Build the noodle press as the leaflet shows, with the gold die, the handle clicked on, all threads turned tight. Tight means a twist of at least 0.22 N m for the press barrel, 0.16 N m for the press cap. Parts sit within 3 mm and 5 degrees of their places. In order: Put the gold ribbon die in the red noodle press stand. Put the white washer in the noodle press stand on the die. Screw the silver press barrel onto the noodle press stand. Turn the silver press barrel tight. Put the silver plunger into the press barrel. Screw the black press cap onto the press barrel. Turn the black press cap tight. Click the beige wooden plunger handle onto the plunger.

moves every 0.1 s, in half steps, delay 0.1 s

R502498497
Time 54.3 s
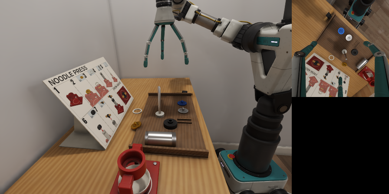C525 R516532407500600499500499400175t500404700i583548700m417548700e552475490

B500504500
B501513499
R503498495 B501525497
B502538495
B502549494
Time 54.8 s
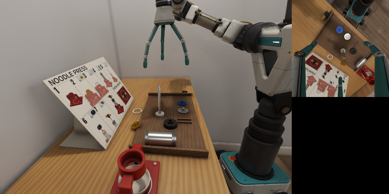C525 R516532402500600499499499400175t500404700i583548700m417548700e551475485

B503557494
B503562493
B503564492
B503563492
B503560493
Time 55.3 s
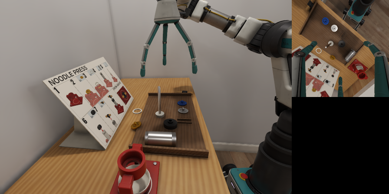C525 R514532371500600500497500400175t500404700i583548700m417548700e551474455

B503555494
B503548495
B502539496
B501527497
B501514498
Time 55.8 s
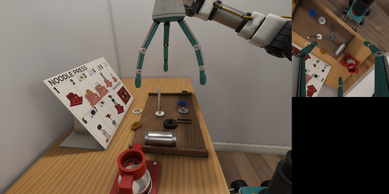C525 R512532348500600500494500400175t500404700i583548700m417548700e552475432

hold
hold
hold
hold
hold
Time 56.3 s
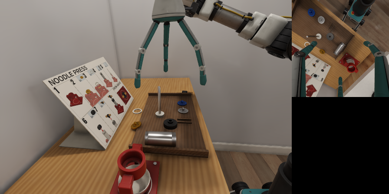C525 R512532348500600499494499400175t500404700i583548700m417548700e552475429

R488512505499500497500t500503500i498499500m502499500 B500500500
R472528516500500493500t500508500i493496500m507496500
R451550537500500488500t500512500i490494500m510494500
R436564546499500486500t500511500i490495500m510495500
R429574551497500485500t500511500i491495500m509495500
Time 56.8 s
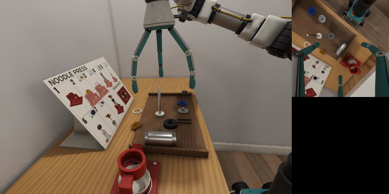C525 R507537351505600499494499400158t500415700i574543700m426543700e550478430

R427576555497500485500t500511500i491495500m509495500e477558500
R423578557498500483500t500511500i491494500m509494500e478554494
R424578556498500483500t500511500i491494500m509494500
R424578556498500483500t500511500i491494500m509494500
R426580557497500485500t500511500i490495500m510495500
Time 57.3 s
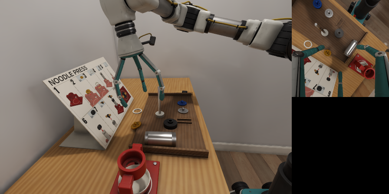C525 R491554364519598496494497400123t500433700i559534700m441534700e545490429

R427576555497500485500t500511500i490495500m510495500
R432572551499500486500t500511500i490495500m510495500
R443560543500500488500t500511500i490494500m510494500
R459546532501500491500t500512500i490494500m510494500
R477526519t500512500i490494500m510494500
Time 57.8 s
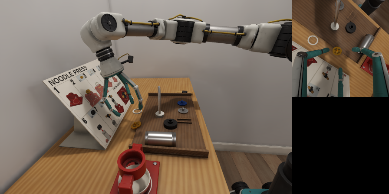C525 R476570375530595494494496400086t500452700i543525700m457525700e539502420

R492510507t500501500i499499500m501499500
Rt500513498i483490497m517490497
Rt500503500i498499500m502499500
Rt500502500i498499500m502499500
Ri503502501m497502501
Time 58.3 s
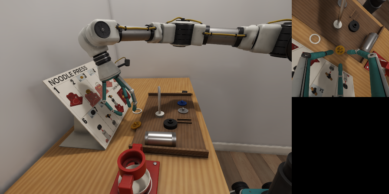C525 R474572377532595494494496400058t500465699i531518699m469518699e537505417

hold
hold
R504494498
R505494496e498496492
hold
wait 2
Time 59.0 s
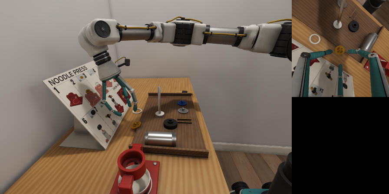C525 R475572376532595495494496400062t500462699i532519699m468519699e537504417

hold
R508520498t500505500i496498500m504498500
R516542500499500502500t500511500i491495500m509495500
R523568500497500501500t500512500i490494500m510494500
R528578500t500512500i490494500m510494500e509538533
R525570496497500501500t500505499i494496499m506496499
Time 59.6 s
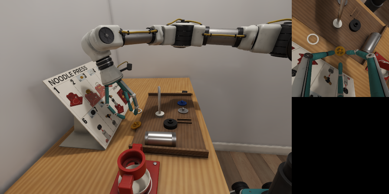C525 R476578377531595494494496400043t500473699i524514699m476514699e538507420

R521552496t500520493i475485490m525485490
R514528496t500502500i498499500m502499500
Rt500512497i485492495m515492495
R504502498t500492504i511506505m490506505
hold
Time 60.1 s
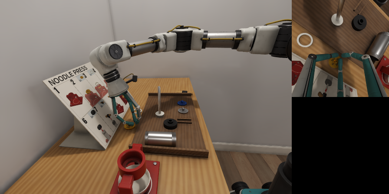C525 R480589376531595493494495400010t500487697i509505696m491505696e539512424

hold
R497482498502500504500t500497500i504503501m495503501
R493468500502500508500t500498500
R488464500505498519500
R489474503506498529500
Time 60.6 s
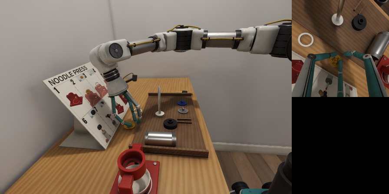C525 R479587376529595494494495400027t500480699i517510699m483510699e539511425

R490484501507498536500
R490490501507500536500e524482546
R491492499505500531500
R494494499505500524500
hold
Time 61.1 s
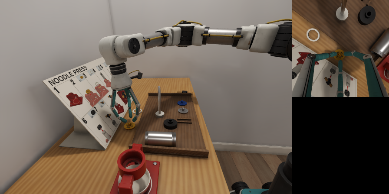C525 R474584377505600499495499400028t500480699i517510699m482510699e544506435

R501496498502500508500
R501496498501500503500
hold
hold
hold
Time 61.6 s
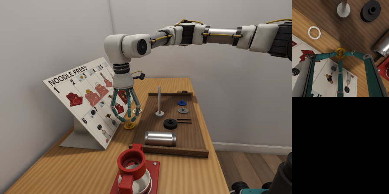C525 R474584378500600500495500400028t500480699i517510699m482510699e545506436

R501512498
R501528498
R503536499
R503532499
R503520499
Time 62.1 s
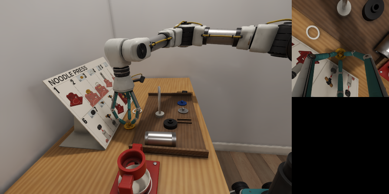C525 R474589378500600500495500400028t500480699i517510699m482510699e545508436

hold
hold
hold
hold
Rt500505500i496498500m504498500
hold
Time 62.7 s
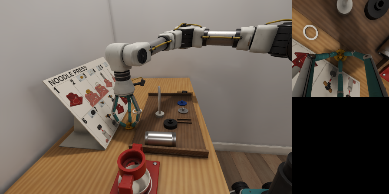C525 R474591378500600500495500400026t500481699i517510699m483510699e545509436

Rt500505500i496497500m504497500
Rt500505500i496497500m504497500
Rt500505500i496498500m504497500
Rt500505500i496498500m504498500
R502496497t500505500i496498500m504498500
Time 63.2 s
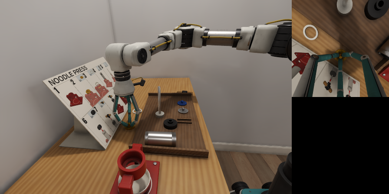C525 R474591378500600500495500400010t500489700i510506700m489506700e545509436

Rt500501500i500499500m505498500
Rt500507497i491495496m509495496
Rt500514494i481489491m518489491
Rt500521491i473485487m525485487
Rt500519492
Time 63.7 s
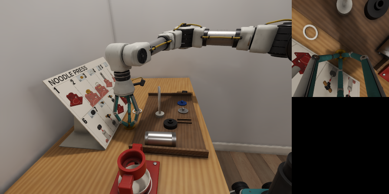C525 R474591378500600500495500400006t500492699i509505699m492505699e545509436

R503484499
R503464499i475485488
R505440484
R508426458e492464477
R513426429e483460458
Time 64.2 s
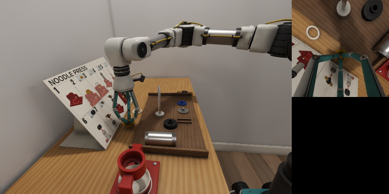C525 R474583376500600500495500400006t500492698i509505699m492505699e545506435

R516436403e476466442
R519446391e473474434
R520450385e474478429
R521452383e476478426
R521452383e478480423
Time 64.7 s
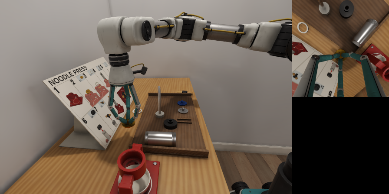C525 R477572356500600500495500400006t500492698i509505699m492505699e541500424

R521452383e481478420
R521452383e482476411
R521454383e486478409
R521454383e489480406
R520456385e493480404
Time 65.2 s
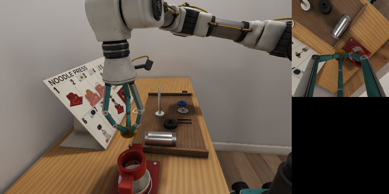C525 R481562331500600500495500400006t500492698i509505699m492505699e536494406

R521460387
R519480407
R514508436
R507522467
R503518488
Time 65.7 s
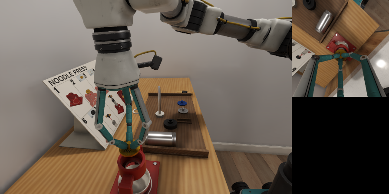C525 R484559311500600500495500400006t500492698i509505699m492505699e535492387

R502506497
R503500499
hold
hold
hold
R504518500
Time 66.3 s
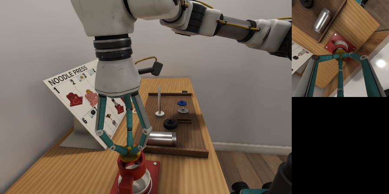C525 R484560310500600500495500400006t500492698i509505699m492505699e535493387

R505536503
R505546503
R503540499t500517493i474486487m524485487e497518505
R504532498
R504524498
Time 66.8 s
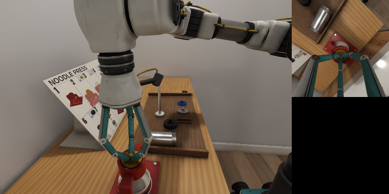C525 R485567311500600500495500400006t500492698i509505699m492505699e534496389

R504514498
R503506499
hold
hold
hold
R501498498t500509497i487493495m513492495
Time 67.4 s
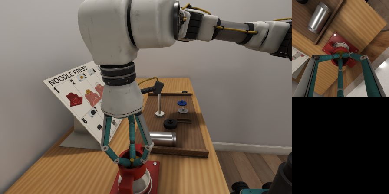C525 R485571311500600500495500400006t500492699i508505699m492505699e534497389

Rt500501500i500500501m500500501
Rt500499500i501500500m499500500
Rt500499499i501501499m499501499
Rt500498499i502501499m499501499
Rt500498500m498501500
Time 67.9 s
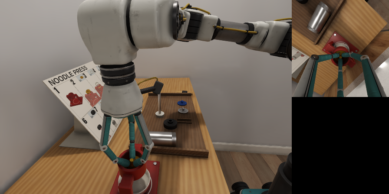C525 R485571311500600500495500400010t500489699i510506699m490506699e534497389

Ri502502500
Ri503502501
R504486498
R504464498m498501500
R502448513500498500500m499501500
R499442541500494500500t500499500
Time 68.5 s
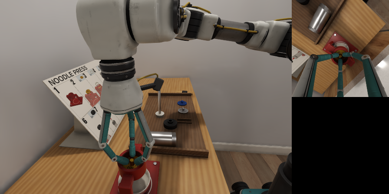C525 R485566311500600500496500400015t500488699i513508699m487507699e534495389

R498458575500492500500t500498500i500499500e509478565
R497482602500490500500
R498504616500488500500
R496516623500488500500
R495518624500488500500
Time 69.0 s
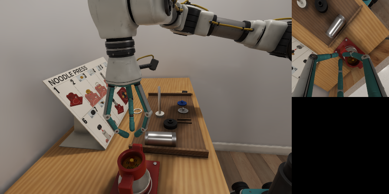C525 R484562329500600500502500400016t500486699i513507699m488507699e536493403

R496518623503488499500e524514595
R498516624503488499500e529512593
R497516621503486499500e532512588
R496516623500486500500e534522589
R496518623500486500500e535522583
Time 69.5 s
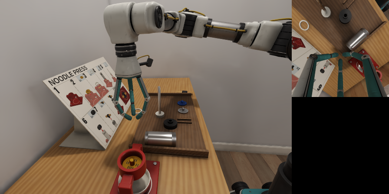C525 R483567359500600500513500401016t500486699i513507699m488507699e543497429

R498518624501488498500e539522580
R498518624501488498500e540520574
R496518623501488498500e542522571
R496518623502488501500e544520567
R497516621502488501500e541516558
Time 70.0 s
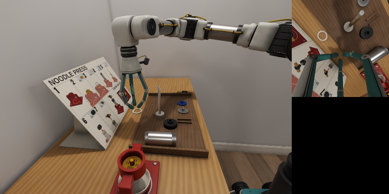C525 R482571384500600499521499402016t500486699i513507699m488507699e550500443

R497514618502488501500
R497514605500488500500
R498512584500490500500
R500506556
R500502528
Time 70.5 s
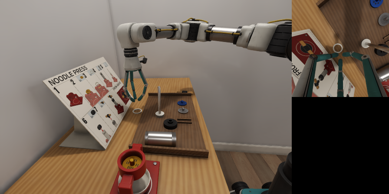C525 R481575408500600499530499405016t500486699i513507699m488507699e560504455

R502498508
hold
hold
hold
R501520498t500503500i496498500m504498500
R500544500503500499500
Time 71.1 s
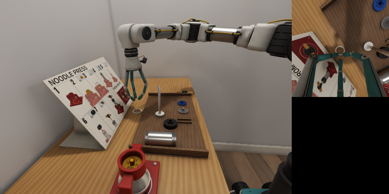C525 R481576409500600500530500405014t500486699i512507699m488507699e560505456

R500570500t500503501i496498500m504498500
R501578498t500499501i499500500m501499500e496532500
R502570497t500511496i485492494m515491494e499530502
R504552498t500502500i499500500m501499500e501524503
R503530499t500510496i489493495m511494495e500514500
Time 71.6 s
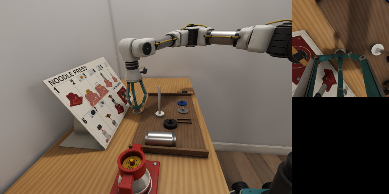C525 R480590410501600501530500405000t500493698i505502698m495502698e560510456

R502512501t500498501i503502501m497502501
R502502517t500498501
R501498535i503502502
R500498556i501501501m499501501
R502496565
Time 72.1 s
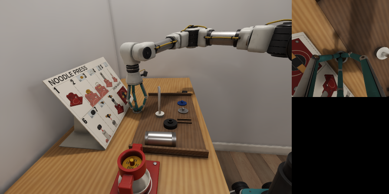C525 R480593415500600501530500405005t500491699i508505699m492504699e561512457

R502496568
R503496571
R503498571
R503498571e518502517
R501498570e519498515
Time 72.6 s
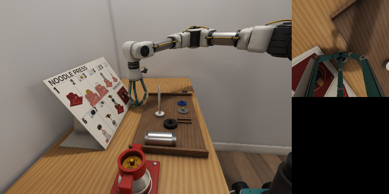C525 R480592429500600500530500405005t500491699i508505699m492504700e566513462

R502496568
R501496563
R502496552
R502498533
R502494513
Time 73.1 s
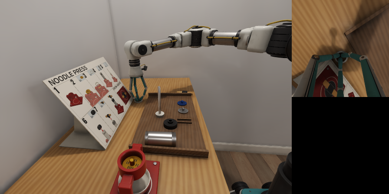C525 R480592443500600500530500405005t500491699i508505699m492504700e570512465

R502474501
R502450497
R502422497
R502406497e499466495
R501410498e495466493
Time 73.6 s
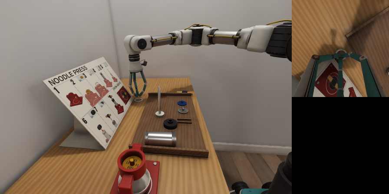C525 R480582444500600501530501405005t500491699i508505699m492504700e570509465

R502426497e495472493
R504454498
hold
hold
R501496498
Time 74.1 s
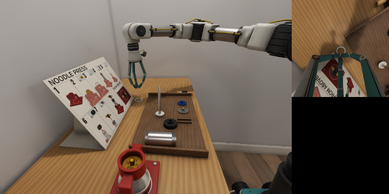C525 R481572444500600501530500405005t500491699i508505699m492504700e570505464

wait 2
Rt500496502i504502502m496502502
Rt500475506i522512506m478513506
Rt500444506i549528506m451528506
Rt500432500i563536499m437536499
Rt500443493i551530493m449530493
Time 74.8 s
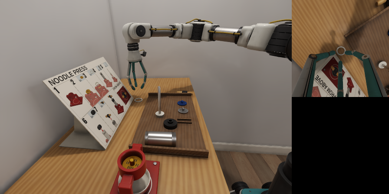C525 R480572444500600501530500405090t500447707i544525707m456525707e570505464

Ri528516493m472516493
Rt500488497
hold
hold
Rt500507500i495497500m505497500
Rt500512500i490495500m509495500
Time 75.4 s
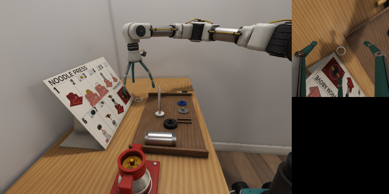C525 R480572444500600501530500405175t500403700i583548700m417548700e570505464

Rt500511500i490494500m510495500
Rt500511500i490495500m509495500
Rt500511500i490494500m509495500
Rt500511500i490494500m509494500
Rt500511500i491494500m509494500
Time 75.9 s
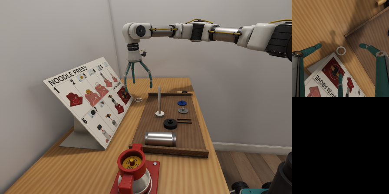C525 R480572444500600501530500405140t500424700i565538700m433539700e570505464

Rt500511500i490494500m509495500
Rt500511500i490494500m509495500
Rt500511500i490495500m510495500
Rt500511500i490494500m510494500
Rt500511500i490494500m510494500
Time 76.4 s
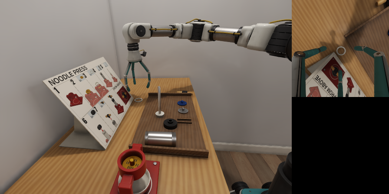C525 R480572444500600501530500405104t500443700i550529700m448530700e570505464

Rt500511500i490494500m510494500
Rt500512494i490494493m510494500
Rt500512483i489494483m510494490
Rt500508484i494497487m510494479
Rt500504487i497498487m504498487
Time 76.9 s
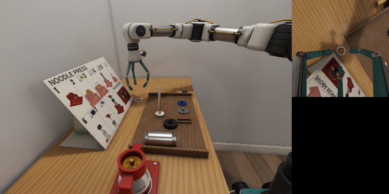C525 R480572444500600501530500405066t500461692i533519691m464521697e570505464

Rt500504489i497498488m503499487
Rt500504498i496497498m504498499
Rt500515494i483491494m519489491
Rt500502499i497499499m503498499
Rt500509494i489494492m511493494
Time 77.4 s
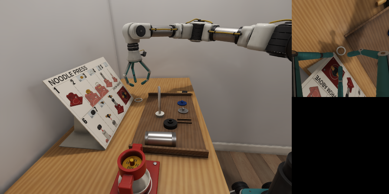C525 R480572444500600501530500405042t500472677i524513678m477514679e570505464

Rt500513492i484491489m516491491
Rt500496500i505503501m494503500
Rt500503497i501500498m499501495
Rt500496498i508505499m492505496
Rt500496496i506503496m494503495
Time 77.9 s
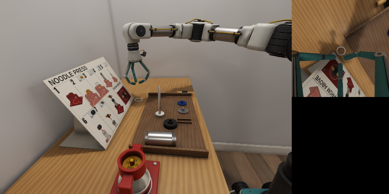C525 R480572444500600501530500405025t500480670i516509670m484509670e570505464

Rt500486504i513507504m488507504
hold
Rt500495504m495503504
Ri501501501
hold
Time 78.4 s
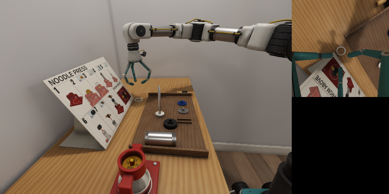C525 R480572444500600501530500405051t500468673i528516673m472516673e570505464

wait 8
R502508497500496500500
R502530497500492500500
R501560494500486500500
R501588494499480502500
R502602492499476502500e495540501
R503602495499478502500e496538500
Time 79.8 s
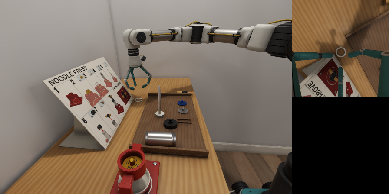C525 R480584443500600500538500408051t500468673i528516673m472516673e570510465

R503586495
R502564497500492500500
R502540497
hold
hold
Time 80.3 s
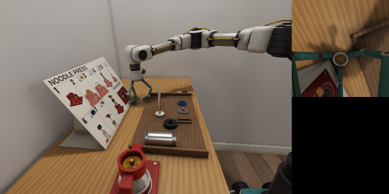C525 R480599443500600500546500411051t500468672i528516673m473516673e569515465

hold
Rt500505495i496498495m504498495
hold
Ri497498496m503498496
Rt500498501i500500501m499500501
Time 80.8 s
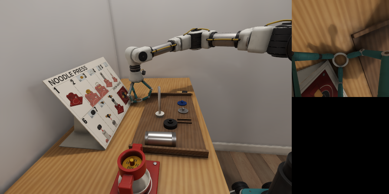C525 R480600443500600500546500411044t500472668i525515669m476515669e569515465

Rt500501500i498498500m502499500
Rt500505497i494496497m506497497
Rt500506497
Rt500505498i494497497m506496497
R503486499t500506498i493496497
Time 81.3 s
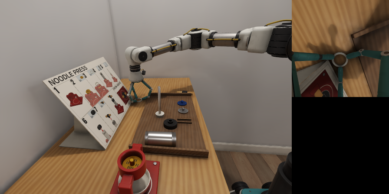C525 R480600443500600500546500411041t500473667i524513668m477514668e569515465

R503462499i492496497m507495497
R501432494t500507497i491495496m508495496
R503402483
R503392463e495460493
R504394440e487458486
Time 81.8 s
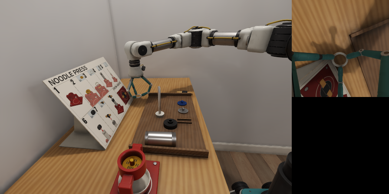C525 R480591442500600500546500411041t500474667i524513668m477514668e570512465

R505412415e478462478
R505436395e472472472
R507458379e466480467
R507472372e462484462
R506482370
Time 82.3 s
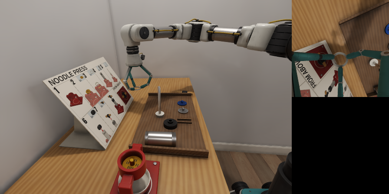C525 R481573422500600500546500411041t500474667i524513668m477514668e564504459

R506486370
R506488370
R508486371e457492450
R508486371e456490445
R508486371e454486436
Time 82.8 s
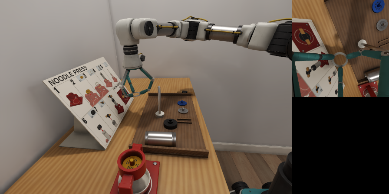C525 R482571394500600500546500411041t500474667i524513668m477514668e554501448

R506486370e456488433
R508484371e456488428
R508486371e458490425
R508486371e457492418
R508486371e461492415
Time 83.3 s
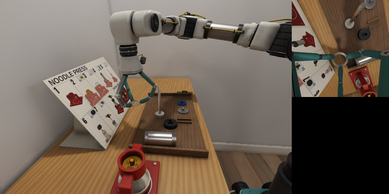C525 R483568366500600500546500411041t500474667i524513668m477514668e544498431

R508486371499500502500e462492409
R508488371e466494407
R506486370e469494401
R508486371e472496396
R505486371e477496392
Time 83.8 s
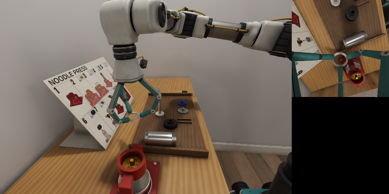C525 R484566341500600500546500411041t500474667i524513668m477514668e538496415

R507488372e481498388
R507492375e486504388
R506506397e489512406
R505528431e493518440
R503534467
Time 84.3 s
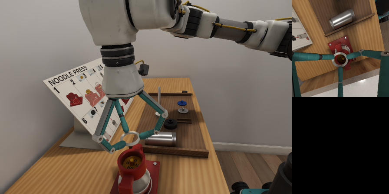C525 R485565313500600500546500411041t500474667i524513668m477514668e534496389

hold
hold
hold
hold
hold
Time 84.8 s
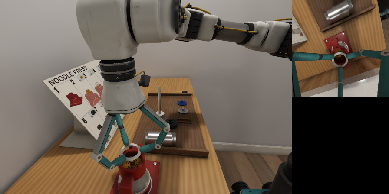C525 R485569310500600500546500411041t500474667i524513668m477514668e534497389

hold
R502510497
R502522497
R502528497503500499500
R501524498
R501518498
R501516498
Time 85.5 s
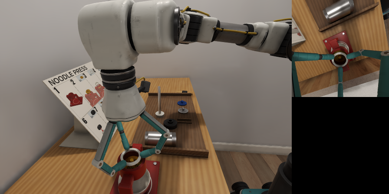C525 R485573310500600501546500411041t500474667i524513668m477514668e533500388

R503510499
hold
hold
hold
R501500498
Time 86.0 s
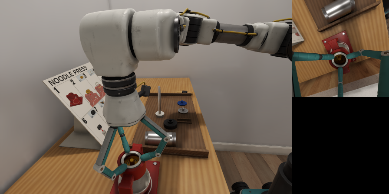C525 R485575310500600501546500411041t500474667i524513668m477514667e533501388

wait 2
Rt500504498i495497498m504498498
Rt500501500i499500500m500500501
Rt500499500i501500500m499500500
Rt500498500i502501500m498501500
Rt500497500i503501500m497501500
hold
Ri502502501m498501501
Rt500499500i502502501m498502501
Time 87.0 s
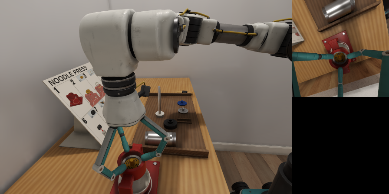C525 R485575310500600501546500411045t500471667i525514667m475514667e533501388

R501490498
R502472497t500499500
R504450500
R508428507m500499500
R511426513i499499500e510462515
R513436517
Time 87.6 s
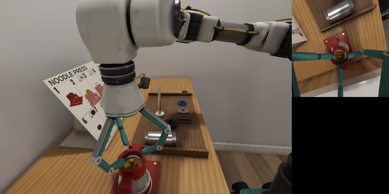C525 R485567311500600501546500411049t500470667i527516668m473516668e534496389

R511456513t500500501
R508476507
hold
hold
hold
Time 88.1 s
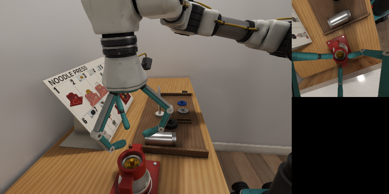C525 R487560313500600501546500411048t500470668i526515668m473515668e535493391

Rt500497503i502501503m498501503
Rt500482517i514508517m487508517
Rt500459529i534520529m466520529
Rt500447525i541524526m459524526
Rt500459512i533519513m467519513
Ri522513502m478513502
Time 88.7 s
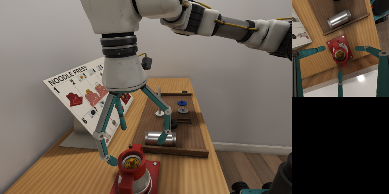C525 R487560313500600501546500411131t500426698i561535697m438535697e535493391

Rt500492500
R503498499
hold
R510498506t500506500i495497500m506496500
R524500518500502500500t500512500i490494500m511494500
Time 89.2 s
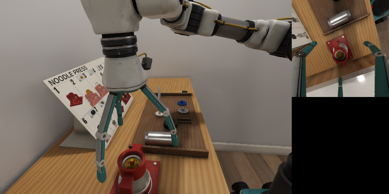C525 R487560314500600501546500411175t500404700i583548699m417548699e535493391

R544502537500504500500t500511500i490494500m511494500
R560504555500506500500t500511500i490494500m510494500
R574504568500508500500t500511500i490494500m511494500e518490598
R583504573500508500500t500510500i490494500m511494500
R586504575500508500500t500510499i490494500m511494500
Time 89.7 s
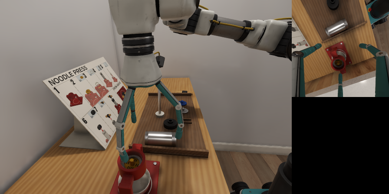C525 R497561324500600500543501410138t500424700i565538700m436537699e538491409

R588506576501508498500t500511500i490494500m511494500
R584508574499508497500t500511500i490494500m511494500
R581512572499508497500t500512500i490494500m511494500
R567520557t500511500i490494500m510493500
R545530538501504498500t500512500i490494500m510493500e518512545
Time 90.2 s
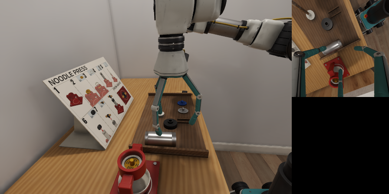C525 R515563340500600500538500407100t500442700i549528700m453528699e544492429

R524532518t500512500i490494500m504497500
Rt500505500i496498500m505498500
Rt500504500i496498500
Rt500511498i486492498m516491498
Rt500502500i498499500m501499500
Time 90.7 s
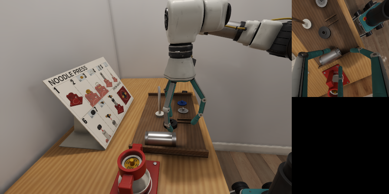C525 R519568344500600500536500407078t500454700i539523700m462522699e545493431

hold
hold
hold
R501522498
R501546498
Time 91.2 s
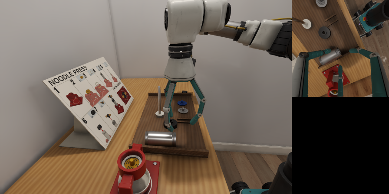C525 R519568344500600500536500407073t500457700i537521700m463521699e545493431

R501572498
R501580498499498502500
R501570498
R501554498e496528502
R501530498
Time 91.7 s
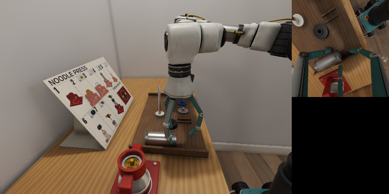C525 R519582344500600500537500407073t500457700i537521700m463521699e544502432

hold
hold
hold
Rt500515500i496498500m510494500
Rm512493500
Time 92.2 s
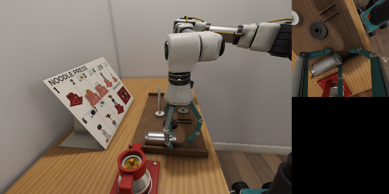C525 R519585344500600500537500407069t500460700i537521700m465520699e544502432

Ri496498500
Rt500507499m508495500
Rt500510498m512491499
Rt500512497m516487497
Rt500514497m520484495
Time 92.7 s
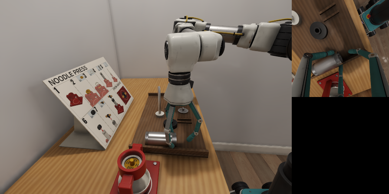C525 R519585344500600500537500407056t500469700i533519700m471519701e544502432

Rt500515497m522480493
Rt500516497m522477492
hold
hold
R497482501
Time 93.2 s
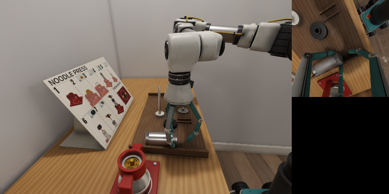C525 R519585344500600500537500407055t500469700i533519700m473519701e544502432

R488462505
R479444509
R471436511
R464440510
R457442510
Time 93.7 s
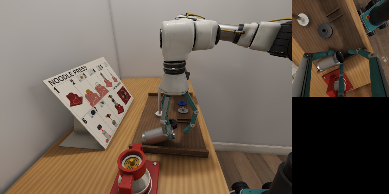C525 R514576346500600500537500407054t500468700i533519700m476519701e545498432

R450450511502500501500
R446460510
R439470509e495490485
R436480507e492494482
R433490508e490502481
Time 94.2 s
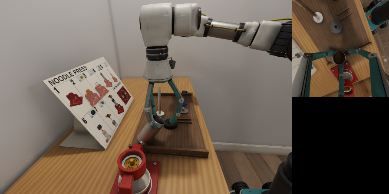C525 R502568349500600500537500407054t500468700i533519700m477519700e544495430

R436498507e489508480
R445504508
R455506506
R473504503
hold
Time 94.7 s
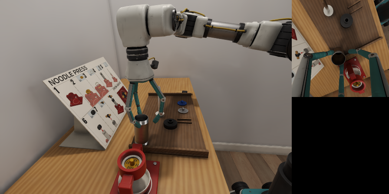C525 R490569350500600500537500407053t500468700i533519700m477519700e542496426

hold
hold
hold
hold
R496504500t500501500m499498500
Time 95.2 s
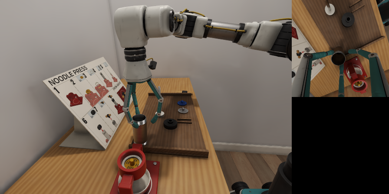C525 R489569350500600500537500407053t500468700i533519700m477519700e542497426

R490506501t500500501m500500501
R490506501t500499500i501501500m499500500
Rt500498500i502501500m500500499
Rt500497499i503502500m499500499
Rt500497500i503502500m498500500
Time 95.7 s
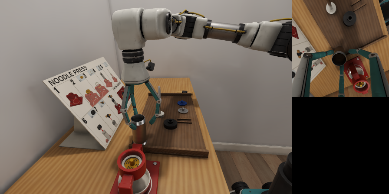C525 R488570351500600500537500407058t500466700i534520700m475521700e542498425

Rt500494500i505503500m491502500
Rt500495500i503501500m492500500
Rt500497499i500499500
R498498499t500510499i494496500m508492499
R496496500t500513500i489494500m510492500
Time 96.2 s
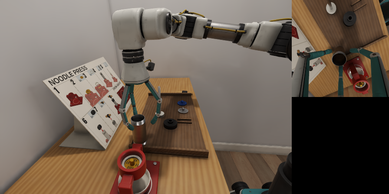C525 R488570351500600500537500407065t500463700i536521700m468519700e542498425

R494496499t500511500i489494500m509494500
Rt500500499i490494500m499500500
Rt500517495i480489494m523485492
R501498498t500536486i461478481m544472478
R501486498t500549478i446469468m560465464
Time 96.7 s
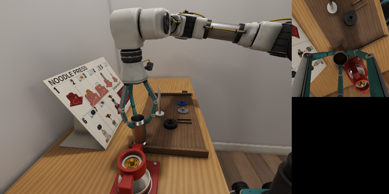C525 R487570351500600500537500407043t500473698i524514699m475515699e541498425

R501464498
R503432495500498500500t500545480m559463464
R503404490500494500500t500544482m558461464e505456484
R501388478500482500500i446470469e503450471
R500386461500464500500e498450455
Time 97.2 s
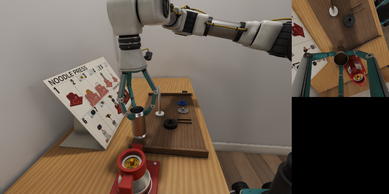C525 R487559350500600500539500408042t500475697i524514698m476517699e542494424

R499400442500446500500e492464442
R499424430501432498500e485478429
R500450424501426498500e483488426
R499468421502422501500
R499476421502422501500
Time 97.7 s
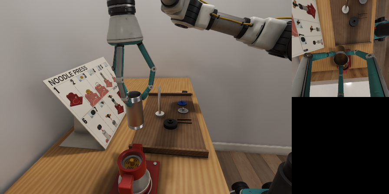C525 R486542336501600500578500438042t500475697i524514698m475517699e539486408

R499478421500422500500
R498478420500422500500i446471469m558461463
R498480420500422500500e493506424
R499482421499422502500e494504423
R500488424499424502500t500543482m558462464e498502427
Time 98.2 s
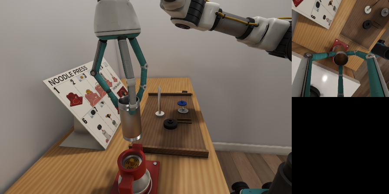C525 R485538321501600501599500486042t500475697i523515698m475516699e537487395

R500502436500436500500
R501522459500458500500
R500528479500478500500
R501520494
R504506498499498502500
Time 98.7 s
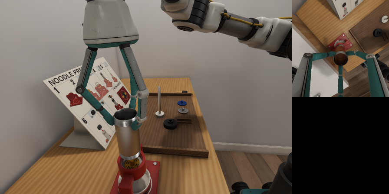C525 R484541311500600500598499522042t500475697i523515698m474516699e536489384

hold
Rm559463463
hold
hold
R498508499500500496500
R496520500500500493500
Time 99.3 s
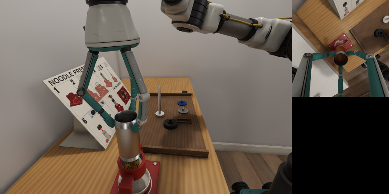C525 R484542311500600500598500522042t500475697i523515698m474516699e536489385

R496526500500500493500
R498524499
R504520498
R504516498
R503510499
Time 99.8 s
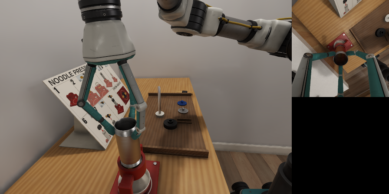C525 R484547311504600500597497522042t500475697i523515698m474516699e535493384

hold
hold
hold
R502498497t500542483i447469469m559463463
hold
hold
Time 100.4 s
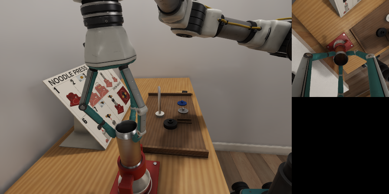C525 R484549311504600500597497522042t500475697i523515698m475516699e535494384

R503498499500546500500e500494500
R503498499500590500500
R503498502500624500500i445471468m559462462e504484514
R504498500500634500500
R506498501500638500500e504482516
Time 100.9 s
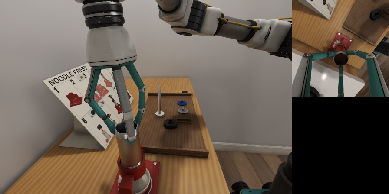C525 R484549311503600498596496472042t500475697i524514698m475517699e535492386

R507498500499638502500
R507498500499638502500e505480515
R506498497500638500500
R506498497500638500500e508476502
R506498497500636500500
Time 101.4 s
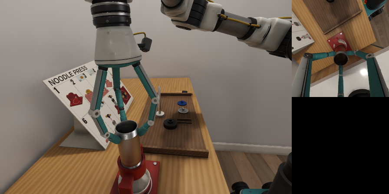C525 R485549311500600496526497403042t500475697i523514698m475516699e537488389

R505498496499636502500e510472499
R505498496499638502500t499542484i445472469m559462462
R504498493499638502500e511470485
R504498493499638502500e512472484
R501498494499638502500e512472479
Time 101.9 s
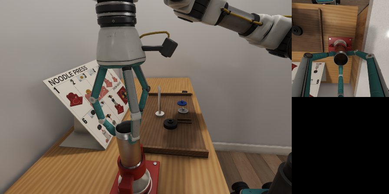C525 R485549311496600499424496435042t500475697i523515698m475516699e539480388

R501498494499638502500
R500498496499638502500e510476471
R500498496499636502500
R499498495499636502500e514474467
R498498496499638502500
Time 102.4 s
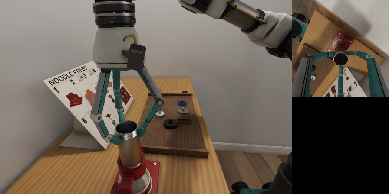C525 R485549310497600502405497530042t500475697i523515698m475516699e542474383

R498498496501638503500e515478462
R498498496502638501500
R498498499502638501500e514484464
R498498499501630503500
R500498500501592503500
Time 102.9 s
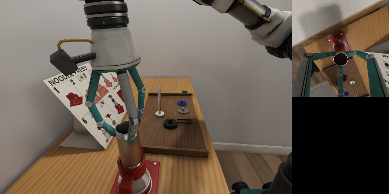C525 R484549310501600504476496597042t500475697i523515698m475516699e545470376

hold
hold
hold
hold
R502498501497500501500t499532490i458477480m548471475
R503496502492498502500t500511497i485492495m518489494
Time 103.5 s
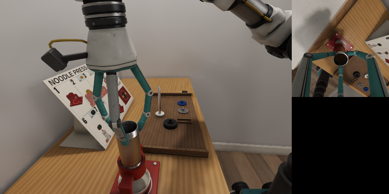C525 R484549310501600504496496600042t500475697i523515698m475516699e546469375

R505496503492488502500t500499500i501500500m499500500e499496522
R503496502497470501500i501501500m499501500
R504498500500432500500t500499500i501501500m499501500
R504498498500398500500t500500499i501501500m499502500e482526511
R503498499500376500500t500496500i504502500m497502500
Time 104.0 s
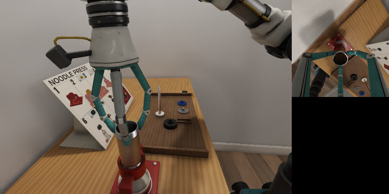C525 R484549310500600500472500596048t500471698i525517699m472517699e545470380

R501498498501368498500t500494501i505502500
R503500499501364498500t500493502i504501501e480538511
R501500498501364498500t500497501m499500500
R504498498500364500500i501500501
R504498498500364500500t500501500i501500500e484532507
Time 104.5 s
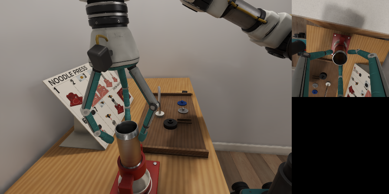C525 R484549311500600500408500539059t500464699i530518700m469518699e542475383

R501498498500364500500
R501498498501364498500
R502496497501364498500e488528500
R504498498501366498500
R502498497500366500500
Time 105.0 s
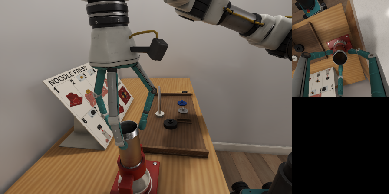C525 R484549311500600500424500435059t500465699i531518700m469518699e539482385

R504500498500364500500e490526501
R501500498500364500500
R504498498502364501500
R504496498502364501500e492524498
R504498498503364499500
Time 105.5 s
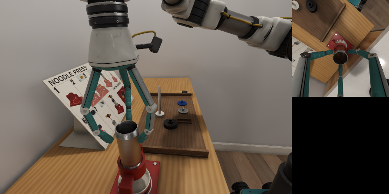C525 R484549310500600500505500400059t500465699i531518700m469518699e537487386

R502498497501364498500e495518493
R502500497501364498500
R502498497500364500500
R503498499500364500500e494520499
R503498499500364500500
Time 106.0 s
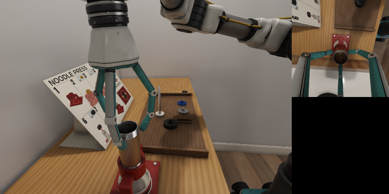C525 R484549310500600500587500451059t500465699i531518700m469518699e536491385

R503498499500372500500
R502498497500410500500
R501498498502452501500
hold
R504498498
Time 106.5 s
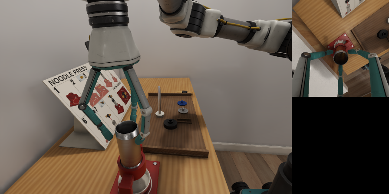C525 R484549311500600500596500528059t500465699i531518700m469518699e535494385

hold
hold
R501498498500504500500t500504500i496497500m504497500
R502498497500508500500e502494497
R502498497500520500500t500504500i496497500m504497500
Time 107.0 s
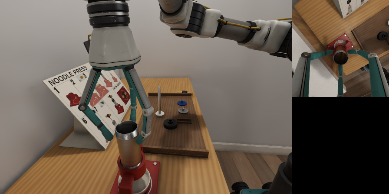C525 R484549311500600500596500528054t500467699i529517700m471517699e535494385

R504498498500536500500t500504500i496498500m504498500
R503498499500568500500t500505499i492496498m507496498
R503498499500600500500t500519495i473485491m525486492e502492497
R501498498499624502500t500534487i455476479m542475480
R502496497499632502500t500538485i450473475m547472475e504486498
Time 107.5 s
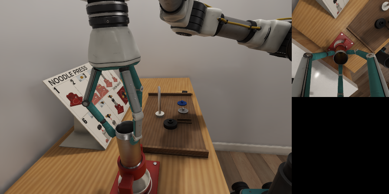C525 R484549311500600500600500493045t500472699i527514699m476514699e535492385

R504496498499636502500t500534487i452475478m544473478
R504496498500636500500t500532488i453476478m542472479e506480494
R505496496500636500500i453477479
R503496495501636503500i454478479m542473479
R503496495501636503500t500534488i453478479m543473479e507480495
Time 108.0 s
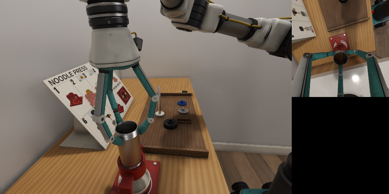C525 R484549311500600500548500412043t500473698i526513699m477514698e536489386

R502496497501636503500t500536487i452477477m545473477
R502496497499634502500e507478495
R502496497499634502500
R500496496499636502500e509476489
R500496496499636502500
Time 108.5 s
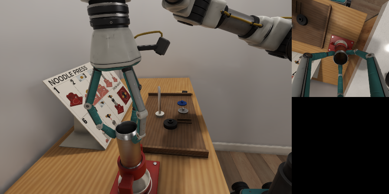C525 R484549311500600500443500418043t500473698i525513699m476514698e538483385

R500494496499636502500
R500494496499636502500e510474487
R500494496500636500500t500537486i452476477m547472476
R500494496499636502500
R499494497499636502500e512472484
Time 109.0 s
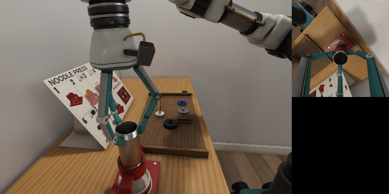C525 R485549311500600500400500504043t500473697i524514698m475513699e541477383

R499494497501636503500
R499494497501636503500t500536487i454475478m548474476
R499494497499636502500e515472481
R500494500499636502500
R500494500499628502500t500534488i455475479m547474477
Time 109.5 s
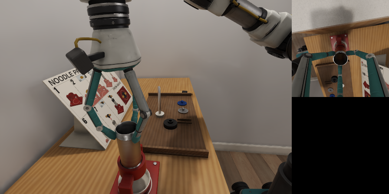C525 R485549310500600500450500587043t500473697i524514699m475513699e544470380

R501494498499592502500
hold
Rt500533488i456475479m546475478
hold
hold
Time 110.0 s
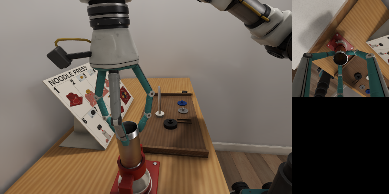C525 R485549310500600500498500600043t500473697i524514699m475514699e546468379

R500496500t500525492i466481486m536480485
R500496500500498500500t500509498i488493497m513493497
R500496500500486500500t500499500i501500500m499500500e500502496
R500498500500468500500t500499500i501501500m499501500
R503498499500430500500t500499500i502501500m499501500
R503498499500396500500t500499500i502501500m500502500
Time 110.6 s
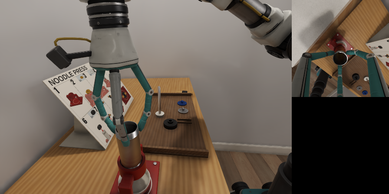C525 R484549310500600500487500599048t500470698i526515699m472514699e546468379

R503500499501372498500t500497500i503501500m499502500e480536514
R503500499503364499500
R504498498502362501500
R504498498500362500500i502501500m498501500e481536512
R501498498501360498500t500499501i502502500
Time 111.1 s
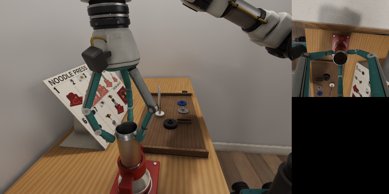C525 R484549311500600500412499548053t500467698i529516699m471516699e542474383

R501498498501360498500t500498501e486530501
R502498497501360498500t500498501m499501500
R504498498500362500500
R504498498500362500500t500499500e487532506
R504498498501362498500t500499500
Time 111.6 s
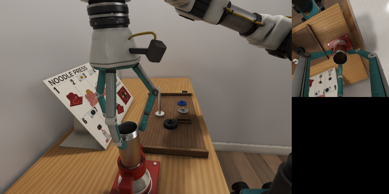C525 R484549311500600500414500449058t500465699i531518699m469518699e539481385

R502498497501360498500e492524498
R502498497501360498500
R502498497500360500500
R504500498502360501500e491528499
R503498499502360501500
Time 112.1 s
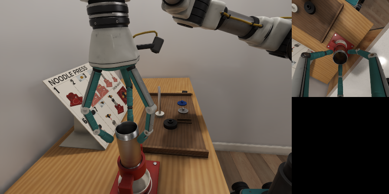C525 R484549310500600500500500400058t500464699i531518699m469518699e537486386

R503498499500362500500e494518499
R503498499501362498500
R501498498501362498500
R502498497500360500500e493522496
R502498497502360501500
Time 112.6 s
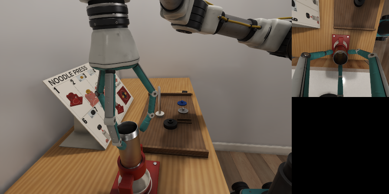C525 R484549311500600500591500458058t500464699i531518699m469518699e535492386

R504498498502360501500
R504498498500368500500e494518494
R504498498500406500500
hold
R501498498
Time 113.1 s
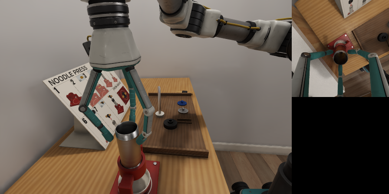C525 R485549311500600500593500538058t500464699i531518699m469518699e535494386

hold
hold
hold
R504498498500504500500t500504500i497498500m504498500
R504498498500508500500
R504498498500518500500t500504500i497498500m504498500
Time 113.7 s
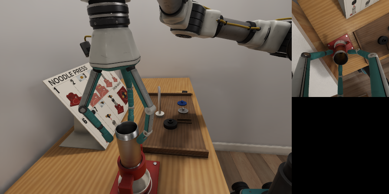C525 R484549311500600500593500538054t500467699i529517699m471517699e535494386

R503498499500534500500t500504500i497498500m504498500
R501498498500568500500i497498500e501490494
R501498498500602500500t500504499i494497499m506496498
R502498497502626501500t500522493i471484490m528483489
R504498498502636501500t500539485i451473476m548471476e506482494
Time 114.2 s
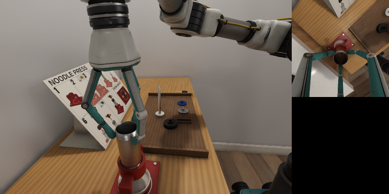C525 R484549311500600500600500494046t500471699i527514699m475515699e535493386

R504496498499638502500t500543482i445470470m553468470
R504496498499638502500t500540484i447471472m551470473
R504496498499638502500t500537486i450473475m548472476e505484499
R504496498500638500500t500535487i452475477m546474477
R504496498499640502500t500533488i453476478m544475478
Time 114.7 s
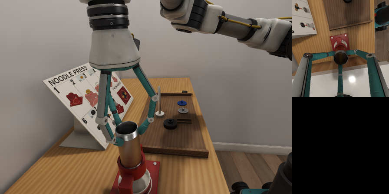C525 R484550311500600500556500417042t500474697i526514698m477513698e536490386

R504496498499638502500t500533488i454477479m543476479e504482493
R504496498499638502500t500532489m543476480
R503496495500638500500e509476492
R503496495500640500500
R503494495502640501500t500531489i455477480m542477481e509474489
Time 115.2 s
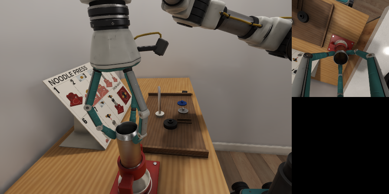C525 R484550311500600500448500414042t500474698i526514699m477513698e538484386

R503496495501638503500
R500496496501638503500e510476487
R500494496499638502500
R500494496499638502500m544478480e512472486
R499494497499638502500
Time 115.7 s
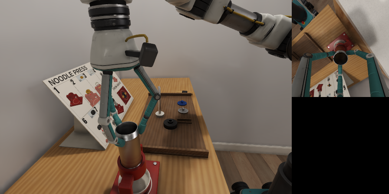C525 R485550311500600500400500500042t500473697i524514698m475512698e540478384

R499494497499638502500i457477480m544479480e513470482
R499494497499640502500
R499494497499640502500e515470478
R498494499499640502500t500530490i458476481m544480481
R498494499499632502500e516472479
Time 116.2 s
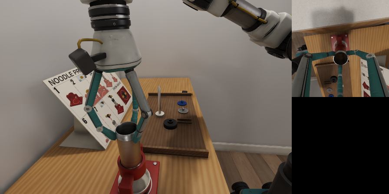C525 R485550311500600500440500580042t500474697i525515699m476513698e543473382

R498494499500592500500
R498494499500548500500
Rt500529490i458478481m542480481
hold
hold
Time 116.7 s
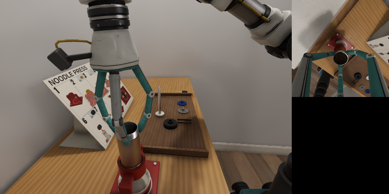C525 R485550310501600500497500600042t500474697i525514699m476514698e546469379

R499496502t500521494i468483488m533485488
Rt500507498i489494497m511495497
R499496502502488501500t500499500i501500500m499500500
R499498502502468501500t500499500i501501500m499501500
R500498500500432500500t500499500i502501500m499501500
R502498501500400500500t500499500i502501500m500502500e485526514
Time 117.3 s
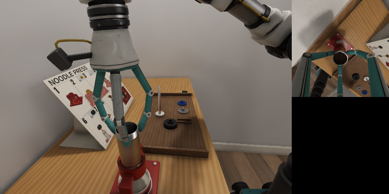C525 R484550311500600501487499599048t500470698i526515699m473514699e545469379

R503498499500378500500t500498500i503502500m498502500
R503498499500370500500e481532512
R503498499501368498500t500499499
R501498498501368498500e484534507
R501498498501368498500
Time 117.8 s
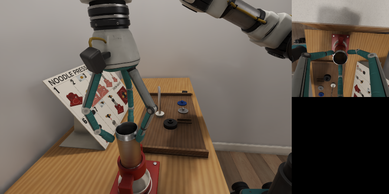C525 R484550311500600500409500542054t500468697i529517699m471517699e541476384

R501498498500368500500t500499501i501500500m499501500
R504500498500368500500t500499501e486532508
R504498498500368500500t500498502
R504498498501368498500t500498501m499501500e490524497
R502498497501368498500t500498501i501501501
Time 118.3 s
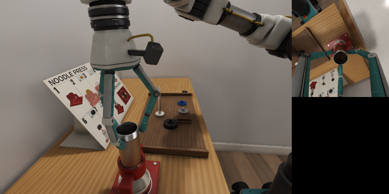C525 R484550311500600500414500448057t500465699i530517699m470518699e539482386

R502498497503368499500
R502498497500368500500e489528498
R504496498500368500500
R504498498500368500500e493522500
R504500498503368499500
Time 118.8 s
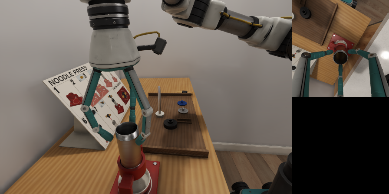C525 R484549311500600500486500401059t500464699i531518700m470518699e537486386

R501500498503368499500
R502498497500368500500e493520496
R503498499500368500500
R503498499500368500500
R503498499501368498500e496518495
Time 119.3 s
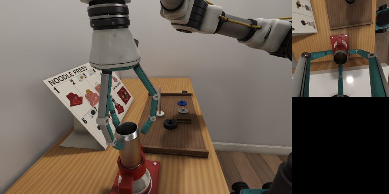C525 R484550311500600500581500441059t500464699i531518700m470518699e535491386

R501498498501368498500
R502498497500368500500
R504498498500368500500e497516498
R504498498502374501500
R504498498502410501500
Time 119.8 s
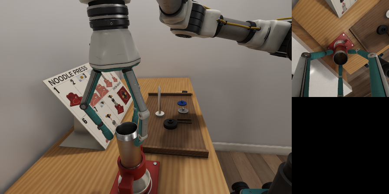C525 R484550311500600500597500525059t500464699i531518700m470518699e535494386

hold
R501498498
hold
hold
R501498498500500500500
hold
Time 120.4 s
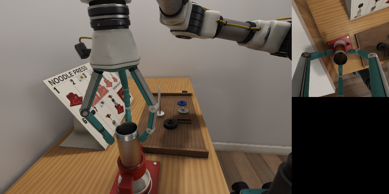C525 R484550311500600500585500552059t500464699i531518700m470518699e535495386

hold
R504498498500504500500t500505500i495497500m504497501
R504498498500508500500m508495501
R504498498500520500500t500505500i495497500m504497500
R503498499500534500500t500505500i495497500
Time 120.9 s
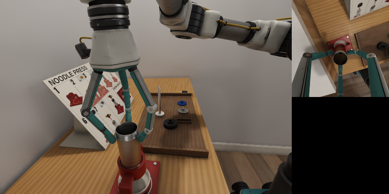C525 R484550311500600500587500550049t500469699i527515700m474515700e535495386

R501498498500568500500t500501500i499500499m502499499e503492499
R501498498499600502500t500518495i477487492m525485492
R502498497499624502500t500536486i455475479m547472478
R503498499500632500500t500548478i440467465m560464464e504486498
R503496499500634500500
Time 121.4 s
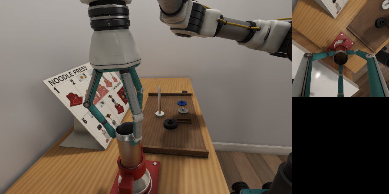C525 R484550311500600500599500490043t500473698i525514699m477515699e535494386

R504496498500634500500t500545480i440467465m558464464
R505496499501634503500e505480496
R505496499501634503500
R504496498501634503500
R504496498499636502500e504482493
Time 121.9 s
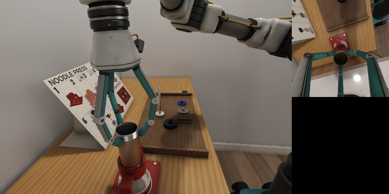C525 R484550311500600500545500411042t500474698i525514699m477515699e536490386

R504496498500636500500
R502494497500636500500
R502496497500634500500e507482492
R502494497501634503500
R502494497501634503500i439468464e509474492
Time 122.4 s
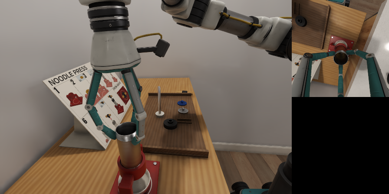C525 R485550311500600500441500419042t500474698i525514699m477515699e538485386

R502494497501634503500
R500494496500636500500
R499494497500636500500e512474486
R499494497500636500500
R499494497501632503500
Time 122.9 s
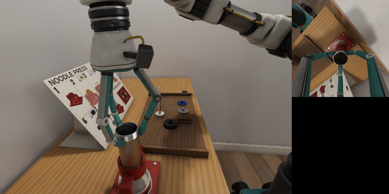C525 R485550311500600500400500506042t500473698i524514699m476514699e540479384

R500494500501616503500i440468465m559466464e512476491
R500494500501600503500
R500494500500588500500
R498494499500582500500e510486487
R499494502500582500500
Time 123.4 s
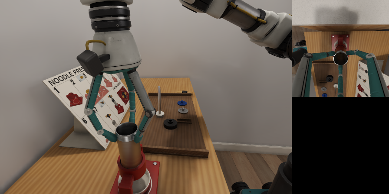C525 R485550310500600500428500569042t500474698i524514699m476514699e542475383

R499494502499580502500
R499494502499582502500
R499494502499580502500e509482484
R499494502502582501500
R499492502502576501500
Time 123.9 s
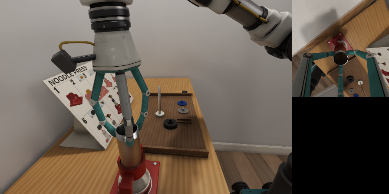C525 R485550310500600500485500599042t500474698i525513699m477516699e545470380

R499494502500556500500
Rt500545481i438471465m557463464
hold
Ri436474465m555460464
hold
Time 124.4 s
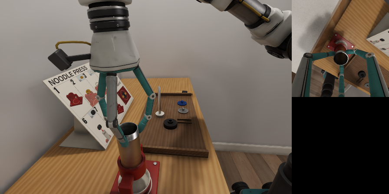C525 R485550310501600500509500600042t500474698i527511698m479518699e546468379

Ri435475465m555458464
Rt500524493i465485488m530477487
R500496504t500499500i500500501m501500500
R500496504502494501500i501500500m500501500
R500496504502480501500t500499500i501501500m499501500
R501498503500454500500t500500499i501502500m499501500
R502498501500420500500t500499500i502502500m499501500e487522511
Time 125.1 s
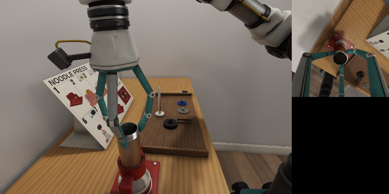C525 R484550311500600500499500600049t500469698i528512699m476520699e545469380

R502498501500394500500t500496500i503504500m494501500
R503498499500382500500t500495501i503504500m494499500e482530511
R503498499500378500500t500494501i501504500
R503500499501378498500t500498501m498498500e486530508
R502498497501376498500
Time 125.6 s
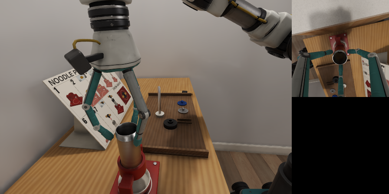C525 R484550311500600500431500572059t500463699i531517699m470519700e543473383

R502498497501376498500
R502498497500376500500e485530505
R503498499500378500500
R503498499500400500500
R504498498500438500500
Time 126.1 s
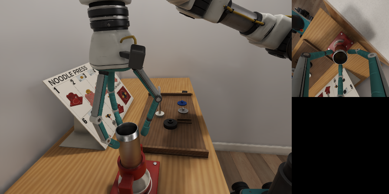C525 R484550311500600500402500483059t500464699i531517699m469518700e539480385

hold
hold
hold
hold
hold
hold
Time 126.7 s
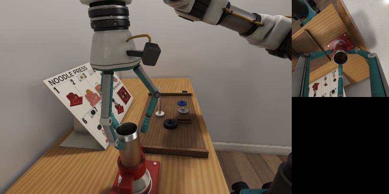C525 R484550311500600500404500471059t500464699i531517699m469518700e539481386

R503498499502504501500t500505500i496498500m504497500
R501498498502508501500t500510500
R502498497500518500500t500504500i496498500m504497500
R502498497500530500500i496498500m505498500
R501498498500550500500t500502500i499500500m502499500
R503498499500564500500t500521494i477487492m523487492e508484493
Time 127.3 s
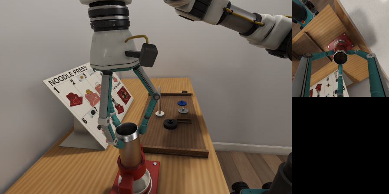C525 R484550311500600500402500480048t500469699i527515699m475515700e539481385

R503498499500574500500t500539486i456474480m543474479
R502496497499576502500t500550478i441467466m556466466
R500496496499578502500i438470465m551464467
R502498497500490500500i436474465m548462468e496506495
Ri435478466m546456468
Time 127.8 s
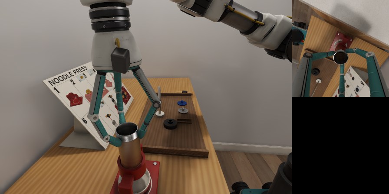C525 R485550311500600500406500535043t500473698i530507698m484520698e541477384

Rt500547480i434479466m545454468
Ri437476466m549456467
hold
R501498503500502500500
R501498503500518500500
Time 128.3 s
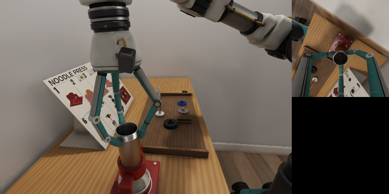C525 R485550311500600500401500516042t500473698i525512698m478516699e540478384

R501498503500534500500t500547480i439476467m551457466
R501498503500548500500
R501498503500552500500i437478466m550454465
R501498503500544500500i436480466m549453465
R503498499500496500500i435481466m548452465
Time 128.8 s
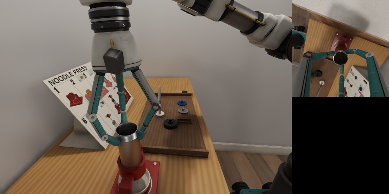C525 R485550311500600500409500540042t500473698i527510698m480518698e541477384

Ri435482466m547451464
hold
Rm548452465
hold
R502498501500502500500t500538486i448479475m545461473
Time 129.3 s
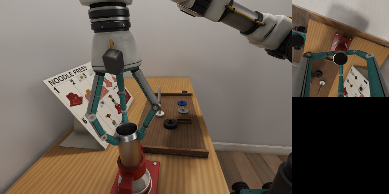C525 R485550311500600500406500534042t500473698i525513698m477516699e540478384

Rt500515496i479493494m517484494
Rt500499500i500501500m500500501
Rt500499500i501501500m499500500
Rt500499500m498500500
Rt500499500i500502500m498500500
Rt500497500i502502500m497501500
Ri502503500
Ri501501500
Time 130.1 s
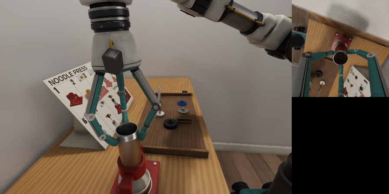C525 R485550311500600500406500535050t500469698i528515699m475518699e540478384

Ri501501500m497500500
R504496498t500498501i501501500
R504478498m497499500
R504454500i500501501e509482492
R507430516e515468502
R514418536
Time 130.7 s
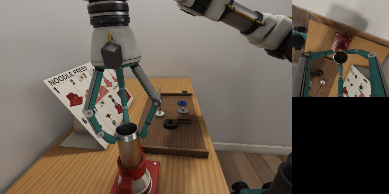C525 R485546311500600500406500535057t500465699i531517699m470518699e542475384

R523436569t500499500i500501500
R531466594
R535492612e518486617
R538504619e523490620
R540508620
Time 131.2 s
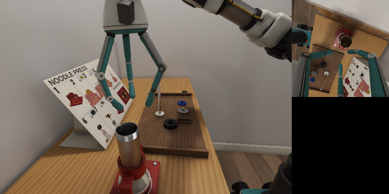C525 R489537326500600500406500535058t500464699i530518700m470518699e545470399

R538508619
R538510619
R538510619e543510610
R539508617e548512606
R539506617e549516600
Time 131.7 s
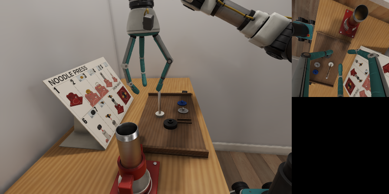C525 R497539352500600500406500535058t500464699i530518700m470518699e553470425

R539508617e555522601
R538510619e558524596
R537508616
R536506610
R530506591
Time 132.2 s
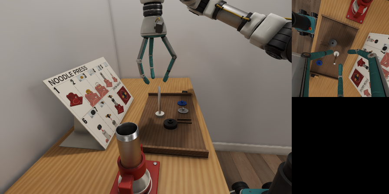C525 R505541381499600500406500535058t500464699i530518700m470518699e568475451

R524504571501500498500
R516502541
hold
hold
hold
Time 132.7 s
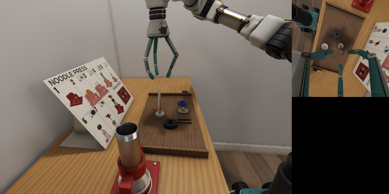C525 R509543393500600500406500535058t500464699i530518700m470518699e574478457

R500520496t500501500i498498500m502499500
R500544493t500507500i493496500m506496500e495514504
R498570492t500511500i489494500m510494500
R497578494t500511500i489494500m510494500
R500570496t500509500i495497500m504498500
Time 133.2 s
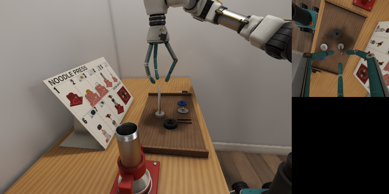C525 R509551393501600500406500535039t500474699i522513700m478513699e572481458

R502554497t500504500i497498500m504498500
R502530497t500503499i494496498m505497498
Rt500516495i476486491m523486492
Rt500501500i497498499m502498500
Rt500512497i487492495m514492495
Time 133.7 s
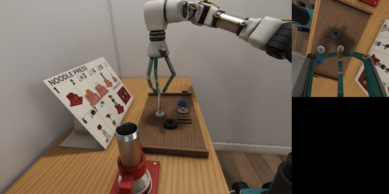C525 R508560392500600500406500535007t500487697i506504696m492505696e571484459

Rt500493503i512507504m490506504
hold
Rt500492503i513507504m489506504
Rt500499500i503502500m497501500
Rm501499499
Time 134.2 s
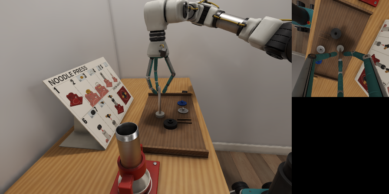C525 R508560392500600500406500535029t500479700i518510700m482511700e571484459

Ri498499499
Rt500502500
Rt500505500i497498500m504498500
Rt500505500i497498500
Rt500505500i497498500m504498500
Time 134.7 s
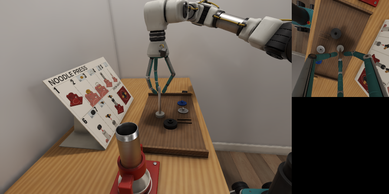C525 R508560392500600500406500535022t500484700i516509699m485509699e571484459

Rt500505500i497498500m504497500
Rt500505500i497498500m504497500
Rt500505500i497498500m504498500
Rt500505500i497498501m505498500
Rt500501500i496498501m501500500
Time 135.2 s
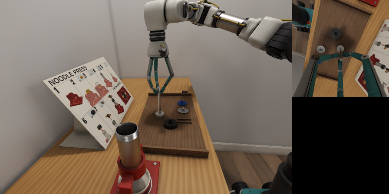C525 R508560392500600500406500535010t500491700i512507699m490506700e571484459

Rt500503499i497498499m504497499
Rt500507497i492496496m509494496
Rt500508496i491495495m511493495
Rt500507497i492496496m509494496
R504480498t500506498
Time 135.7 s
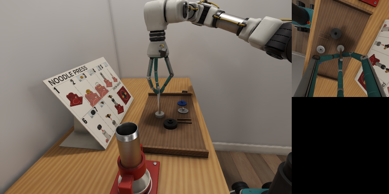C525 R508560392500600500406500535007t500493699i510506699m491505700e571484459

R502458497m509495496
R496434479e500468484
R490420457
R482418427t500507498i491496497m510494496
R475426407t500508497i490495496m511493495
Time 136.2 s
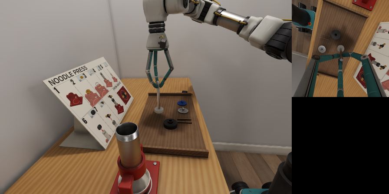C525 R507549388500600500406500535007t500493699i511506699m491505699e569477453

R470434395t500509497i489494496m513493495
R471438391e451460412
R471438391t500508497i488494496
R472436389
R471438391
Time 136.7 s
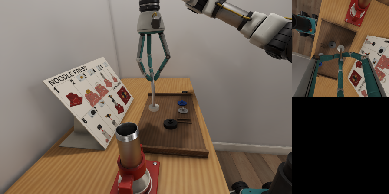C525 R501537369501600500406501535007t500493699i511506699m491506699e560470438

R471438391
R471438391e470474392
R472438389
R472438389
R471440391
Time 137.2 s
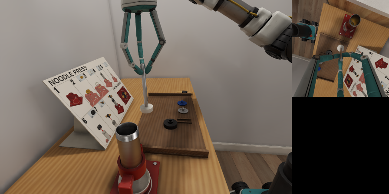C525 R494524345501600500406501535007t500493699i510506699m491506699e553464414

R472440392
R472440392e492496362
R472440392e501502350
R471444393501500503500e507512336
R480472415i487495495e505520371
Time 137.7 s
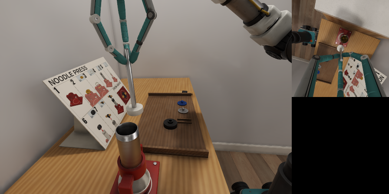C525 R488511322501600500406501535007t500493699i510506699m491506699e550462385

R488508445e498522427
R495522476
R499516495
hold
hold
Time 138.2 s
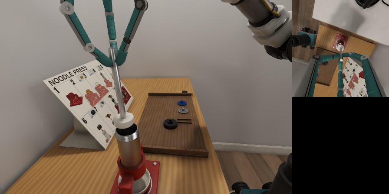C525 R484511311500600500406500535007t500493699i510506699m491506699e550465370

hold
hold
hold
R507518495502500501500
R509542492
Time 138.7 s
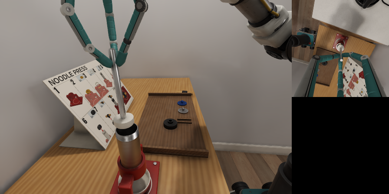C525 R484511311500600500406500535007t500493699i510506699m491506699e550465370

R508574493504500500500
R506592497e478528534
R504598498e478530531
R504588498t500505499i489495496m511494496e480530530
R503566499t500504499i491496496m510495496e484526521
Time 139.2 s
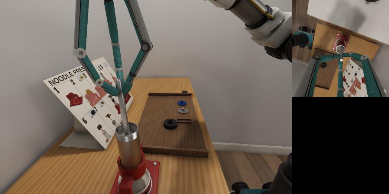C525 R485526310500600503406499535007t500493699i510506699m491506699e546468376

R503546499i491496497e489518512
R504530498
R504522498
R502514497
hold
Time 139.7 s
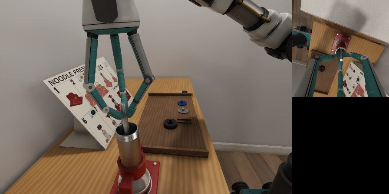C525 R485537310500600502406499535007t500493699i510506699m491506699e544471379

hold
hold
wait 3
R504498498500496500500t500503499i495498498m506497498
R504498498500492500500t500501500i499500500m501500500
R504498498500490500500t500499500i501500500m499500500
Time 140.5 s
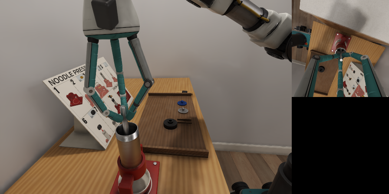C525 R485538310500600502406499533008t500492699i511507699m490506700e544472379

R503494499500492500500t500498500i501501500m499501500
R503472499500494500500t500497500i502501500m498501500
R504448500500494500500t500497500i502501500
R511426513500486500500t500491500i507504500m494503500
R521426531500472500500t500486500i511506500m490506500
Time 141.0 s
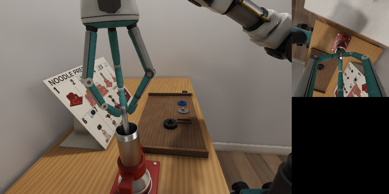C525 R485533310500600502404499528015t500488700i513508699m488507700e544471379

R532458557500456500500t500483500i514508500m486508499e510478570
R541498577500442500500t500483500i515509500m485509499
R549530588498432499500t500483500i516509500m485509500
R551542592499428497500i510506500
R551546592499428497500t500494500i504502500
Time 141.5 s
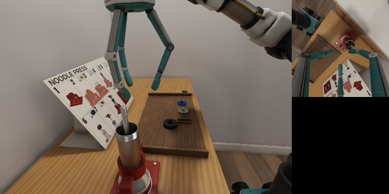C525 R494530326499600501401499486070t500459700i537522700m465521700e546469401

R552546590501428498500e509534616
R552546590501428498500i499499500e515534610
R552544590501428498500
R550546589499428497500
R550546589499428497500
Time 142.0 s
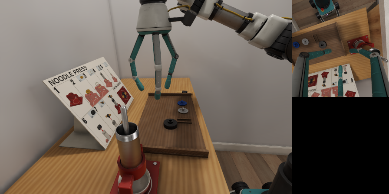C525 R504540347499600500423499437072t500458700i537521700m464521700e550476426

R550546589501428498500
R550548589502428497500e535550592
R548560585502432497500e537554588
R545576579501436498500
R538594563501448498500
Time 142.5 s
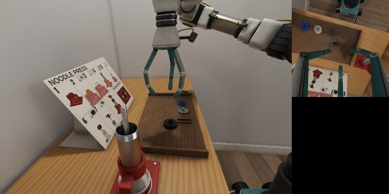C525 R514553366500600500465500406072t500458700i537521700m464521700e557488447

R530606545501462498500
R517596523501478498500e512550532
R508576509e504536516
R504542500
R504520498
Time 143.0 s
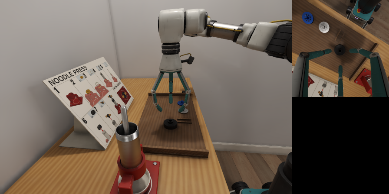C525 R518570372500600500482500402072t500458700i537521700m464521700e560497453

hold
hold
hold
R500520500503500499500
R500544500
R500568500504500498500
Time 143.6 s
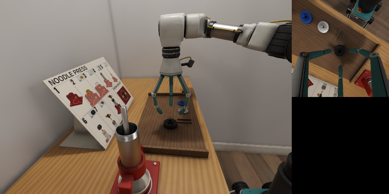C525 R518573372500600500482500402072t500458700i537521700m464521700e559499453

R502578501504500498500
R502570501
R503552499
R503530499
hold
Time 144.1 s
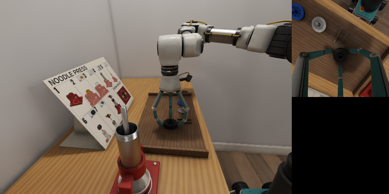C525 R518588373502600502482503402072t500458700i537521700m464521700e557507453

hold
hold
hold
Rt500506500i495497500m505497500
Rt500511500i490494500m510494500
Rt500501500i499499500m501499500
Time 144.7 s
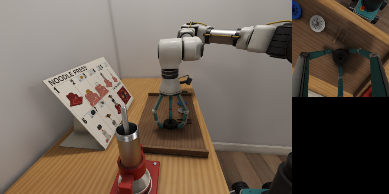C525 R518589373502600502482503402060t500464700i532518700m468519700e557507453

Rt500513497i483490496m517490496
Rt500531490i462478485m538478485
Rt500548481i443468471m557467470
Rt500549480i441466467m559465467
Ri441464467m559464466
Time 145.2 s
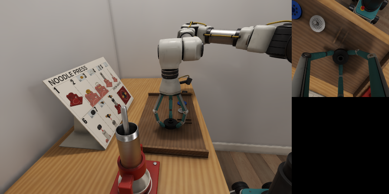C525 R518589373502600502482503402050t500470697i527518698m473518699e557507453

R502484497t500546482i442463467
R500460496e504476500
R497430489500492500500
R493404475500478500500
R486398455500460500500
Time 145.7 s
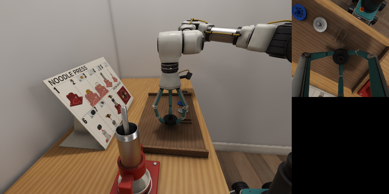C525 R517582372502600502484502401050t500470697i527517698m473518699e557504452

R480406438500442500500
R477418424500428500500
R475426419500422500500e460470433
R473430418500420500500e462470430
R473430418500418500500e465474432
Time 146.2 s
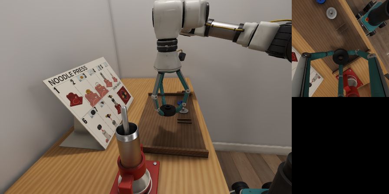C525 R512564358501600502530502405050t500470697i527517698m473518699e551496441

R475430419498418499500e466482430
R475430419498418499500e468482426
R473430418499420502500e471484426
R473430418499420502500e474480421
R473430418500420500500
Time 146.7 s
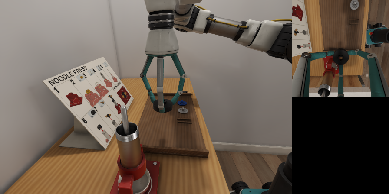C525 R506549341500600502579501439050t500470697i527517698m473518699e543490425

R475432419498418499500e484468415
R475432419498418499500e492460414
R475430419500418500500e496458410
R475430419500420500500e504454408
R473430418500420500500e507456400
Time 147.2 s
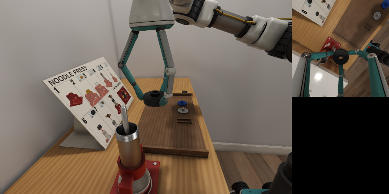C525 R500533322500600501600500502050t500470697i527517698m473518699e540480401

R474436421500420500500e511460400
R474436421498420499500e514464395
R481456433499432502500e510480414
R487492454499452502500e500504447
R492518474499474502500e493514475
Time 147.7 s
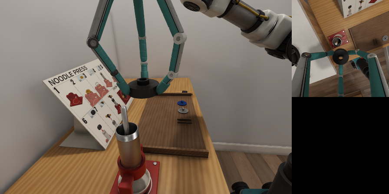C525 R495522307500600500585500552050t500470697i527517698m473518699e542474382

R497520489t500545483i442463466e492514493
hold
R504500498
hold
hold
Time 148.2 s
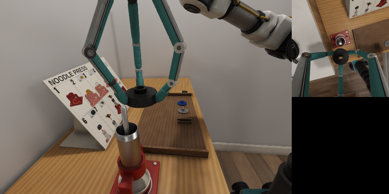C525 R494525306500600500583500556050t500470697i527517698m473518699e542475381

hold
R487504506
R470512515501500503500
R455522522
R453528521501500503500
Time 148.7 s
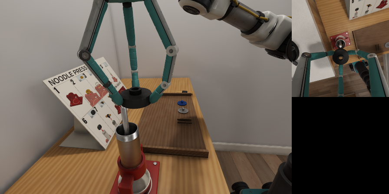C525 R489527308499600500583501556050t500470697i527517698m473518699e541477382

R466526515
R483526506501500503500
R495522501
R501520498m558463465
R503512499
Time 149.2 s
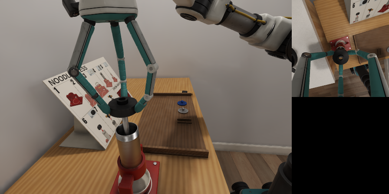C525 R484533310498600500583502556050t500470697i527517698m473517699e539481383

hold
hold
hold
hold
R502516497e496504500
R503534495e495514509
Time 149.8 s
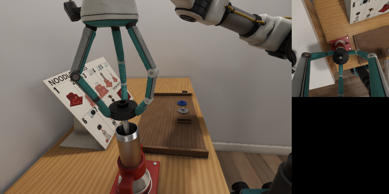C525 R484534310498600500583502556050t500470697i527517698m473517698e539482383

R503548495e492520507
R504550498
R504544498
R504532498
R504518498
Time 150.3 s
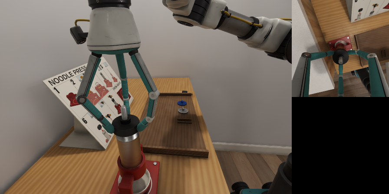C525 R484544310498600500583502556050t500470697i528517698m474517698e537485385

R504508498500506500500
R502502497500544500500
R502500497499588502500i440464465m557462466e505486491
R502500497499620502500
R502500497499632502500
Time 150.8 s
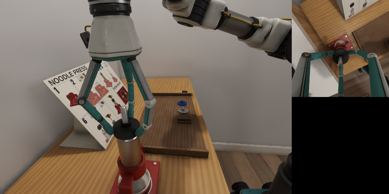C525 R484545310498600501596502528050t500469697i528516698m474518698e537485385

R502500497499634502500e506480485
R501500498499636502500
R503500499499636502500e510474487
R503500499500636500500i440466466m556462467
R504500498502636501500
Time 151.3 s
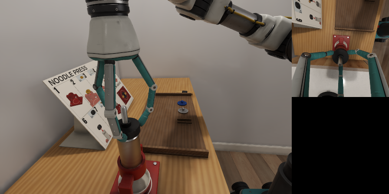C525 R484546311500600502568502427050t500469697i527516698m473516698e540479383

R504500498502638501500e512480484
R504500498501638503500
R504500498501636503500e512476486
R505498499500636500500t500547483i443465467m559465466
R505498499500636500500e516474488
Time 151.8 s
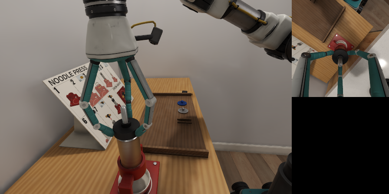C525 R485546311501600502483502401050t500469697i526517698m472515698e542475381

R505500499500636500500
R505498499500636500500i444463467e515472481
R506500497500636500500
R506498497500636500500e518472480
R506500497500636500500
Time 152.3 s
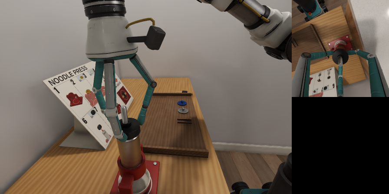C525 R485546311502600499408502462050t500469697i527517698m473516698e546469378

R506498497500636500500
R505498496500638500500
R506500494500638500500e507492492
R506498494500636500500e502496492
R506498494500636500500e499502502
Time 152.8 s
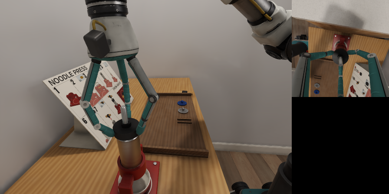C525 R485546311501600498419502559050t500469697i527516698m473517698e550463376

R504498493499636502500
R504498493499628502500
R504498493500590500500
R503498495500548500500
hold
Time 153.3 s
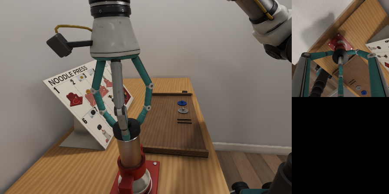C525 R485546310499600498493502600050t500469697i528516698m474517698e552460375

R503498495
hold
Rt500546484m557462466
R503498495502498501500t500524494i468480488m531479488
R504498493503498499500t500501500i500500501m501500500
R502498492504492498500t500499500i501500500m500501500e483524497
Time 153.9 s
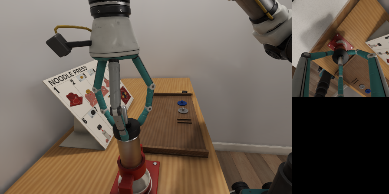C525 R485546310499600498497502600050t500469698i528516698m473517698e552460374

R501498494504478498500t500499500i501500500m499501500e479528504
R502498497503452499500t500498500i500499500m499500500
R501496498500416500500t500497500i501499500m499500500
R503498499500388500500t500498500e474532524
R501498498500374500500i500499499
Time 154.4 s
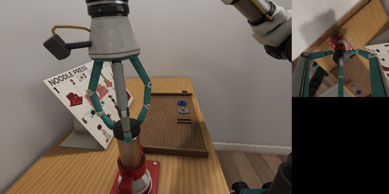C525 R485546310500600500473500596058t500466698i531519699m470519699e549464375

R501498498501370498500e477536517
R502496497501370498500
R503498499501370498500m501500499e479534513
R504500498500370500500
R504498498500370500500m502500499
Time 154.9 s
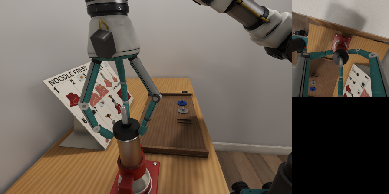C525 R485546310500600500403500524059t500465698i531518698m469519698e544472381

R502498497500368500500e480534507
R502498497501368498500
R502498497501368498500e486530501
R503498499501370498500m502499500
R503498499500370500500e492516502
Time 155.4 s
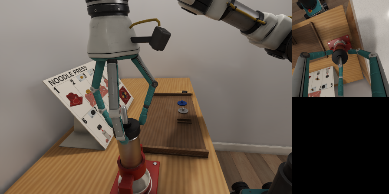C525 R485546310500600500419500441059t500465698i531518698m469520698e541477383

R504500498500370500500m501499500
R502498497500368500500e489520498
R502498497501368498500t500502499
R501498498501368498500e489528498
R502500497500370500500m500500501
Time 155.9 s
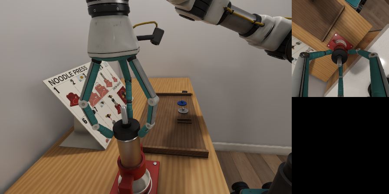C525 R485546310500600500514500401058t500464697i531518698m470519698e538483384

R502498497500370500500e493522500
R502498497500368500500t500503500
R502498497502368501500
R505500496502392501500e492522498
R504498498500434500500
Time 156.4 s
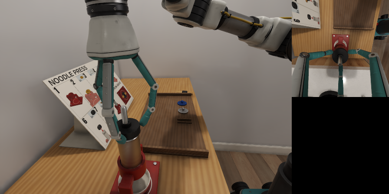C525 R485546310500600500585500447058t500465697i531518698m470519699e537486385

R504498498
R504496498500492500500t500503500
R504498498
hold
Rt500498502i499500502m501498501
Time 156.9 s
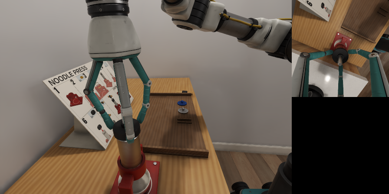C525 R485546310500600500597500474058t500465698i531518698m470519699e537488385

R502498497500504500500t500497502i498499502m502497501
R502498497500508500500i497498501
R501498498500520500500t500510498i489494497m511493497
R503498499500534500500t500530492i465480487m534480487
R503498499500566500500t500545483i445469472m552470472e503488495
R504498498502598501500t500545483i444468471m553470471
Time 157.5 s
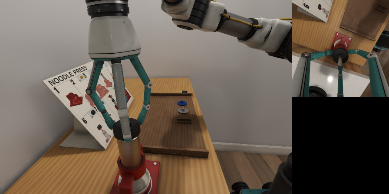C525 R485546310500600500592500461051t500467698i529516699m475514699e537487385

R504496498502620501500t500540486i450471476m549473475
R506496497501628503500t500536488i453472479m546475478e507480495
R506496497499632502500t500535489i456473480m544476480
R506496497499632502500t500533490i457474482m542477482e508474493
R506496497500632500500i458475482m542478482
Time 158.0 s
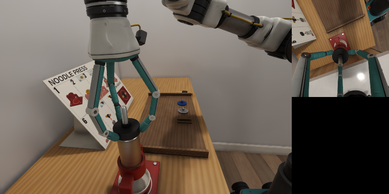C525 R484546310500600500527500404050t500467698i528517699m474514699e538482385

R507496495500632500500t500532490m541479482e512472486
R507496495500632500500t500531491i459475483m541479483
R507496495499632502500i460475483m541480483
R508496493499630502500e510476487
R508496493500630500500e512476484
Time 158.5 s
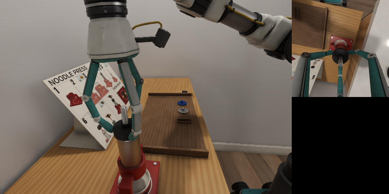C525 R484546311500600500435500424051t500468698i528517699m474515699e541477384

R507496492500630500500e514474480
R507496492500632500500e514476480
R505496491499632502500t500529492i461475484m540480484e515474481
R505496491499632502500e516474479
R505494491499632502500e516474477
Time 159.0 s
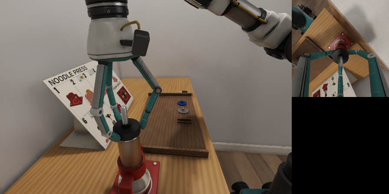C525 R485546311500600500400500500051t500468698i528518699m474515699e544471381

R503494490499632502500t500528492i462475485m540481484e517476475
R503496490499632502500i463476485m539481484e518476473
R502494492499632502500t500527493i464476486e519476472
R502494492499632502500m538481485e520476470
R500494493499624502500m539481484e520478470
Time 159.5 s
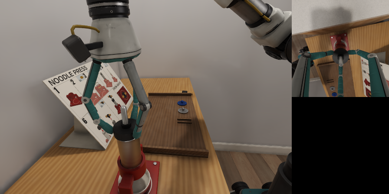C525 R485546311500600500444500583051t500468698i528518699m474516699e548465376

R500494493499588502500t500526493m537481485
Rt500524494i464477487m536481486
R499494495499516502500t500523494i465478487m534481486
Ri466478487m534482487
Rt500522494i466479487m533482487
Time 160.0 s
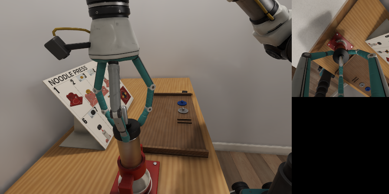C525 R485546310500600500499500600051t500469698i529518699m475517699e552461372

hold
Rt500511498i482489495m517491495
R498496496t500500501i500499500m501500500
R497498498500492500500t500499500i501500500m499500500
R497498498500480500500t500498500i502500500m499500500
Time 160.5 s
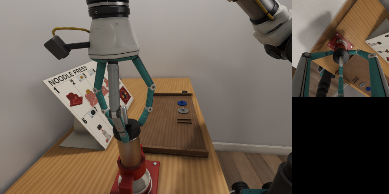C525 R485546310500600500499500600055t500468699i530519699m472518699e551461372

R498498499500452500500i502500500m500500499
R501498498500414500500t500498500i503501500m501501500e482522520
R501498498500384500500t500498500i502501500m501502500
R502498497500370500500e475532523
R501498498500366500500
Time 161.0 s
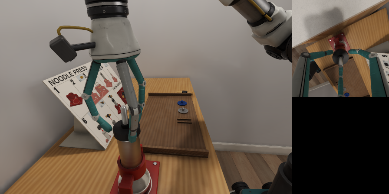C525 R484546310500600500449500586060t500465698i533520699m470520699e549464375

R504498498501366498500m502500499e477534517
R504498498501364498500
R504498498501364498500e479536516
R504500498501364498500
R501498498501366498500e482536511
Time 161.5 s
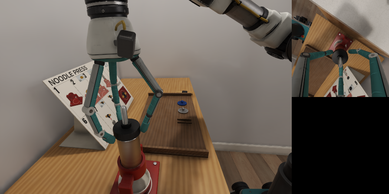C525 R485546310500600500400500503060t500465698i533520699m470520699e544471380

R502498497500366500500
R502498497500364500500m500500501e484530507
R504498498501364498500
R501498498501364498500e487530502
R502498497501366498500t500501499m500499500
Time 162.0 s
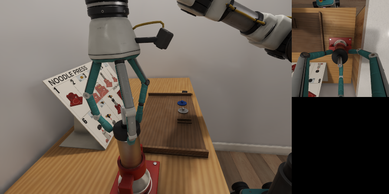C525 R485546310500600500444500417061t500464698i533520699m470520700e541477383

R501498498500364500500
R503498499500364500500e489526503
R501498498500364500500
R504498498501364498500
R505500496503364499500e492526498
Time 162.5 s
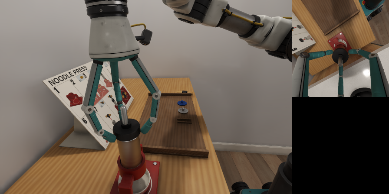C525 R484546310500600500540500409060t500464697i533520699m470519699e538483385

R502500497500364500500
R502498497500366500500t500500501
R503496499500390500500e495518501
R503498499502432501500
R504498498502470501500t500499500m497501500
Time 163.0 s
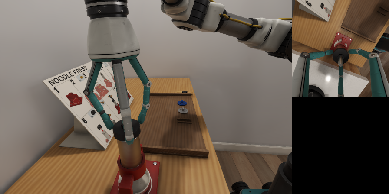C525 R484546310500600500598500482060t500464698i533520699m470519699e536488385

Rt500498501
R502498497t500498501i501500500m497500500
Rt500498501
Rt500502500i498498500m502498500
R503498499500504500500t500505500i496497500m504497500
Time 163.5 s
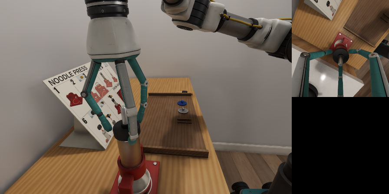C525 R484546310500600500599500485063t500462699i533519699m468519699e536488385

R503498499500508500500
R503498499500520500500t500500501i499500500m500499500
R502498497500534500500t500513497i483490496m516490496
R502498497500568500500t500532490i460477485m539478485
R502498497499600502500t500545482i444468472m553469472e503488495
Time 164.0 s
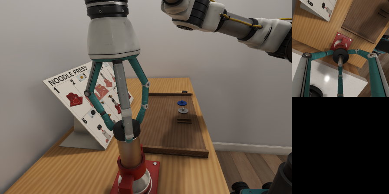C525 R484546310500600500594500466051t500468699i530516699m474515699e537488385

R504498498499624502500t500537487i451473478m545474479
R505496499499632502500t500530490i458477483m538477484e508476498
R506496497500634500500t500527492i462479486m534480487
R505496496500634500500t500525493i465481487m531482488e508474491
R505496496500634500500t500525493i466481488m532483488
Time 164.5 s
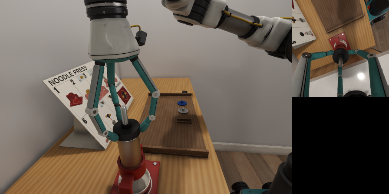C525 R484546311500600500527500404051t500468698i529517699m473514699e538483384

R505496496501634503500
R506496494501634503500t500527493i465480487m534483488e509478489
R506496494501636503500e512472486
R506496494499636502500e511474488
R504496493499636502500e512474484
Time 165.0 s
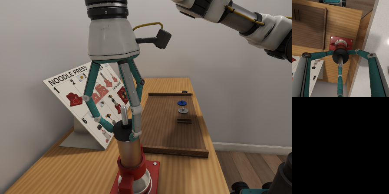C525 R484546311500600500433500426051t500468698i529516699m473514699e541477383

R504496493499634502500e513474485
R504496493499634502500t500526493i466480488m533484488e513474482
R502496492499634502500e515474481
R502496492499634502500e516474479
R502496492499634502500t500525493i468480488e516474477
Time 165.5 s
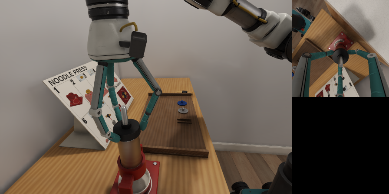C525 R485546311500600501400500506051t500468698i528517699m473515699e543472381

R500496493499636502500t500524493e518474476
R500494493499636502500m534484488
R500494493499636502500t500525493i467480488m535484487e519476474
R499494495499634502500t500526493i466479487m536483486
R499494495499628502500e521476471
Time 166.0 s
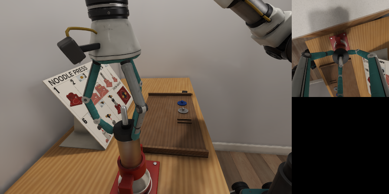C525 R485546311501600500452500588051t500469698i528517699m473515699e548466377

R498494496499590502500
R498494496499548502500
Rt500524493m535483487
Ri467479488
hold
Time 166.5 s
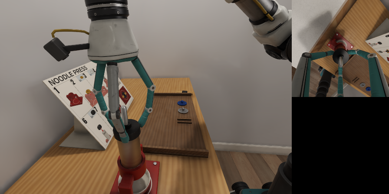C525 R485546310501600500500500600051t500469698i529517699m473516699e551462373

hold
Rt500512497i482489495m518491495
R497496498499498502500t500499500i499500500m500500501
R497498498499486502500i501500500m499500500
R498498499499468502500t500499500i502500500m500501500
R499498497500432500500t500498500i502500500m501501499
R501498498500402500500t500497500i503501500m501502499e478526518
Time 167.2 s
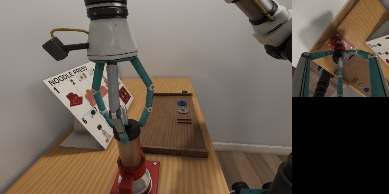C525 R484546310500600500493500600056t500467698i530518699m468516700e550463374

R501498498500380500500t500497500i502501500m500501499
R503498499500372500500t500499500e479528520
R503498499500370500500
R503498499501368498500
R502498497501368498500t500499500m499501500e479538513
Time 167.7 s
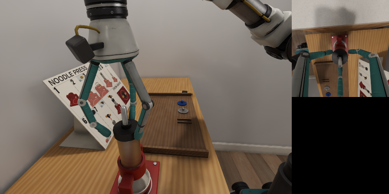C525 R484546310500600500416500554060t500464698i532519699m468518699e545469380

R502500497501368498500i501500500
R502498497500370500500e482532511
R503498499500370500500
R503498499500370500500t500499501m499500501e485530510
R504498498500370500500
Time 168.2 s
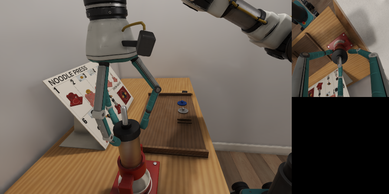C525 R484546310500600500408500461062t500463698i533519699m468519699e541476383

R502498497501368498500t500499501e489530503
R501498498501368498500
R501498498502370501500t500499500
R504498498500370500500e489528503
R504498498500370500500i501501501
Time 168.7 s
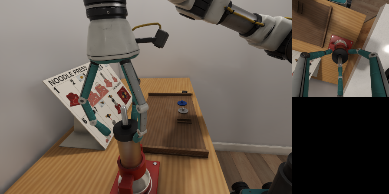C525 R484546310500600500472500404064t500462699i533519699m467519700e539481384

R504498498501368498500e490526497
R502500497501368498500
R501500498500368500500e491524499
R501498498500370500500
R505496499502370501500
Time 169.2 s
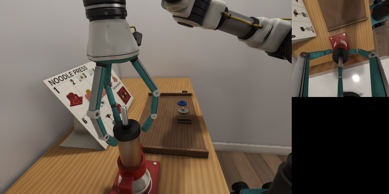C525 R484547310501600500564500423065t500461699i534520700m467519700e537486385

R504498498502370501500e493520496
R502500497500376500500
R501498498500412500500
R504496498500454500500
hold
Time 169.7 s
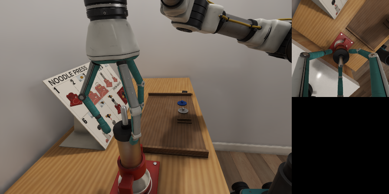C525 R484546310500600500600500506065t500461699i534520700m467519700e536490385

hold
hold
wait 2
R501498498500502500500t500505500i495497500m504498500
R501498498500508500500
R501498498500520500500t500504500i495497499m504498500
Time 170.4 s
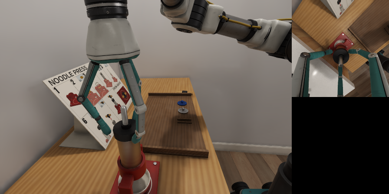C525 R484546310500600500600500508060t500464699i532519700m469518700e536490385

R504498498500534500500t500504500i500500499m504498500
R504498498500566500500t500504499i493496498m506497498e503488495
R504498498500596500500t500519495i473485492m525485492
R501498498502616501500t500537487i452473480m545474480
R501498498501624503500t500549480i439466467m558467468e505482491
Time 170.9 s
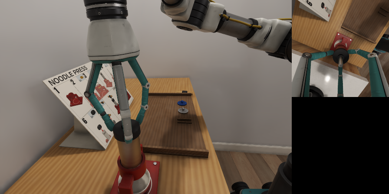C525 R484547310500600500594500465052t500469699i530516699m474515699e536488385

R504496498501628503500m557467468
R504496498499628502500t500546481i439465467e509478501
R505496496499628502500
R505496496499628502500
R505496496501628503500e508480491
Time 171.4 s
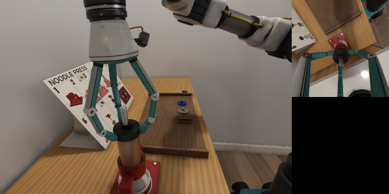C525 R484547311500600500527500404050t500470698i530517699m474514698e538484385

R505496496500628500500
R504494493500628500500e514472487
R504494493499628502500i440465467m557469469
R504494493501626503500
R502494492501626503500e512476486
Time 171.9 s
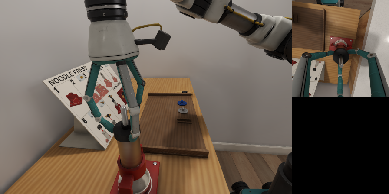C525 R484547311500600500430500428050t500469698i529516699m474514698e541478384

R502494492502628501500e513478482
R501494491499628502500e514472480
R501494491499628502500e512476479
R500494493499628502500i442464468m558471468e514476483
R500494493499628502500
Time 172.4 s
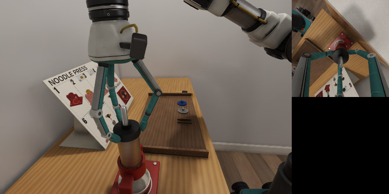C525 R485547311500600500401500515050t500469698i528517699m473513699e544472381

R497494494499626502500e514476476
R497494494499612502500
R497494494499598502500
R496494495499586502500e510486483
R496494495499582502500i442463468m559471468
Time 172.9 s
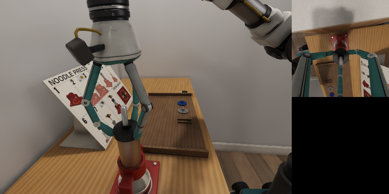C525 R485547311500600500443500582050t500470698i529517699m473514698e547467377

R496494495499582502500
R496494495499582502500e512486479
R495492497499580502500
R495492497499576502500
R494494499499554502500i440465467m556467468
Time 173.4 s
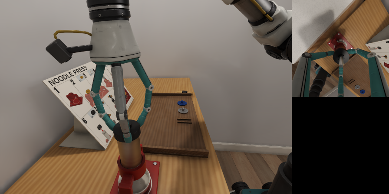C525 R485547310500600500498500600050t500471697i532514699m476518698e550463374

Ri438467467m555465468
hold
R501498498500500500500
Rt500545482i437468467m554464468
hold
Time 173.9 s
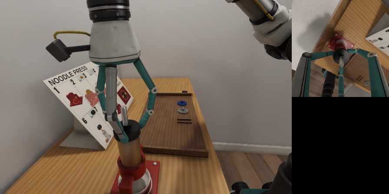C525 R485547310500600500510500600050t500471697i532515699m476518698e551462373

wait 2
Rt500541484i442471471m549466473
Rt500519495i472486492m524484492
Rt500499500i500500501m500500501
Ri501500500m499501500
Rt500499500i501501500
R501500498t500499500i501501500m499500500
Rt500498500i502501500m498501500
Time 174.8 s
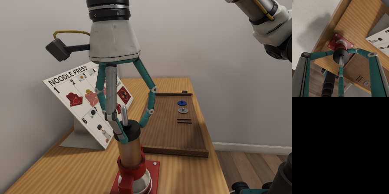C525 R485547310500600500509500600055t500468698i534516699m473519699e551462373

Rt500498500
Ri501500500
Rt500498501i499500500m497501500
Rt500497501i498501500m496500500
R503480499t500497501i498502500
R503456499m498499500
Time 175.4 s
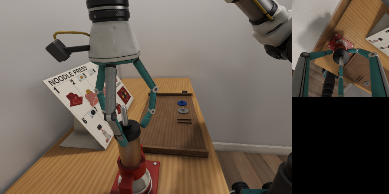C525 R485547310501600500509500600062t500463699i534518699m469520699e551462374

R503420499
R504394500e517482482
R514396520502486501500
R529422546503468499500
R540462579504452500500m499500500
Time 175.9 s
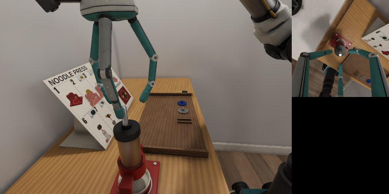C525 R487528313500600501502499600063t500462699i533519699m468519699e555456375

R548500597504442500500e515470610
R552526606506438501500e518478621
R555536608506436501500e520486622
R556540606506434501500e521496623
R556538606506434501500e523504624
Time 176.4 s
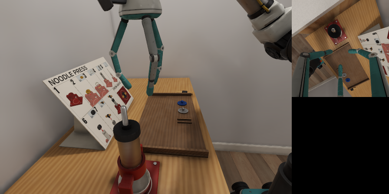C525 R497532336497600504458495591063t500462699i533519699m467519699e560451402

R556538606506434501500e526512623
R556538606506436501500e530518624
R556540606505436503500e535526624
R555538605503436502500e541534625
R556538606503436502500e547542626
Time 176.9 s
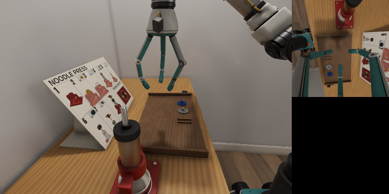C525 R508541360492600505420491560063t500462699i533519699m467519699e568454429

R555538605502436504500e554550626
R556538606504434505500e563558626
R556538606501434505500e572568624
R555538608502436504500
R554538607501436505500
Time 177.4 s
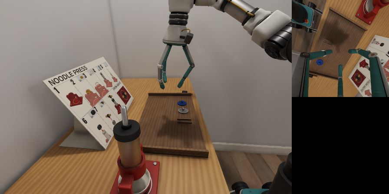C525 R518549381487599502403487520063t500462699i533519699m467519699e579463451

R554538607501436505500
R554538607501434505500
R555538608500434504500e607638594
R554538607500434504500e615640580
R553538609500436504500
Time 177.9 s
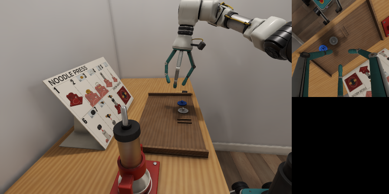C525 R530558407483598493407482468063t500462699i533519699m467519699e605493479

R553538609500436504500
R553538609500434504500
R553538609498434503500
R553538609498434503500
R553538609498434503500e592600493
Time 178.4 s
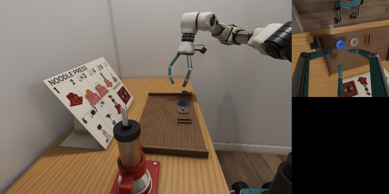C525 R541566428485598484430478432063t500462699i533519699m467519699e626514485

R551538608498434503500e580588489
R549536604496436502500
R542532591496444502500
R534524573499456502500e537520491
R522514545500470500500
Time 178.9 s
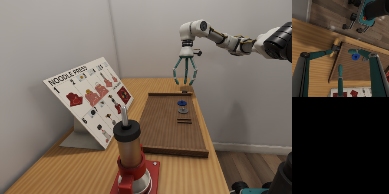C525 R552575451492596474470473408063t500462699i533519699m467519699e644533482

R513506521
hold
R501498498502500501500
hold
hold
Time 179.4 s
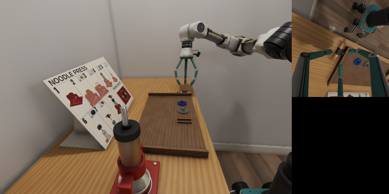C525 R553576454494596474476474406063t500462699i533519699m467519699e645533482

R500512496t500503500i497498500m503498500
R500528493502502501500t500509500i492496500m508496500
R499542490t500504500i494497499m505497500
R499544490t500519495i475486492m524486493
R499542490500502500500t500502500i498499500m502499500
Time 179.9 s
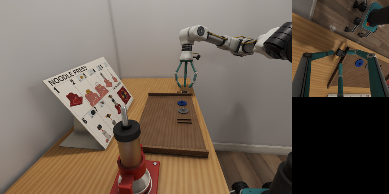C525 R553582453493597475476474407039t500473698i522512697m478513698e646533482

R499538490i502501501m499500501
R499528490t500495503i509505504m492505504
R501522491
R500518493e501508498
R501514494
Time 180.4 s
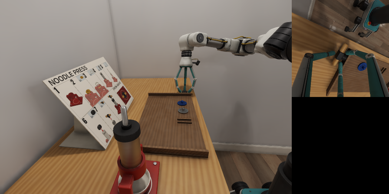C525 R552589452493597475475474407042t500473699i524514699m477514700e647533482

R500508496
hold
hold
R502498497
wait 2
Rt500505500i496498500m504497500
hold
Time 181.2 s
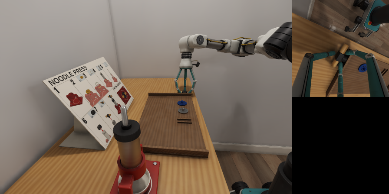C525 R552591452493597475475474407041t500473699i524513699m477514700e647534482

Rt500505500i496498500m505497500
Rt500505500i496498500m505497500
Rt500505500i496498500m505497500
Rt500499500i496498500m501500500
Rt500506498i493496498m508495497
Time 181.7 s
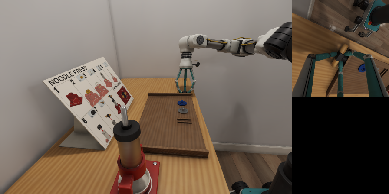C525 R552591452493597475475474407028t500480700i518511700m482511700e647534482

Rt500512496i486491495m515490494
Rt500518494i480488492m522487491
hold
R502484501m520487492
R503462506i481488492
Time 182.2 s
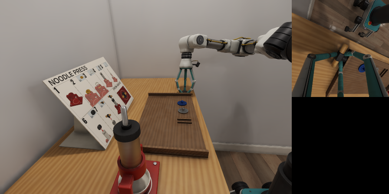C525 R552590452493597475475474407025t500482699i517510699m485510699e647534482

R501432503504498500500
R494406490510492499500
R482404464516484496500
R470422432524476495500
R461444408528470495500
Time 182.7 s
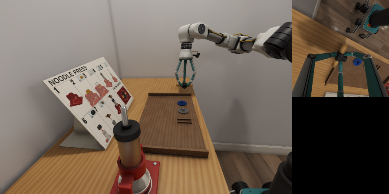C525 R550576450495598481480480404025t500481699i516510699m484510699e642529483

R457456394530468496500
R456460392532468497500
R457462390531468499500i482487492m519486492e370392478
R458462393531468502500e372390466
R458460393530468504500e372390450
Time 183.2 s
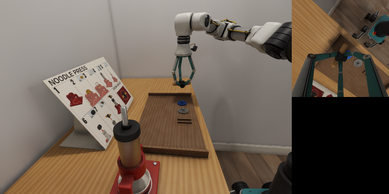C525 R540566427499600506506506400025t500481699i516510699m484509699e609502482

R460462394530466504500e376396438
R461462392531466506500e378402423
R461462392530466508500e386410414
R461462392529468510500e390420402
R461464395529468510500e401428399
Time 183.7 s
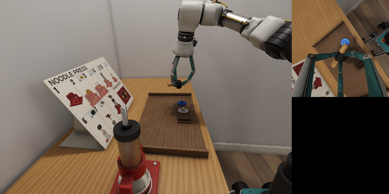C525 R530558406491595528529530409025t500481699i516510699m484509699e582479464

R461466395528468511500e410436393
R463466396527468513500e420444390
R463464396528468516500e430448386
R463464396528468516500e437456385
R463464396527466518500e447460384
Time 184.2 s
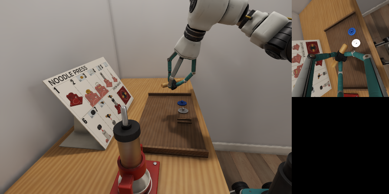C525 R521551387476587543543549425025t500481699i516510699m484509699e567468443

R463466396524466518500t500516495i483486493m518485492e455468389
R464466398523466520500e465472392
R466466399522466522500e482462386
R464466398522468522500e498452383
R466466399521468524500e502458388
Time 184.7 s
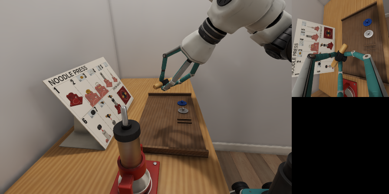C525 R511543365453573549551568447025t500481699i516509699m484509699e557459417

R465466401520468525500e498474400
R464468403519466527500e495488412
R464468403519466527500
R464468403516466528500
R464468403516466528500
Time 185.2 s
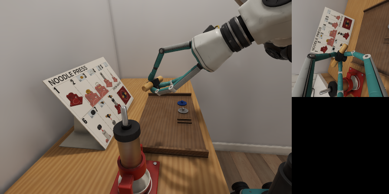C525 R501535344429555544547584471025t500481699i516509699m484509699e557453395

R464468403514466529500
R464468403513466530500
R463468405511466529500e503502442
R462468406510468531500e505500447
R466472418507470527500e495512460
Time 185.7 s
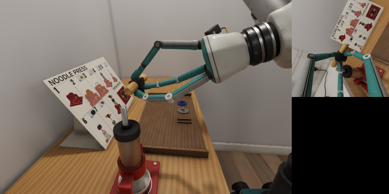C525 R491526320409532527530595491025t500481699i516509699m484509699e558453377

R473478431506476522500t500516495i484485493e486520476
R482486455503482515500
R491490476
hold
hold
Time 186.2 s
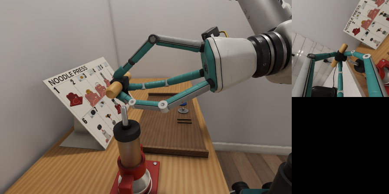C525 R486523310404521517521598496025t500481699i517509699m484509699e556455374

hold
hold
R502512497500498504500
R502526497500496507500
R502532497m517485492
R502526497
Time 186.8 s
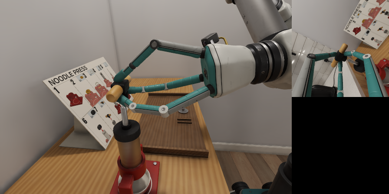C525 R486526310403518515518598497025t500481699i517509699m485509699e555457372

R502520497499500502500
R501516498
R501512498
hold
hold
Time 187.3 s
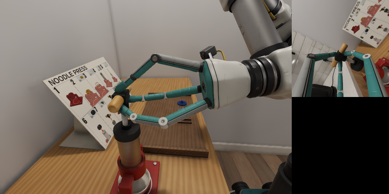C525 R486530310403517515517598496025t500480699i517508699m485508699e554459371

Ri483487493m516485493
hold
hold
R502506497t500526490i472481486m526478486
R502514497t500534486i463476480m535474480
R502522497i463476479m536473479
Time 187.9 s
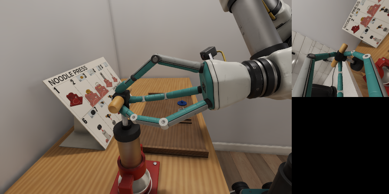C525 R486530310403518515517598496024t500480699i516508699m485508699e553460371

R501522498t500534486i464475480
R503524499t500533486
R503526499
R501524498t500536486i464480482m535477481
Ri465483483m534480483
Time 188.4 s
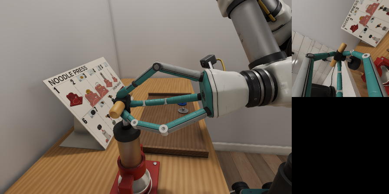C525 R486533310403516515516599496024t500476699i516503697m485504698e552462369

R502506497
R502496497t500540485i465486483m533482483
R502486497
R501480498
R503482499i465481482m534477481
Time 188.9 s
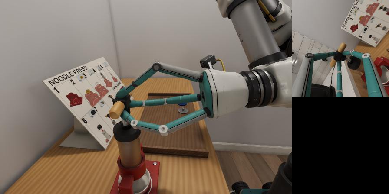C525 R486533310403517515517598496023t500479698i516506698m485506698e552461370

Rt500536486i464478481m534474480
hold
R502496497
hold
hold
hold
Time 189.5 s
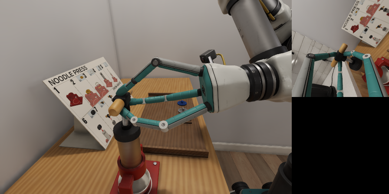C525 R486531310403518515517598496023t500480698i516507698m485507698e553460370

R502502497t500518495i481488493m518486492
R501508498t500499500i500500501m500500501
Ri501501500m499500500
R505504499t500499500m499500500
R524500495t500499499i501501499m499500499e506496490
R544498491t500498500i501501500m498500500
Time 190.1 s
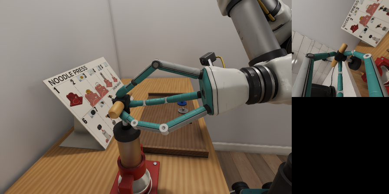C525 R487532310403518515517598496029t500477699i518509698m483509699e553461369

R571486485500500493500t500491500i508505500m490506500
R585472484498500487500t500485501i513508501m485510500
R571450488498500476500t500487501i512508501m487509500
R549434491496500467500t500494501
R528424495494502462500i503503500
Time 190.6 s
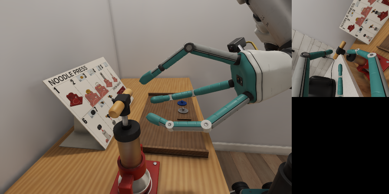C525 R500528308405527514526596495061t500462699i531517699m468518699e555457370

R521426496494502462500
R516438496495500469500i501501500
R512452495497500477500
R507472495498500487500
R504486498500500493500
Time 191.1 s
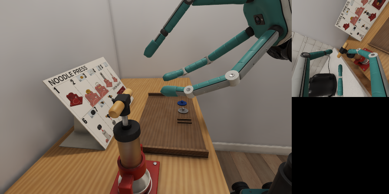C525 R504516307414549513549587491063t500462700i533519699m467519699e559451384

hold
hold
R502498497
R502498497
hold
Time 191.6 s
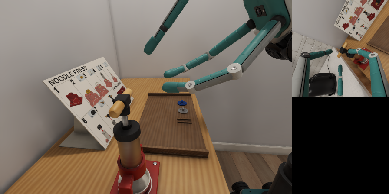C525 R504515307415551513550586491063t500462700i533519699m467519699e559451385

hold
hold
hold
hold
hold
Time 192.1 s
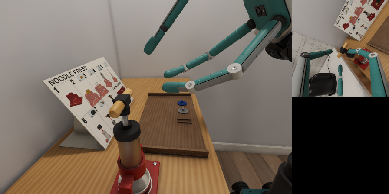C525 R504515307415550513550586491063t500462700i533519699m467519699e559451385

done
